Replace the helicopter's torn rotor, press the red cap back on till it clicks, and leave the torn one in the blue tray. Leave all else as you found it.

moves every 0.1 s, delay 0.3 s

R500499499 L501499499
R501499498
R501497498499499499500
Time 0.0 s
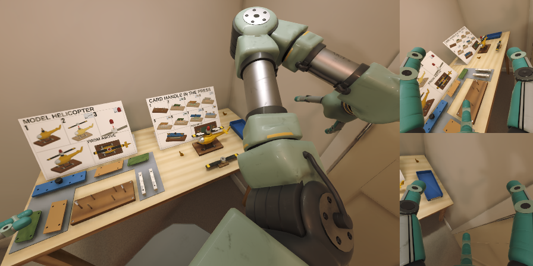C539 R604559356532550581590510458142t500418647i571541647m429541647e534511350 L400582288553513584585488449142t500582647i571459647m429459647e393612184

R502495496498498497500
R503493495496497494500e497502501
R504491492494495492500e499503502
R505489491491494490500e498505503
R506486488489493488500e498503501
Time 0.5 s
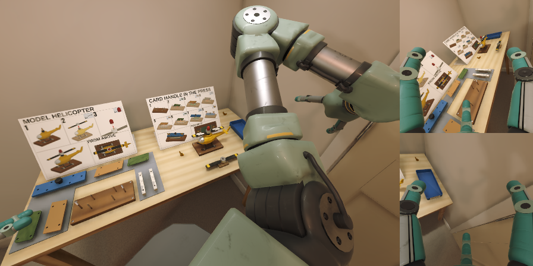C539 R605558356532551580591508459142t500418647i571541647m429541647e534510350 L400582288553513584585488449142t500582647i571459647m429459647e393612183

R506483486487492485500e497503501
R506481483485490483500e498502501
R505478480483489482500e499502502 L500498498
R504476476480489481500e499503502
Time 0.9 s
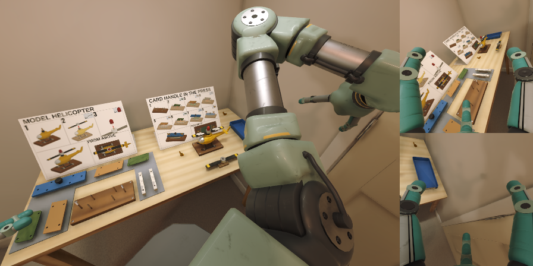C539 R606554352533556576594491467142t500418647i571541647m429541647e534511350 L400582288553513584585488449142t500582647i571459647m429459647e393612183

R503473473478489480500e498503502
R501471469475488480500e498504502
R499468466473488480500e498504502
R495466462470489480500e498504502
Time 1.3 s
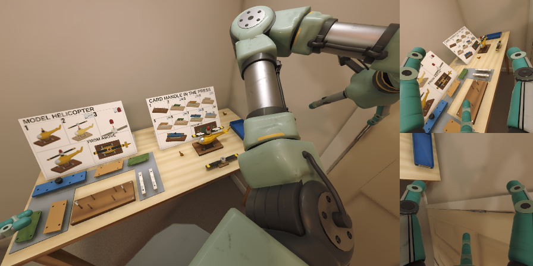C539 R608547345537564568592463485142t500418647i571541647m429541647e535511350 L400582288553513584585488449142t500582647i571459647m429459647e393612183

R491463459468490481500e497504502
R486461456466491482500e497504502
R480459454465492484500e498506503
R472458453464493486500e498506503
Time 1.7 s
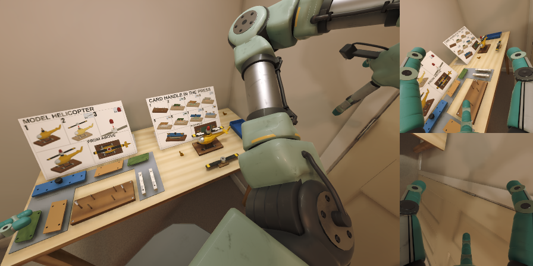C539 R607535332546574549579440515142t500418647i571541647m429541647e535511351 L400582288553513584585488449142t500582647i571459647m429459647e393612184

R464457453463495489500e498506503
R457458454463498492500e497506503
R450459456464501494500e497506503
R443461459465504496500e498507504
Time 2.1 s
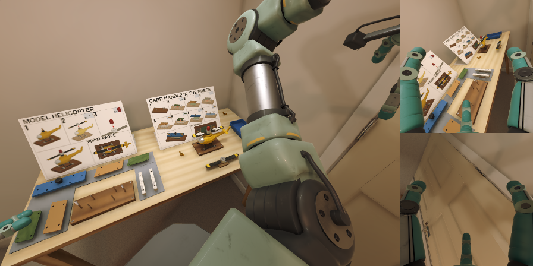C539 R599521315558579520563441550142t500418647i571541647m429541647e534512351 L400582288553513584585488449142t500582647i571459647m429459647e393612184

R438464463467507498500e500507504
R435467468470510500500e502506503
R433471474473513501500e505506503
R433475480476516502500e508505502
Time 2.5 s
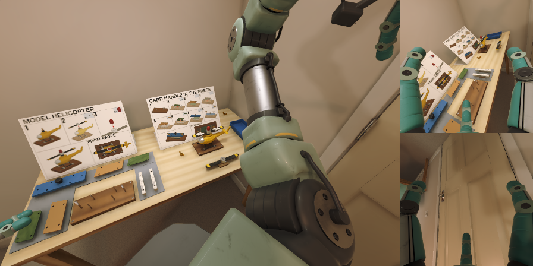C539 R581506298565575484560464572142t500418647i571541647m429541647e534514352 L400582288553513584585488449142t500582647i571459647m429459647e393612184

R434478487479518503500e510505502
R436483494482520503500e512504502
R439486500485520503500e512504502
R442490506487521503500e513504502
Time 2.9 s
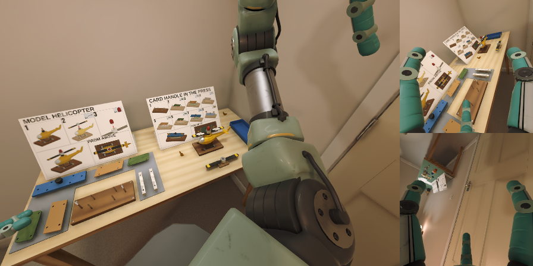C539 R556495288559564450571488569142t500418647i571541647m429541647e536515353 L400582287553513584585488449142t500582647i571459647m429459647e393612183

R445494511489521504500e513504501
R449498516490520504500e514505501
R454501520492519503500e513505501
R459503522494518503500e511504501
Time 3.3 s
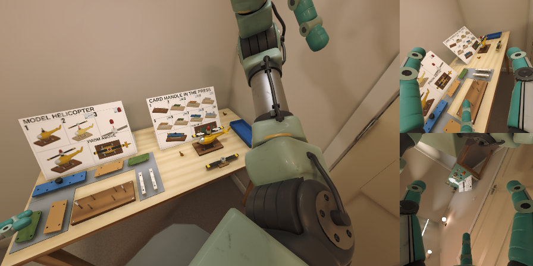C539 R532491288541553426587503550142t500418647i571541647m429541647e540516353 L400582287553513584585488449142t500582647i571459647m429459647e393612183

R464505522496517503500e510504501
R468507522497515502500e508504501
R473508521497513502500e507504501
R478507519498511501500e506503500
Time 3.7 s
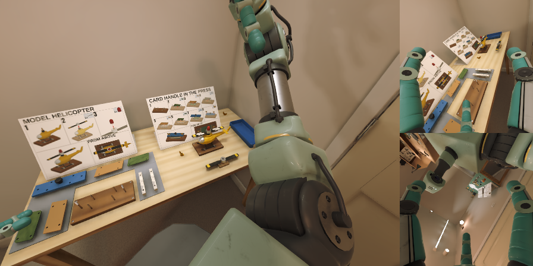C539 R514491295520546414596510527142t500418647i571541647m429541647e545518353 L400582287553513584585488449142t500582647i571459647m429459647e393612183

R484506516499509501500e504502500
R489505512500507501500e503501500
R493503507500505501500
R496502503
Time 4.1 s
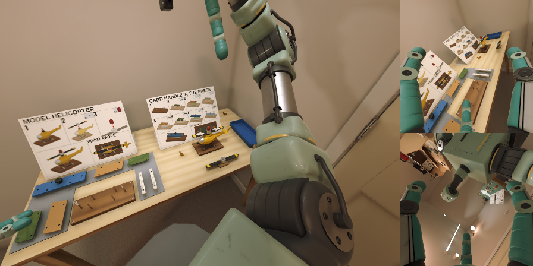C539 R504494303505543410599513512142t500418647i571541647m429541647e549519353 L400582287553513584585488449142t500582647i571459647m429459647e393612183

hold
hold
hold
hold
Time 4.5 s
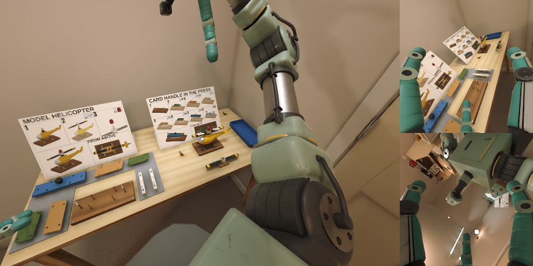C539 R501495307499543410599513506142t500418647i571541647m429541647e550520353 L400582287553513584585488449142t500582647i571459647m429459647e393612183

hold
R501498498
R501497496
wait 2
R501499498
hold
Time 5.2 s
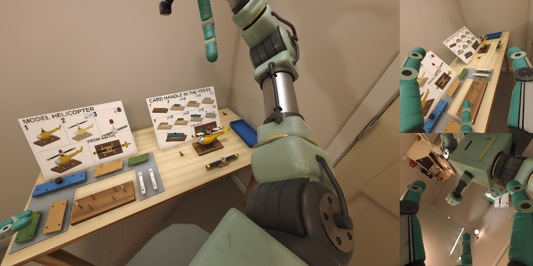C539 R501495306500543410599513506142t500418647i571541647m429541647e550520353 L400582287553513584585488449142t500582647i571459647m429459647e393612183

hold
B501500496
B504499485
B509497469
B514496454
B518495441
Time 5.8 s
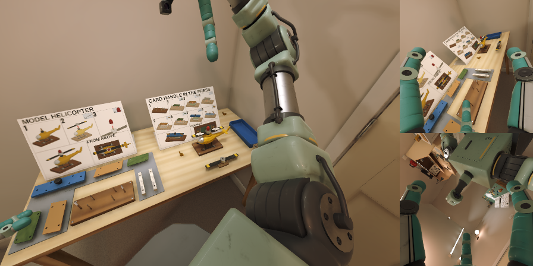C539 R501495306500543410599513506142t500418647i571541647m429541647e550519354 L400582287553513584585488449142t500582647i571459647m429459647e393612183

B520494432
B521493428
B521494429
B519494433
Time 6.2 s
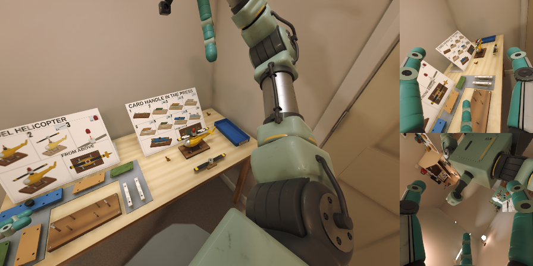C539 R500495306500543410599513506142t500418647i571541647m429541647e547519354 L400582288553513584585488449142t500582647i571459647m429459647e395612180

B516495441
R501499497 B513496454
B509498469
B505499486
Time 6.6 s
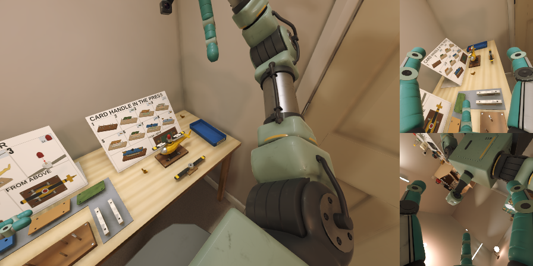C539 R501495306500543410599513506142t500418647i571541647m429541647e548519353 L400582287553513584585488449142t500582647i571459647m429459647e395612180

hold
hold
hold
hold
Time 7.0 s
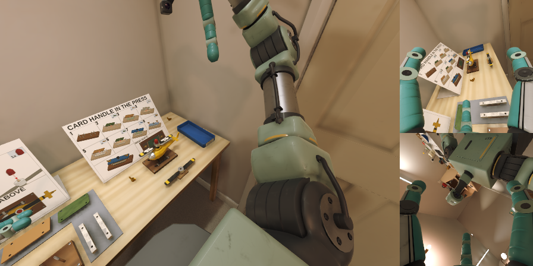C539 R501495306499543410599513506142t500418647i571541647m429541647e551519353 L400582287553513584585488449142t500582647i571459647m429459647e393612182

hold
R497508505502500501500t500507500i494496500m506496500
R492518511505500502500t500512500i490494500m510494500
R487531519508500502500t500511500i490494500m510494500
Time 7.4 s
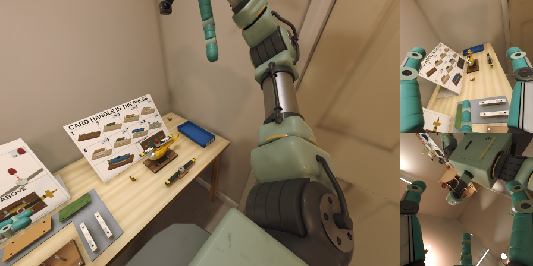C539 R501495306500543410599513506142t500418647i571541647m429541647e550519354 L400582287553513584585488449142t500582647i571459647m429459647e393612183

R483539525510500503500t500509499i491495499m509495499
R481545529511500503500t500506500i491495500m509495500
R480546531512500504500t500505500i490495500m510495500e493510505
R480546531513500503500t500506500i490494500m510494500e494507503
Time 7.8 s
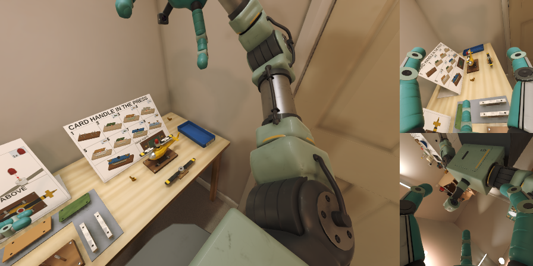C539 R497503312499549413599515507124t500430647i561535647m439535647e549522355 L400582287553513584585488449142t500582647i571459647m429459647e393612183

R480546530514499503500t500507500i490494500m510494500e493505502
R480547529514499503500t500508500i490494500m510494500e493505502
R479546529515498503500t500508500i490494500m510494500
R479546530515499503500t500508500i490494500m510494500
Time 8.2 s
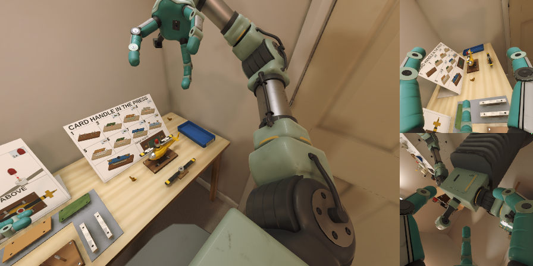C539 R490521324496561421598518509102t500437647i549529647m451529647e547526356 L400582287553513584585488449142t500582647i571459647m429459647e393612183

R480546530515498503500t500508500i490494500m510494500
R480546530515498503500t500509500i489494500m511494500
R480546530516498503500t500510500i489494500m511494500
R480546530516498502500t500512500i490495500m510495500
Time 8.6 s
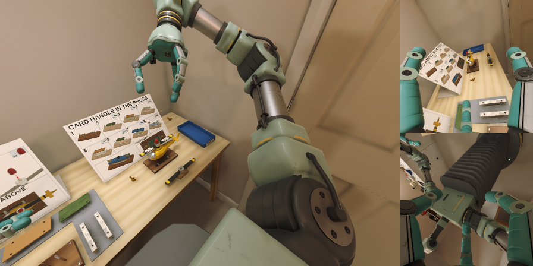C539 R482539335495574433597520515078t500447647i538522647m462522647e545528357 L400582287553513584585488449142t500582647i571459647m429459647e393612183

R480546531515498502500t500512500i495497500m505497500
R480546531515497503500t500512500i497498500m503498500
R480546531515497503500t500503499i498499499m502499499
R480546530515497502500t500508497i487492495m513492495
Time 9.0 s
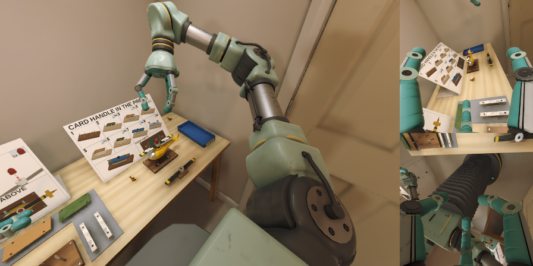C539 R474557347495585448596519521052t500459647i526515647m474515647e541531358 L400582287553513584585488449142t500582647i571459647m429459647e393612183

R480546530514497502500t500504500i499500500m501500500
R480546531514497502500t500503501
R479546531514496502500t500501501
R480546531514497502500t500501501
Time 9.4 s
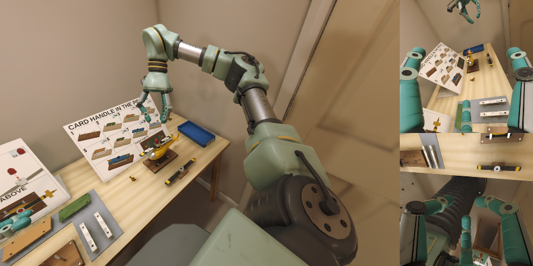C539 R466574360494593464594517528035t500469645i520511645m480511645e536536359 L400582287553513584585488449142t500582647i571459647m429459647e393612183

R480546530513497502500t500502500
R480546530513497502500i501500500m499500500
R481544529512497501500
R483538525511498501500
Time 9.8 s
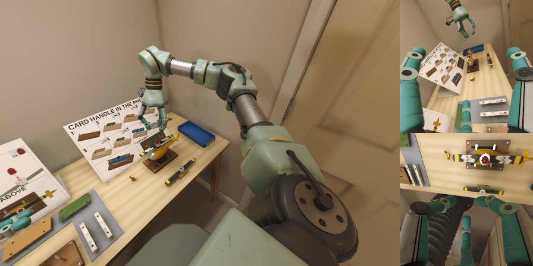C539 R459592372493598479593514535040t500471647i523514647m477514647e530542360 L400582287553513584585488449142t500582647i571459647m429459647e393612183

R487529519509498501500
R493516511
hold
hold
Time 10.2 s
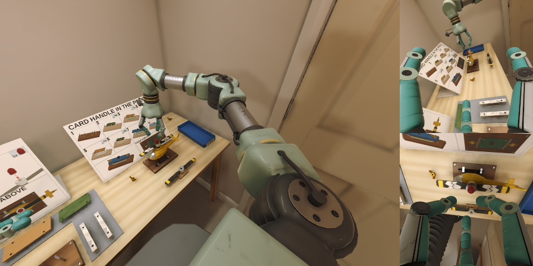C539 R452608383493599493591509540040t500472647i524514647m476514647e522549360 L400582287553513584585488449142t500582647i571459647m429459647e393612183

hold
hold
hold
hold
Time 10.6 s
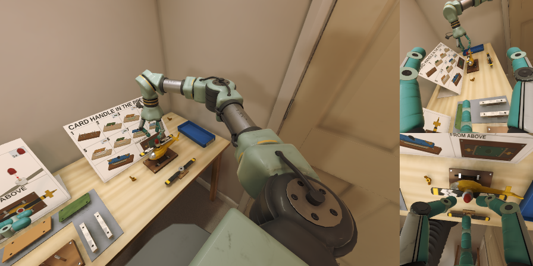C539 R450611385492600496591509541040t500472647i524514647m476514647e520552360 L400582287553513584585488449142t500582647i571459647m429459647e393612183

hold
R501498500
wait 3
R501507498t500505500i496497500m504497500
R501517497
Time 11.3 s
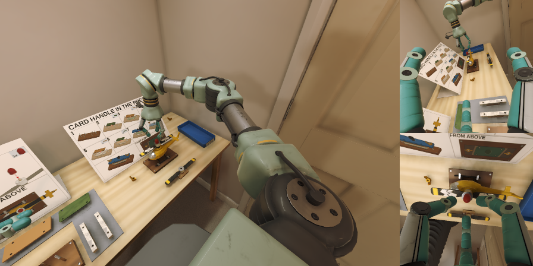C539 R450611386492600496591509541040t500472647i524514647m476514647e520552360 L400582287553513584585488449142t500582647i571459647m429459647e393612183

R501524497t500505500i495497500m504497500
R501523498t500505500i495498500m505498500
R501517498t500505500i495498500m505498500
R501511498t500505500i495498500m505498500
R501505498t500505500i495497500m505497500
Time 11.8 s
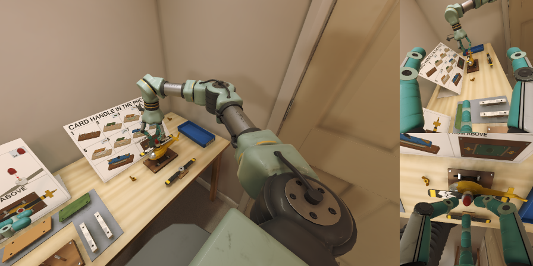C539 R450616385492600496591509541031t500477647i521511647m479511647e521555360 L400582287553513584585488449142t500582647i571459647m429459647e393612183

Rt500505500i495497500m505497500
Rt500505500i495497500m505497500
Rt500503500i499499500m503498500
Rt500508496i489493494m511494494
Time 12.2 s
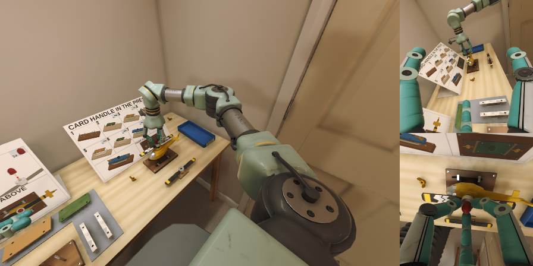C539 R451621385492600496591509541020t500483647i515509647m484509647e521558360 L400582287553513584585488449142t500582647i571459647m429459647e393612183

Rt500515491i479488486m521488486
Rt500522486i472484478m527484478
R501498499t500521487i473485479m526484480
R501496499t500520488i474485480
R501494499
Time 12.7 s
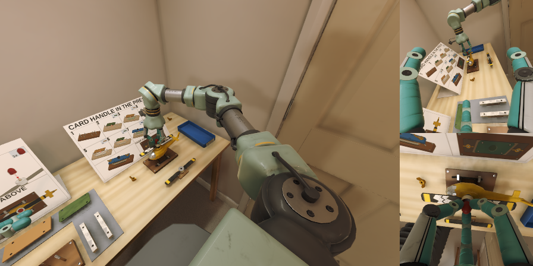C539 R451622385492600496591509541013t500486646i513507647m488508647e521558360 L400582287553513584585488449142t500582647i571459647m429459647e393612183

R500491499m525485481
R500488499
R501488499
R501488499
R501490499
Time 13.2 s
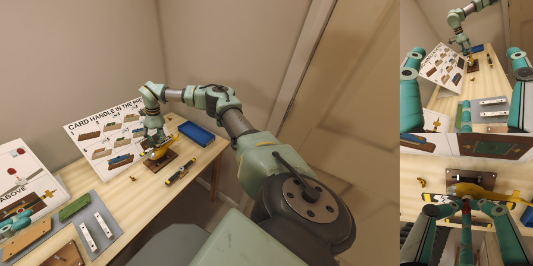C539 R451621385492600496591509541012t500486646i512507646m488507646e521557360 L400582287553513584585488449142t500582647i571459647m429459647e393612183

hold
hold
hold
R500489495t500519489i477486484m523485483
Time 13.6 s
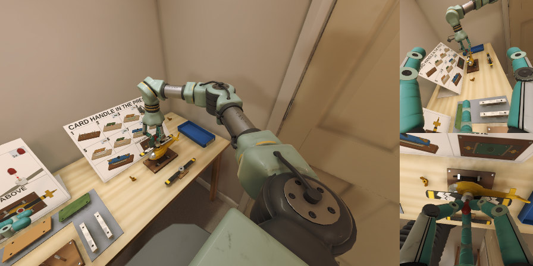C539 R451617385492600496591509541012t500486646i512507646m488507646e521555360 L400582287553513584585488449142t500582647i571459647m429459647e393612183

R500482487t500516491i480487487m520487486
R498483469t500514493i482489489m518488488
R497493451t500513493i484490490m516489489
R496500439t500512494i485491491m515490491
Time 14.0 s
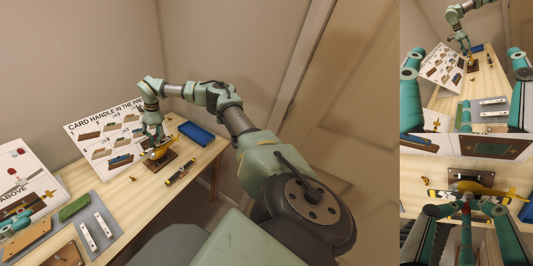C539 R450615384492600496591509541012t500486646i512507646m488507646e521554360 L400582287553513584585488449142t500582647i571459647m429459647e393612183

R497503436t500512494i486491491m514491491
R496505436t500511494i486491492m513491492
R496510437i487492492e491515499 Le500500501
R496521443m513492492
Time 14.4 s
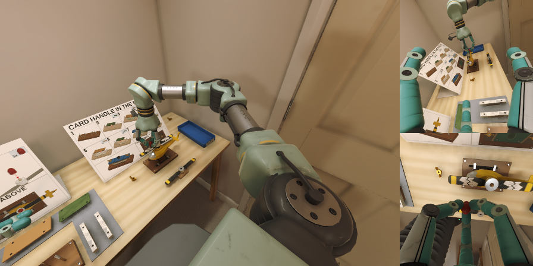C539 R449613367492600497591509541012t500486646i512507646m488507646e524553361 L400582287553513584585488449142t500582647i571459647m429459647e393612183

R497533450t500511495i488492493
R498546465m512492493
R500554478
R501560490
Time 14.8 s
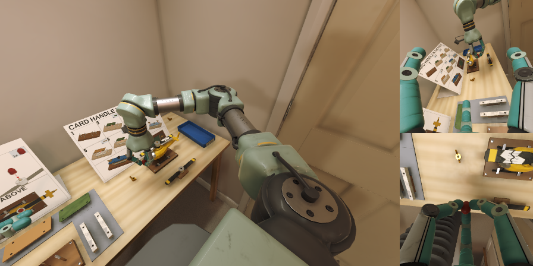C539 R448618345492600497591509541013t500485646i512507646m488507646e522558361 L400582287553513584585488449142t500582647i571459647m429459647e393612183

R501559496
R501550499
R501538500
R501525500
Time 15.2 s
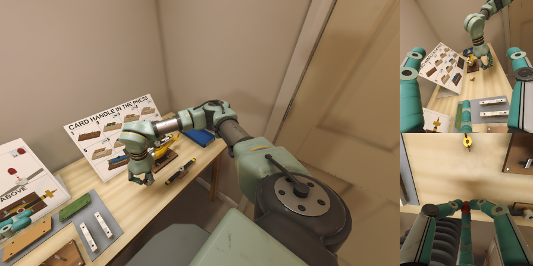C539 R447638337493600496591508541013t500485646i512507646m488507646e519569359 L400582287553513584585488449142t500582647i571459647m429459647e393612183

R501516500
R501507499
hold
Ri489493494
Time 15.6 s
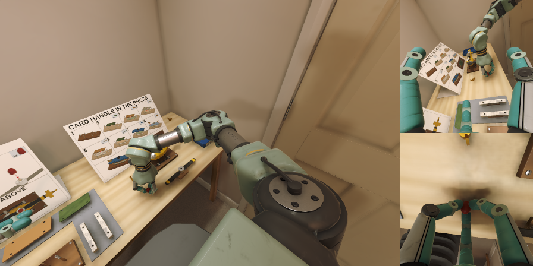C539 R447652337492600496591509541013t500485646i512507646m488507646e519579357 L400582287553513584585488449142t500582647i571459647m429459647e393612183

hold
Rm511492493
Rt500509496i492494495m509494495
Rt500503499i497498499m503498499
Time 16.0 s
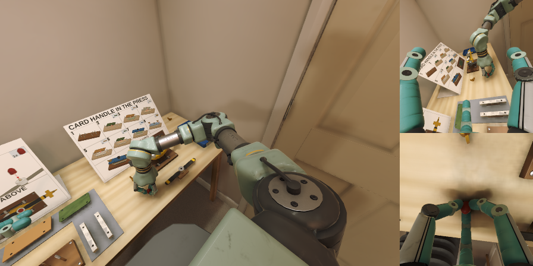C539 R447654337492600496591509541013t500485646i512507646m488507646e519580356 L400582287553513584585488449142t500582647i571459647m429459647e393612183

R501498500t500499500i501500500m499500500
Rt500498500i502501500m498501500
Rt500497500i503502500m497502500
Rt500496500i503502500m497502500
R500497499t500489500i510506500m490506500
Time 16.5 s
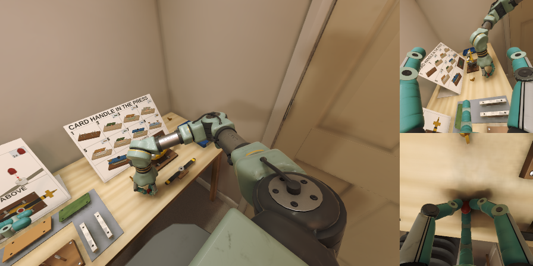C539 R447654337492600496591509541016t500483647i513507647m487507647e519580356 L400582287553513584585488449142t500582647i571459647m429459647e393612183

R500489499t500491500
R501479499
R501466500499500503500
R502456500498500506500
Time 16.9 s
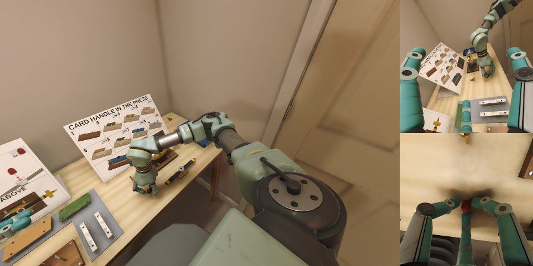C539 R447653337492600496591509541029t500476647i519511647m481510647e519580356 L400582287553513584585488449142t500582647i571459647m429459647e393612183

R502447500497500508500
R502443501496500509500
R503441505495500511500
R504443512494500512500
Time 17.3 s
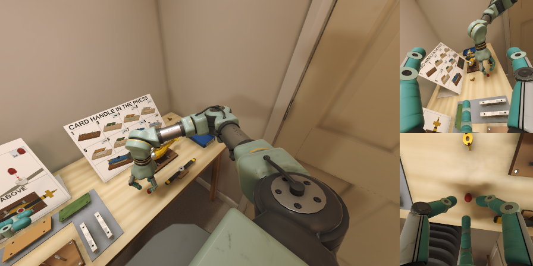C539 R447641337488599495590514541040t500472647i524514647m476513647e521575358 L400582287553513584585488449142t500582647i571459647m429459647e393612183

R507452526493500513500
R509464539493500514500
R511480551494500513500
R511493556495500512500
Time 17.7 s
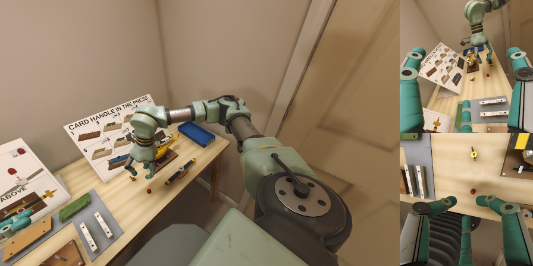C539 R448620340474596489587528540040t500472647i524514647m476514647e531566361 L400582287553513584585488449142t500582647i571459647m429459647e393612183

R511502559495500511500
R511505559495500511500
R512506558496500511500
R512507555496500510500
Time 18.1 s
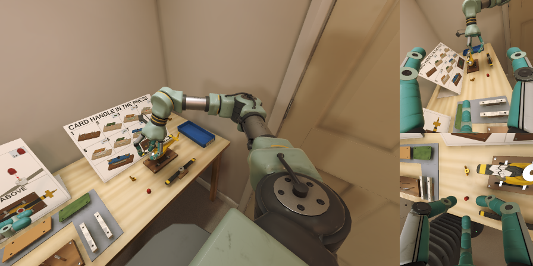C539 R450613358459589481581545537040t500472647i524514647m476514647e543565361 L400582287553513584585488449142t500582647i571459647m429459647e393612183

R510505547497501509500
R507504535498501507500
R504501520499500504500
hold
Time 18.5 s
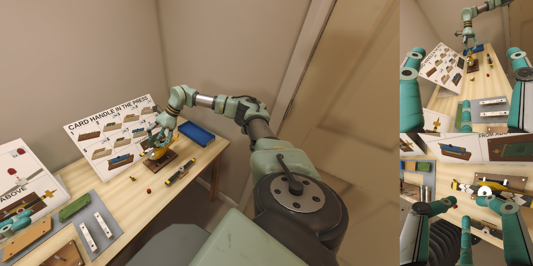C539 R454616380448582476575558534040t500472647i524514647m476514647e547568360 L400582287553513584585488449142t500582647i571459647m429459647e393612183

hold
hold
hold
R496503497
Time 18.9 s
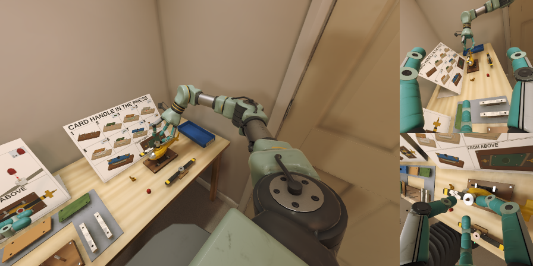C539 R455617387444579474572562532040t500472647i524514647m476514647e545570360 L400582287553513584585488449142t500582647i571459647m429459647e393612183

R493508496
R489512494
R489513494
R489512493
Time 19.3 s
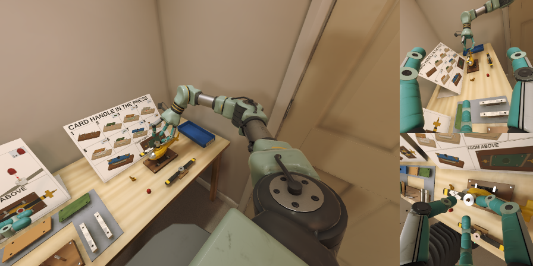C539 R455617387444579474572562533040t500472647i524514647m476514647e545570360 L400582287553513584585488449142t500582647i571459647m429459647e393612183

R490511494
R494507496
hold
hold
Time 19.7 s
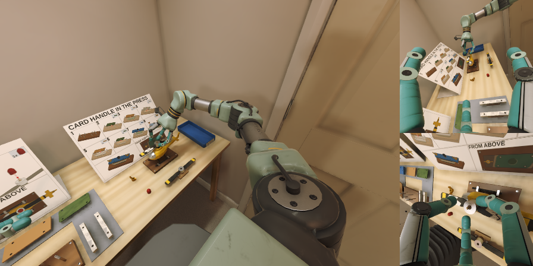C539 R451623385444579474572562532040t500472647i524514647m476514647e542572360 L400582287553513584585488449142t500582647i571459647m429459647e393612183

hold
Ri497499501m503499501
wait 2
Ri497499501m503499501
Ri498498501m502498501
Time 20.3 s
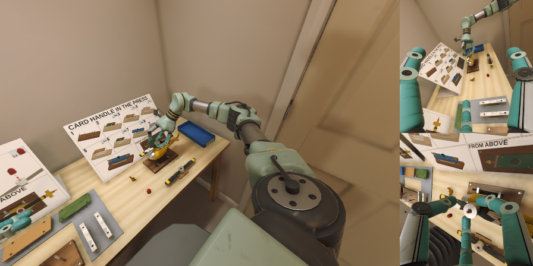C539 R449624385444579474572562533040t500472647i524514647m476514647e541574360 L400582287553513584585488449142t500582647i571459647m429459647e393612183

Ri498498501m502498501
Ri498498501m502498501
Ri497499501m503499501
hold
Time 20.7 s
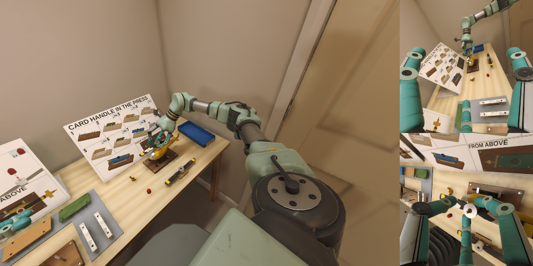C539 R449624385444579474572562532035t500472647i521512648m479512648e541574360 L400582287553513584585488449142t500582647i571459647m429459647e393612183

Rm503500501
Ri497499500m504500500
Rm505500500
Rm505500499
R500497498i497500500
R500491499
R500482499
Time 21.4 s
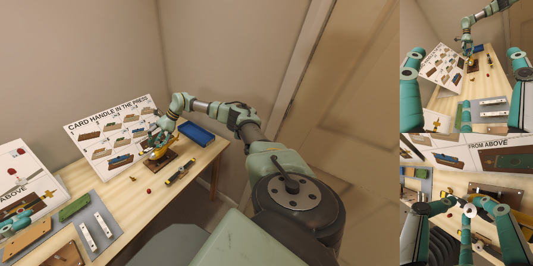C539 R449624385444579474572562532033t500472647i519511650m480511651e541574360 L400582287553513584585488449142t500582647i571459647m429459647e393612183

R500473499
R502470500500501500500
R508474506500507500500
R516482514500514500500
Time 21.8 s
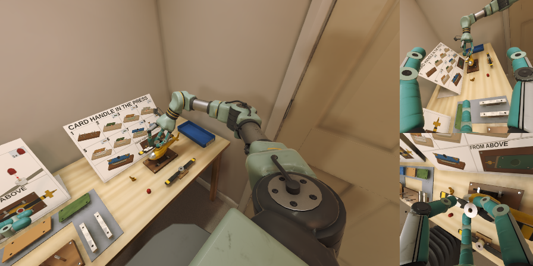C539 R449622384444579474572562532033t500472647i519512651m480512651e541572360 L400582287553513584585488449142t500582647i571459647m429459647e393612183

R522490521500519500500
R524496524500521500500
R524500524500522500500
R524501524500522500500
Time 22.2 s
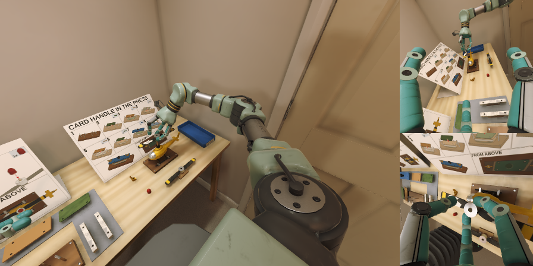C539 R452613387442579479574561527033t500472647i520511651m481512651e545568360 L400582287553513584585488449142t500582647i571459647m429459647e393612183

R524501524500522500500
R524500524501522500500
R524500524501523500500
R524500524501523500500
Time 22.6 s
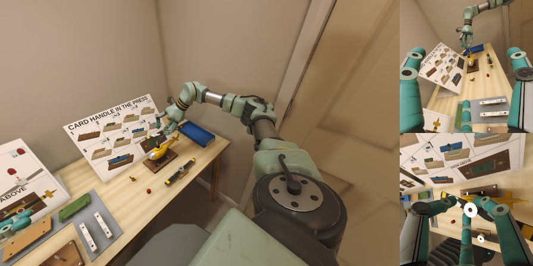C539 R460613397439579495579561506033t500472647i520511651m481512651e554568359 L400582287553513584585488449142t500582647i571459647m429459647e393612183

R524500525500522500500
R523500524500522500500
R523500524500522500500
R523500524501522500500
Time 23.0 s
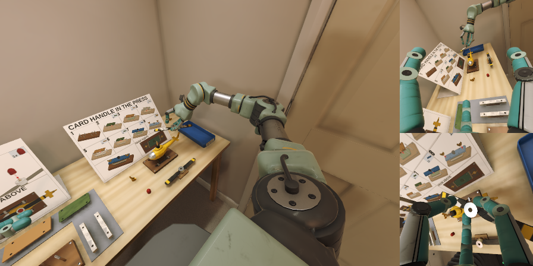C539 R469613407440579513577561483033t500472647i520511651m481512651e561567357 L400582287553513584585488449142t500582647i571459647m429459647e393612183

R524500525501522500500
R523500524500523500500
R523500524500523500500
R523501524500523500500
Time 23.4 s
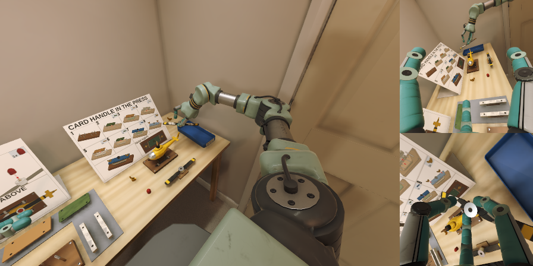C539 R477614417446579529569561462033t500472647i520511651m481512651e565567356 L400582287553513584585488449142t500582647i571459647m429459647e393612183

R523502525501522500500
R522504525500522500500
R522507524500522500500
R521513524500522499500
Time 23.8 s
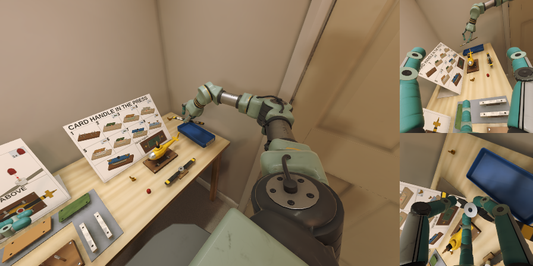C539 R486615427456579543556562444033t500472647i520511651m481512651e566567356 L400582287553513584585488449142t500582647i571459647m429459647e393612183

R518528519501518499500
R514541514501514499500
R508545507
R504537503
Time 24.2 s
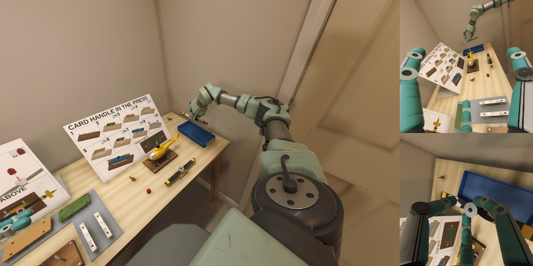C539 R495618437470579553538561431033t500472647i520511651m481512651e564568357 L400582287553513584585488449142t500582647i571459647m429459647e393612183

R501521499
R500508498
hold
hold
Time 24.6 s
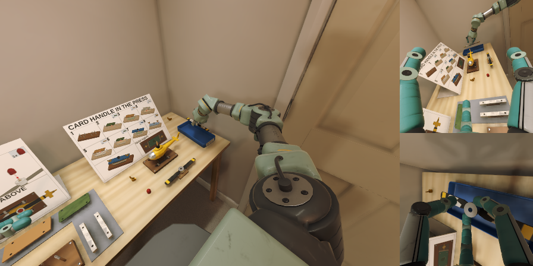C539 R499633441477579557530561427033t500472647i520511651m481512651e560575356 L400582287553513584585488449142t500582647i571459647m429459647e393612183

hold
R501506498500502500500
R502514498500503500500
R502522498500503500500
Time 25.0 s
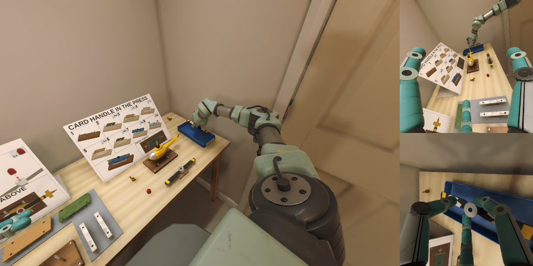C539 R499636441477579557530562427033t500472647i520511651m481512651e559576356 L400582287553513584585488449142t500582647i571459647m429459647e393612183

R501523499
R501522498
R500520498
R501515498
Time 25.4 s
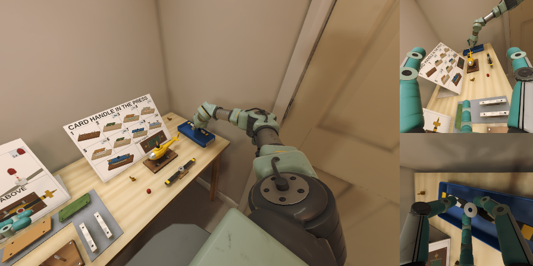C539 R499642441479579558527561426033t500472647i520511651m481512651e558578356 L400582287553513584585488449142t500582647i571459647m429459647e393612183

R500510499
R500505498
hold
hold
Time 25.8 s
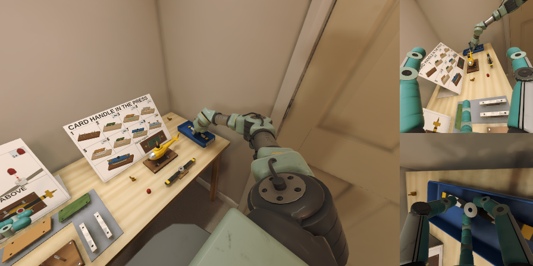C539 R499649441479579558527561426033t500472647i520511651m481512651e556582355 L400582287553513584585488449142t500582647i571459647m429459647e393612183

hold
Ri497500499m503500499
Ri499500500m501500500
Rt500499500i501500500m499500500
Rt500497500i502501500m498501500
Rt500496500i503502500m497502500
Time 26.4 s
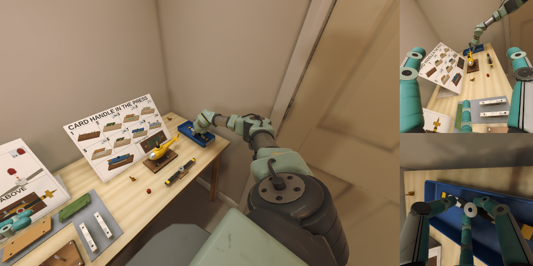C539 R499651441479579558527561426033t500472647i520511651m481512651e555583355 L400582287553513584585488449142t500582647i571459647m429459647e393612183

Rt500495500i504503499m496503499
R500498499t500498500i506504498m493504498
Rt500502500i503502497m495503497
Rt500505500i500500497m499500497
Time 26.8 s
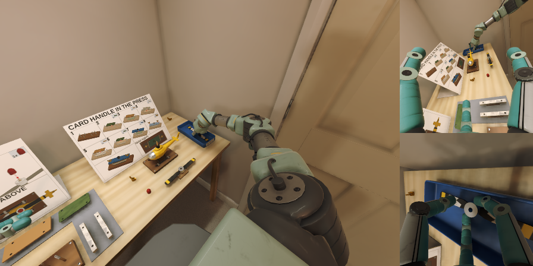C539 R499651441479579558527561426037t500470647i522512651m479512651e555583355 L400582287553513584585488449142t500582647i571459647m429459647e393612183

Rt500506500i498499498m502499498
R500496499
R500488498i498499499m502499499
R500478497
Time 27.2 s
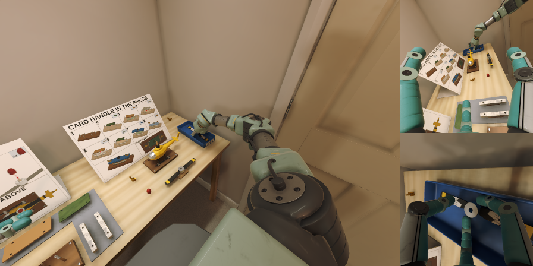C539 R499651441479579558527561426043t500470647i525514648m475515648e555583355 L400582287553513584585488449142t500582647i571459647m429459647e393612183

R501465493500499501500m501499500
R502458486500496501500
R501462477501490502500
R499475468501483502500
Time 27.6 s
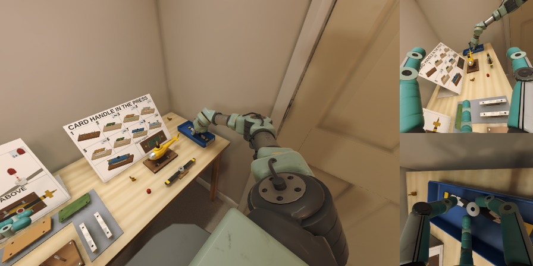C539 R499647441479579558527562426037t500474647i523513647m477514646e557581355 L400582287553513584585488449142t500582647i571459647m429459647e393612183

R497488464501479503500
R496495464501478503500
R495498465501478503500
R495499465501478503500
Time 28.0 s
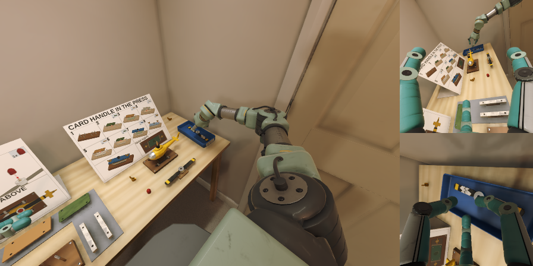C539 R499635434471578556534563430036t500474647i522513647m478513647e567574354 L400582287553513584585488449142t500582647i571459647m429459647e393612183

R495499465501478503500
R495499465501478503500
R495499465501478503500
R495499465501478503500
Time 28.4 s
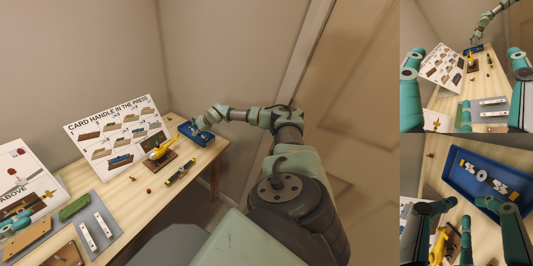C539 R497634421454576547550565443036t500474647i522513647m478513647e577571351 L400582287553513584585488449142t500582647i571459647m429459647e393612183

R495499465501478503500
R495498466501478503500
R495498466501478503500
R494498466501477503500
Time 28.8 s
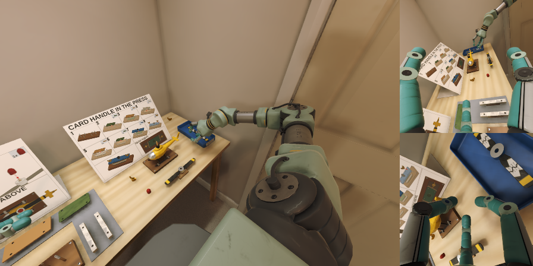C539 R495634408441573533561568459036t500474647i522513647m478513647e583568348 L400582287553513584585488449142t500582647i571459647m429459647e393612183

R494499465501477503500
R494500465501477503500
R494501466501478503500
R494502467501478503500
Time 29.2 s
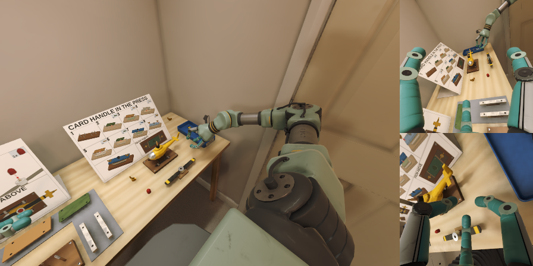C539 R492634396431571516567571478036t500474647i522513647m478513647e586566347 L400582287553513584585488449142t500582647i571459647m429459647e393612183

R494504467501478503500
R495507467501478504500
R495509468501478504500
R495511470501478503500
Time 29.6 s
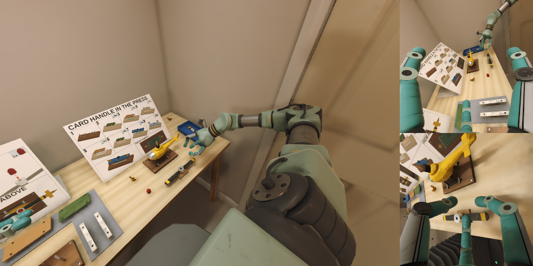C539 R490635383427568497568573498036t500474647i522513647m478513647e586567346 L400582287553513584585488449142t500582647i571459647m429459647e393612183

R495510474501481502500e488511505
R497508479501485502500
R498504487
hold
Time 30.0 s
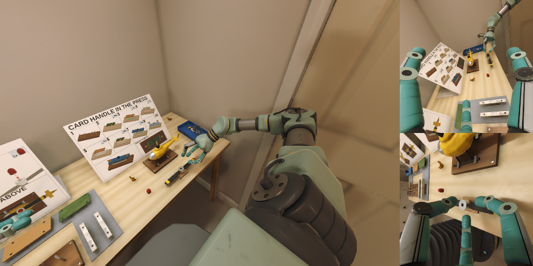C539 R488639371427565477563576517036t500474647i522513647m478513647e584571347 L400582287553513584585488449142t500582647i571459647m429459647e393612183

hold
R501498499
hold
R500499499t500498500i502501500m498501500
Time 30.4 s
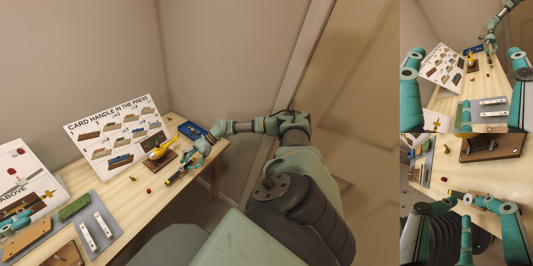C539 R487641366430564468558577526036t500474647i522513647m478513647e582573348 L400582287553513584585488449142t500582647i571459647m429459647e393612183

R495502497
R490506494
R486510492
R485511492
R486510493
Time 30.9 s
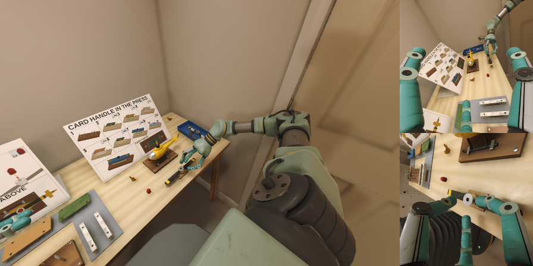C539 R486642365430564468558577526039t500472647i524513647m476514647e581573348 L400582287553513584585488449142t500582647i571459647m429459647e393612183

R488509494
R493505496
hold
R500499498
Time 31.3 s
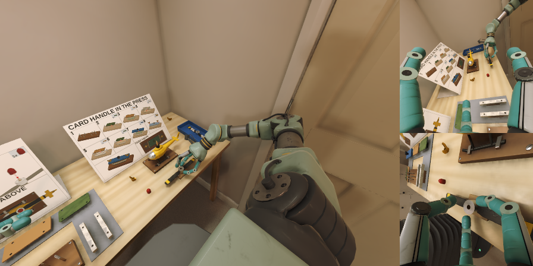C539 R481646363430564468558577526040t500472647i524514647m476514647e578577349 L400582287553513584585488449142t500582647i571459647m429459647e393612183

hold
hold
Ri497499501m503499501
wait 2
Ri498498501m502498501
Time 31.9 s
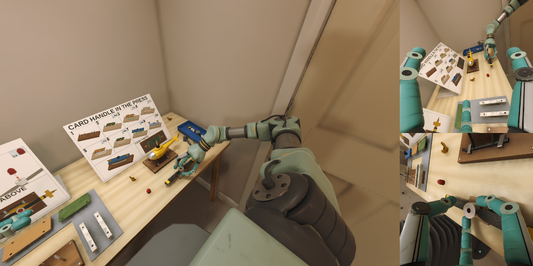C539 R480647362430564468558577526040t500472647i524514647m476514647e577579349 L400582287553513584585488449142t500582647i571459647m429459647e393612183

Ri498498501m502498501
Ri498498501m502498501
Ri497499501m503499501
Rm503499501
hold
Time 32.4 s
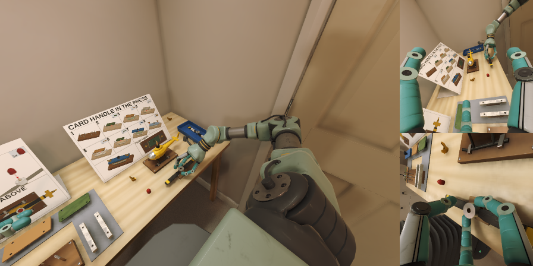C539 R480647362430564468558577526036t500472647i521512648m479512648e577579349 L400582287553513584585488449142t500582647i571459647m429459647e393612183

Ri497499500
Rm503499500
Ri497500500m504499500
hold
hold
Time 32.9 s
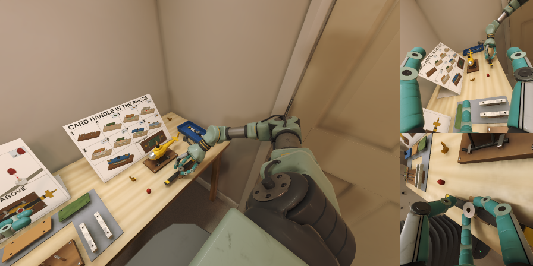C539 R480647362430564469558577526033t500472647i520511650m480511650e577579349 L400582287553513584585488449142t500582647i571459647m429459647e393612183

hold
R500492499
R500484499
R500472499
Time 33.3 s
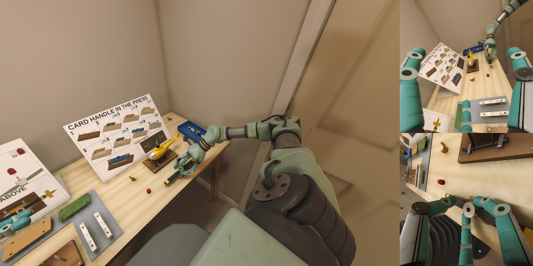C539 R480647362430564469559577526033t500472647i520511650m481511651e577579349 L400582287553513584585488449142t500582647i571459647m429459647e393612183

R500464499
R500454499
R498446500
R494442504
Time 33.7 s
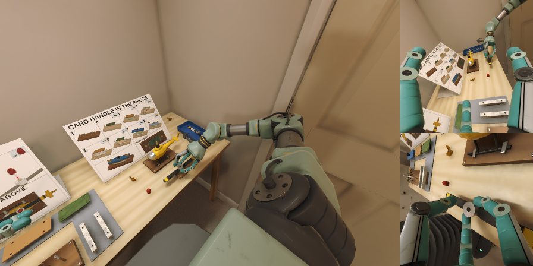C539 R480641362430564469558577526033t500472647i520512650m481511651e578576349 L400582287553513584585488449142t500582647i571459647m429459647e393612183

R487444509
R474456518
R463469526
R455483531
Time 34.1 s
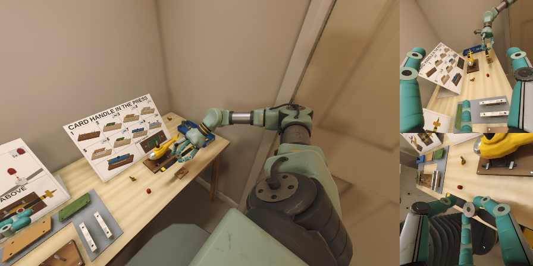C539 R479622364430564469559577526033t500472647i520512650m481511651e581569349 L400582287553513584585488449142t500582647i571459647m429459647e393612183

R453492533
R453498533
R456500531
R468506522
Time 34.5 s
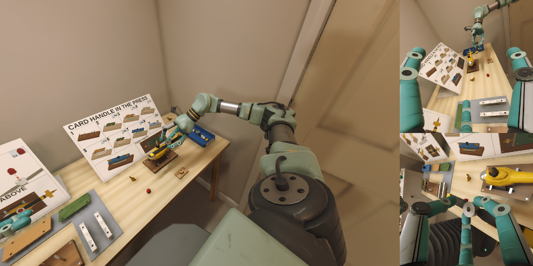C539 R465612373430564468558577526033t500472647i520512650m481511651e569571354 L400582287553513584585488449142t500582647i571459647m429459647e393612183

R482513512
R494512504
hold
R501499499501501500500
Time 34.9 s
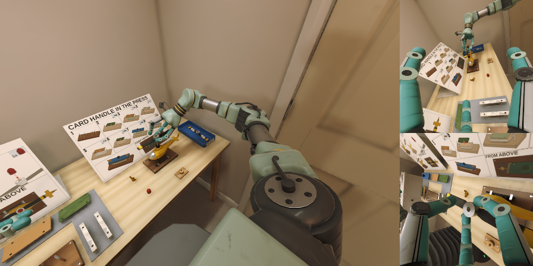C539 R451613384430564468558577526033t500472647i520512650m481511651e549575359 L400582287553513584585488449142t500582647i571459647m429459647e393612183

R500498499
hold
R500499499
R501502499
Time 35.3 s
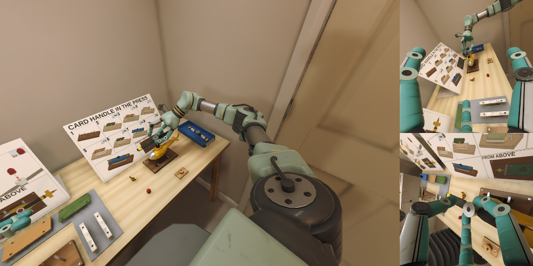C539 R450616385430564469559577526033t500472647i520512650m481511651e546576359 L400582287553513584585488449142t500582647i571459647m429459647e393612183

R502505499
R502507499
R501507499
R501508498
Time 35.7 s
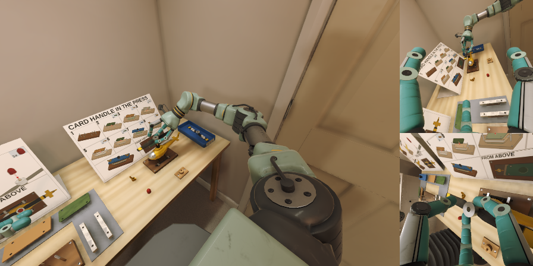C539 R450617385430564469559577526033t500472647i520512650m481511651e547576359 L400582287553513584585488449142t500582647i571459647m429459647e393612183

R501507498
R500504498
R500501499
R500499499
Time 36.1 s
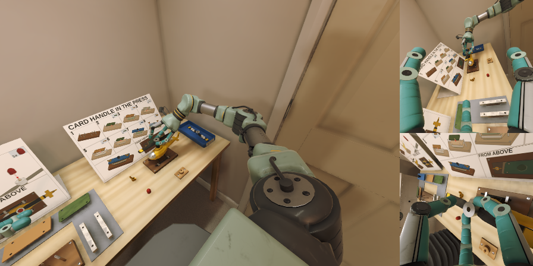C539 R450620385430564469559577526033t500472647i520512650m481511651e546578358 L400582287553513584585488449142t500582647i571459647m429459647e393612183

hold
hold
R500501499
R500504499
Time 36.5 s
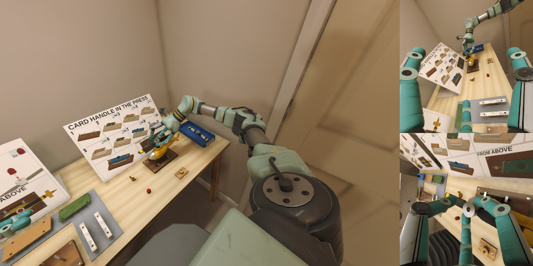C539 R450621385430564469559577526033t500472647i520512650m481510651e546578358 L400582287553513584585488449142t500582647i571459647m429459647e393612183

R501507499
R501507499
R501505498
hold
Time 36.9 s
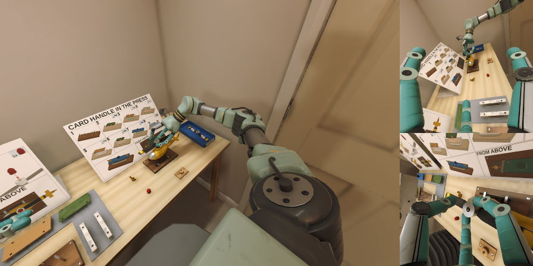C539 R450622385430564469559577526033t500472647i520511650m481510651e546579358 L400582287553513584585488449142t500582647i571459647m429459647e393612183

R500499499
R500498499
hold
Rm503500499
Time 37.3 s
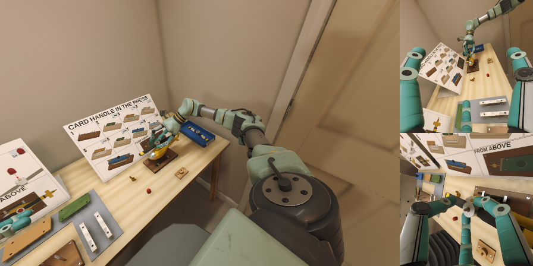C539 R450624385430564469559577526033t500472647i520511650m481510651e546580358 L400582287553513584585488449142t500582647i571459647m429459647e393612183

Ri499500500m501500500
R500497499t500499500i501500500m499500500
R500488499t500497500i502501500m498501500
R500479497t500496500i503502499m497502499
R500473490502500496500t500495500i504503499m496502499
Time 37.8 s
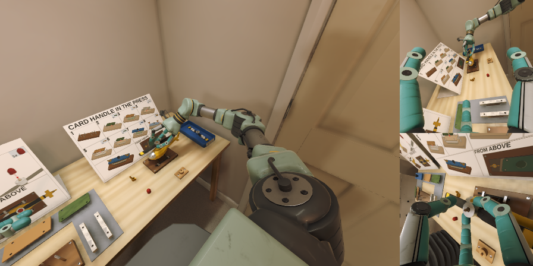C539 R450624385430564469559577526033t500472647i520511650m480511651e546580358 L400582287553513584585488449142t500582647i571459647m429459647e393612183

R499475482503500492500t500496500i508505498m492505497
R498482472506500487500t500499500i505503498m495504497
R497491464507500484500t500503500i502501498m498502497
R496497459508499481500t500506499i499499498m501500498
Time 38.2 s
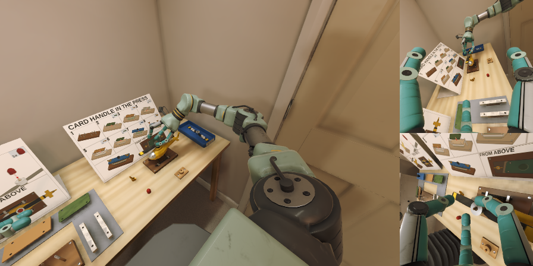C539 R450618383432566470561575527041t500467647i523513649m477512650e547577358 L400582287553513584585488449142t500582647i571459647m429459647e393612183

R495499458508499481500t500505500i498499499m502499499e483480505
R495499457509499480500t500503500e476480505
R495499458509500481500
R496500458509500481500
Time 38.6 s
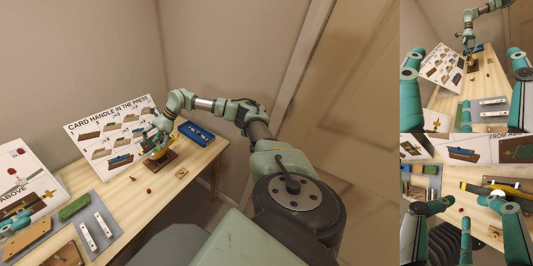C539 R449616371447581476574558533044t500470647i525515647m474515647e548571360 L400582287553513584585488449142t500582647i571459647m429459647e393612183

R496501458508500481500m501500500
R496503458508500480500
R495508459508500480500
R495518461508500481500
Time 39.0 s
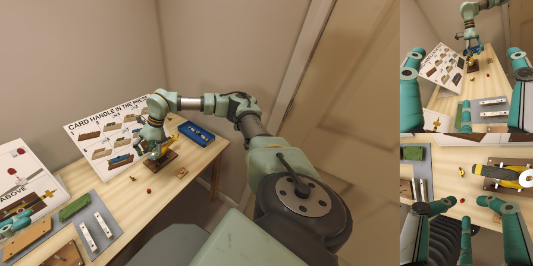C539 R448616356468594486586535538041t500472647i525515647m475514647e539564361 L400582287553513584585488449142t500582647i571459647m429459647e393612183

R496530464508499483500
R498543475505499488500
R500551486503500494500
R502548495
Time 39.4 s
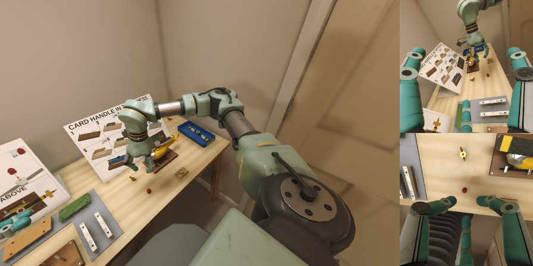C539 R447621342492600496591509541041t500472647i525514647m476514647e523560361 L400582287553513584585488449142t500582647i571459647m429459647e393612183

R502537498
R501521499
hold
R501500500
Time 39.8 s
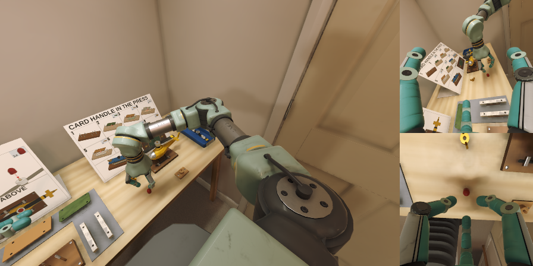C539 R447639337500600500591500541041t500472647i525514647m476514647e514567358 L400582287553513584585488449142t500582647i571459647m429459647e393612183

hold
hold
hold
hold
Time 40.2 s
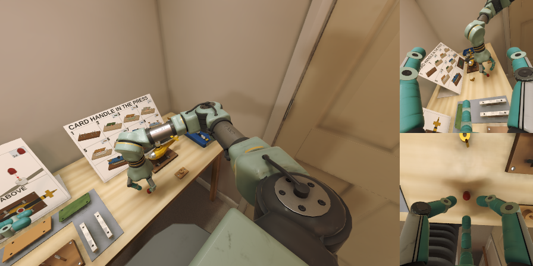C539 R447643337500600500591500541041t500472647i525514647m476514647e513570357 L400582287553513584585488449142t500582647i571459647m429459647e393612183

hold
R501499500
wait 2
R500508500t500505500i495497500m505497500
R499517501
R499524500t500505500
R500523500t500505500i495497500m505497500
R501518500t500505500i495497500m505497500
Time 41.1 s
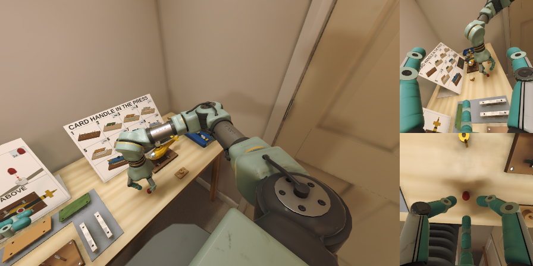C539 R447643337500600500591500541039t500473647i524514647m476514647e514571357 L400582287553513584585488449142t500582647i571459647m429459647e393612183

R501511500t500505500i495497500m505497500
R501505500t500505500i495497500m505497500
Rt500505500i495497500m505497500
R501499499t500505500i495497500m505497500
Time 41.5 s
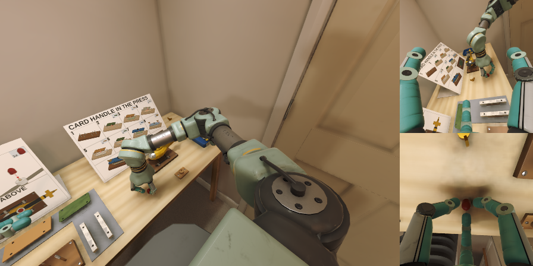C539 R447652338500600500591500541025t500480647i518511647m482510647e513576356 L400582287553513584585488449142t500582647i571459647m429459647e393612183

Rt500501499i499499499m502499499
Rt500504497i494496496m506496496
R501498499t500508495i488493493m511493493
R501490500t500512494i485492491m514492491
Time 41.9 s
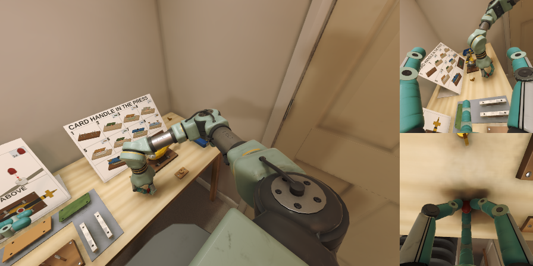C539 R447653338500600500591500541015t500484647i514508648m487508648e513577356 L400582287553513584585488449142t500582647i571459647m429459647e393612183

R501480500t500511495i486492492m513492492
R500465500
R501453499
R501443500
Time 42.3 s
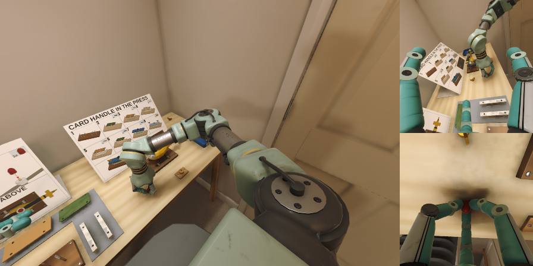C539 R447653338500600500591500541013t500485646i512507646m488507646e513576356 L400582287553513584585488449142t500582647i571459647m429459647e393612183

R501439502
R501440508
R502444518
R504455533
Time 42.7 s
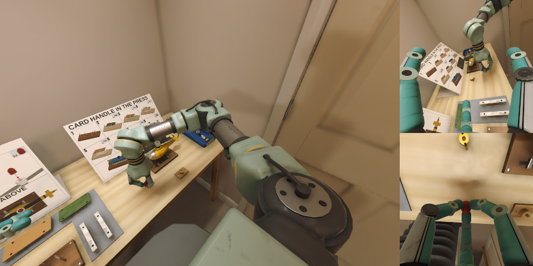C539 R447638338500600500591500541013t500485646i512507646m488507646e514567358 L400582287553513584585488449142t500582647i571459647m429459647e393612183

R505467546
R506481555
R506491559
R505496558
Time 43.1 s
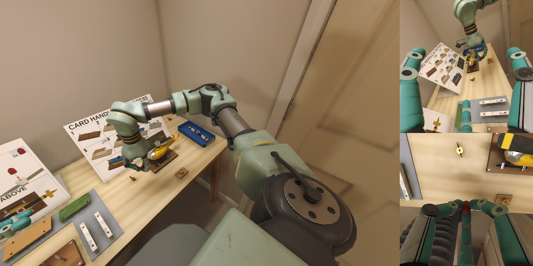C539 R447617344499600500591500541013t500485646i512507646m488507646e516554359 L400582287553513584585488449142t500582647i571459647m429459647e393612183

R505498555
R504498546
R504499537
R503500530
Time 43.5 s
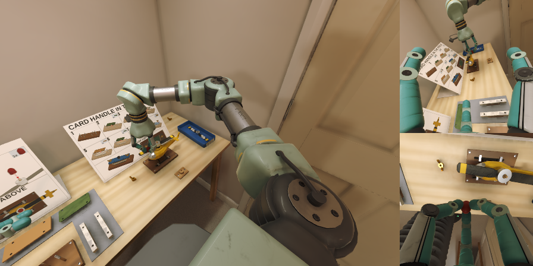C539 R449613365500600499591500541013t500485646i512507646m488507646e519550360 L400582287553513584585488449142t500582647i571459647m429459647e393612183

R503502525
R503507517
R502511508
R501509502
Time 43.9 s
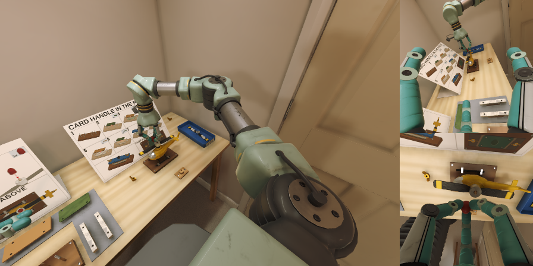C539 R450613380500600500591500541013t500485646i512507646m488507646e518550359 L400582287553513584585488449142t500582647i571459647m429459647e393612183

hold
hold
hold
hold
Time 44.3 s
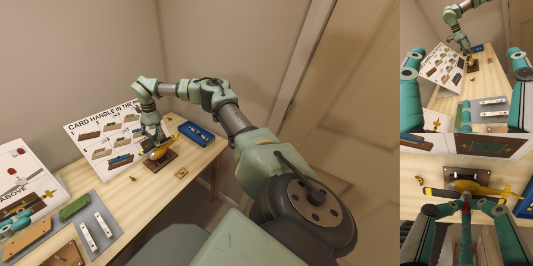C539 R450616385500600500591500541013t500485646i512507646m488507646e516551359 L400582287553513584585488449142t500582647i571459647m429459647e393612183

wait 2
R502502499
R502506498
R502509498
R501508499
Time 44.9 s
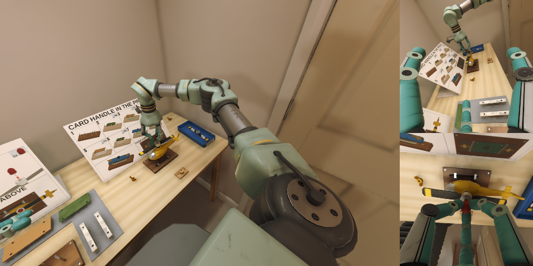C539 R450617385500600500591500541013t500485646i512507646m488507646e516552359 L400582287553513584585488449142t500582647i571459647m429459647e393612183

R501505499i488492493m512492493
hold
hold
hold
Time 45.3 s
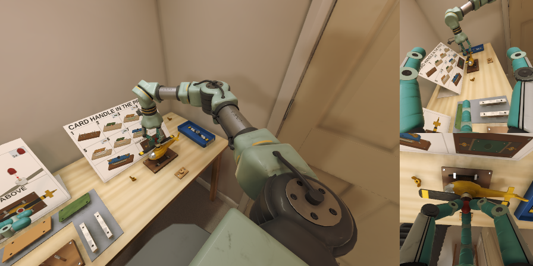C539 R451620385500600500591500541013t500485646i512507646m488507646e517553359 L400582287553513584585488449142t500582647i571459647m429459647e393612183

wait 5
R501502498t500516492i481488488m518488488
R501505498t500520489i477486484m522486484
R501507499m523485484
R501507499
R501507499i477486484
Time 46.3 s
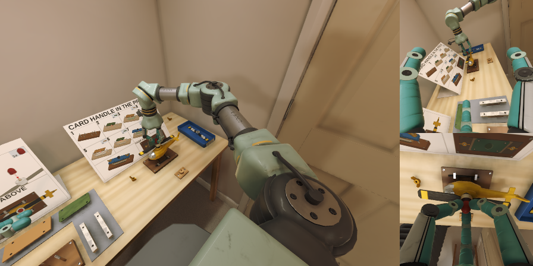C539 R451621385500600500591500541012t500485646i512507646m488507646e517554359 L400582287553513584585488449142t500582647i571459647m429459647e393612183

R501508499
hold
hold
hold
R501503499
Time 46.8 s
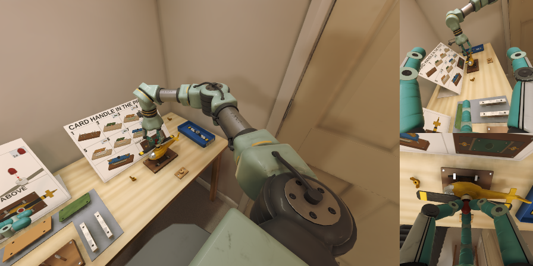C539 R450622385499600500591501541012t500486646i512507646m488507646e516555360 L400582287553513584585488449142t500582647i571459647m429459647e393612184

R501500499
R501497499
R501495499
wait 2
R501496498
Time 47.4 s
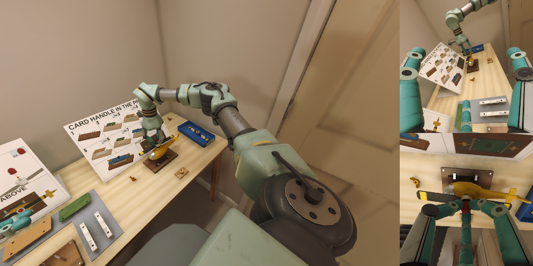C539 R450622385500600500591500541012t500486646i512507646m488507646e516555359 L400582287553513584585488449142t500582647i571459647m429459647e393612183

hold
hold
R501495499t500515492i482488488m517488488
Rt500505498i494496497m506496497
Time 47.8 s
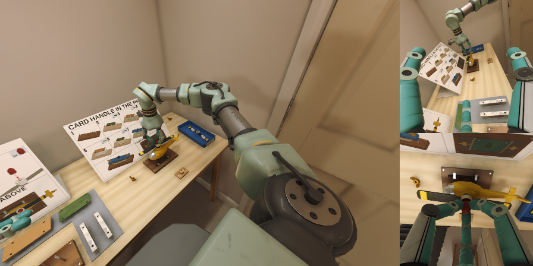C539 R451621385500600500591500541012t500486646i512507646m488507646e517554359 L400582287553513584585488449142t500582647i571459647m429459647e393612183

Rt500499500i501500500m499500500
Rt500498500i502501500m498501500
Rt500497499i503502499m498502499
R501496498t500497499i503502499m497502499
R501490499t500489500i510506500m490506500
R502481499499500501500t500491501
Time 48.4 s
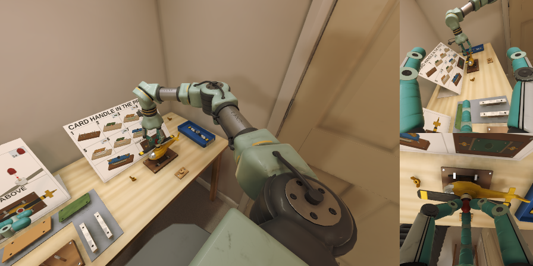C539 R451621385500600500591500541016t500483646i514508647m486508647e517554359 L400582287553513584585488449142t500582647i571459647m429459647e393612183

R506474501497500507500t500493501
R511472503494500513500
R516475505492500517500t500499500
R517478506491500519500
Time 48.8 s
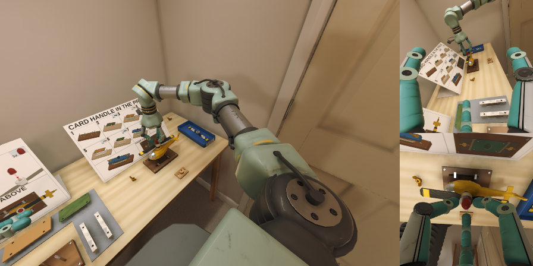C539 R451618385500600500591501541033t500475646i521512646m479512646e517552359 L400582287553513584585488449142t500582647i571459647m429459647e393612183

R516481506491500519500
R516481507491500520500
R515481506492500520500
R516481506492500519500
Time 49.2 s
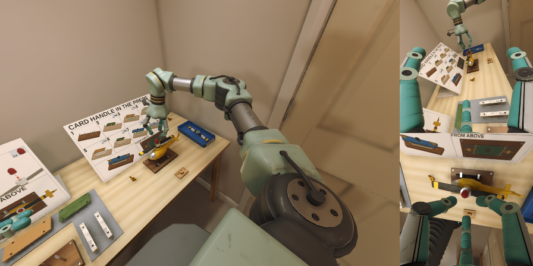C539 R455608386481598491589521540039t500473647i524514646m476514647e530552361 L400582287553513584585488449142t500582647i571459647m429459647e393612183

R513483504493500516500
R510487503494500513500
R506492501
hold
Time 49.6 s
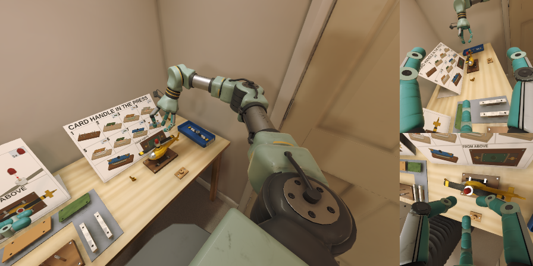C539 R459602389458589481581546536040t500472646i524514646m476514647e544555361 L400582287553513584585488449142t500582647i571459647m429459647e393612183

hold
R500499498500500500500
hold
hold
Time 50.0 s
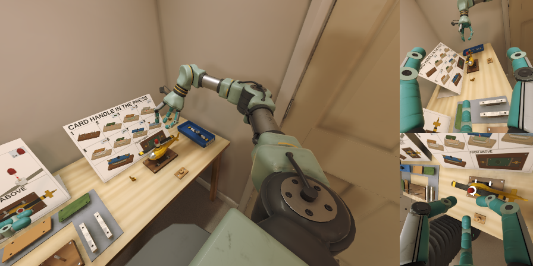C539 R462598390448582476575557534040t500472646i524514646m476514647e548557361 L400582287553513584585488449142t500582647i571459647m429459647e393612183

hold
hold
hold
hold
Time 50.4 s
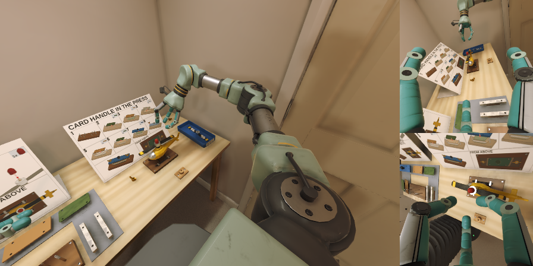C539 R462598390448582476575557534040t500472646i524514646m476514647e549557361 L400582287553513584585488449142t500582647i571459647m429459647e393612183

hold
hold
hold
hold
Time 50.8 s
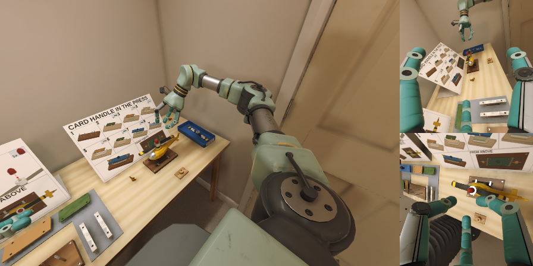C539 R462598390448582476575557534040t500472646i524514646m476514647e549557361 L400582287553513584585488449142t500582647i571459647m429459647e393612183

done
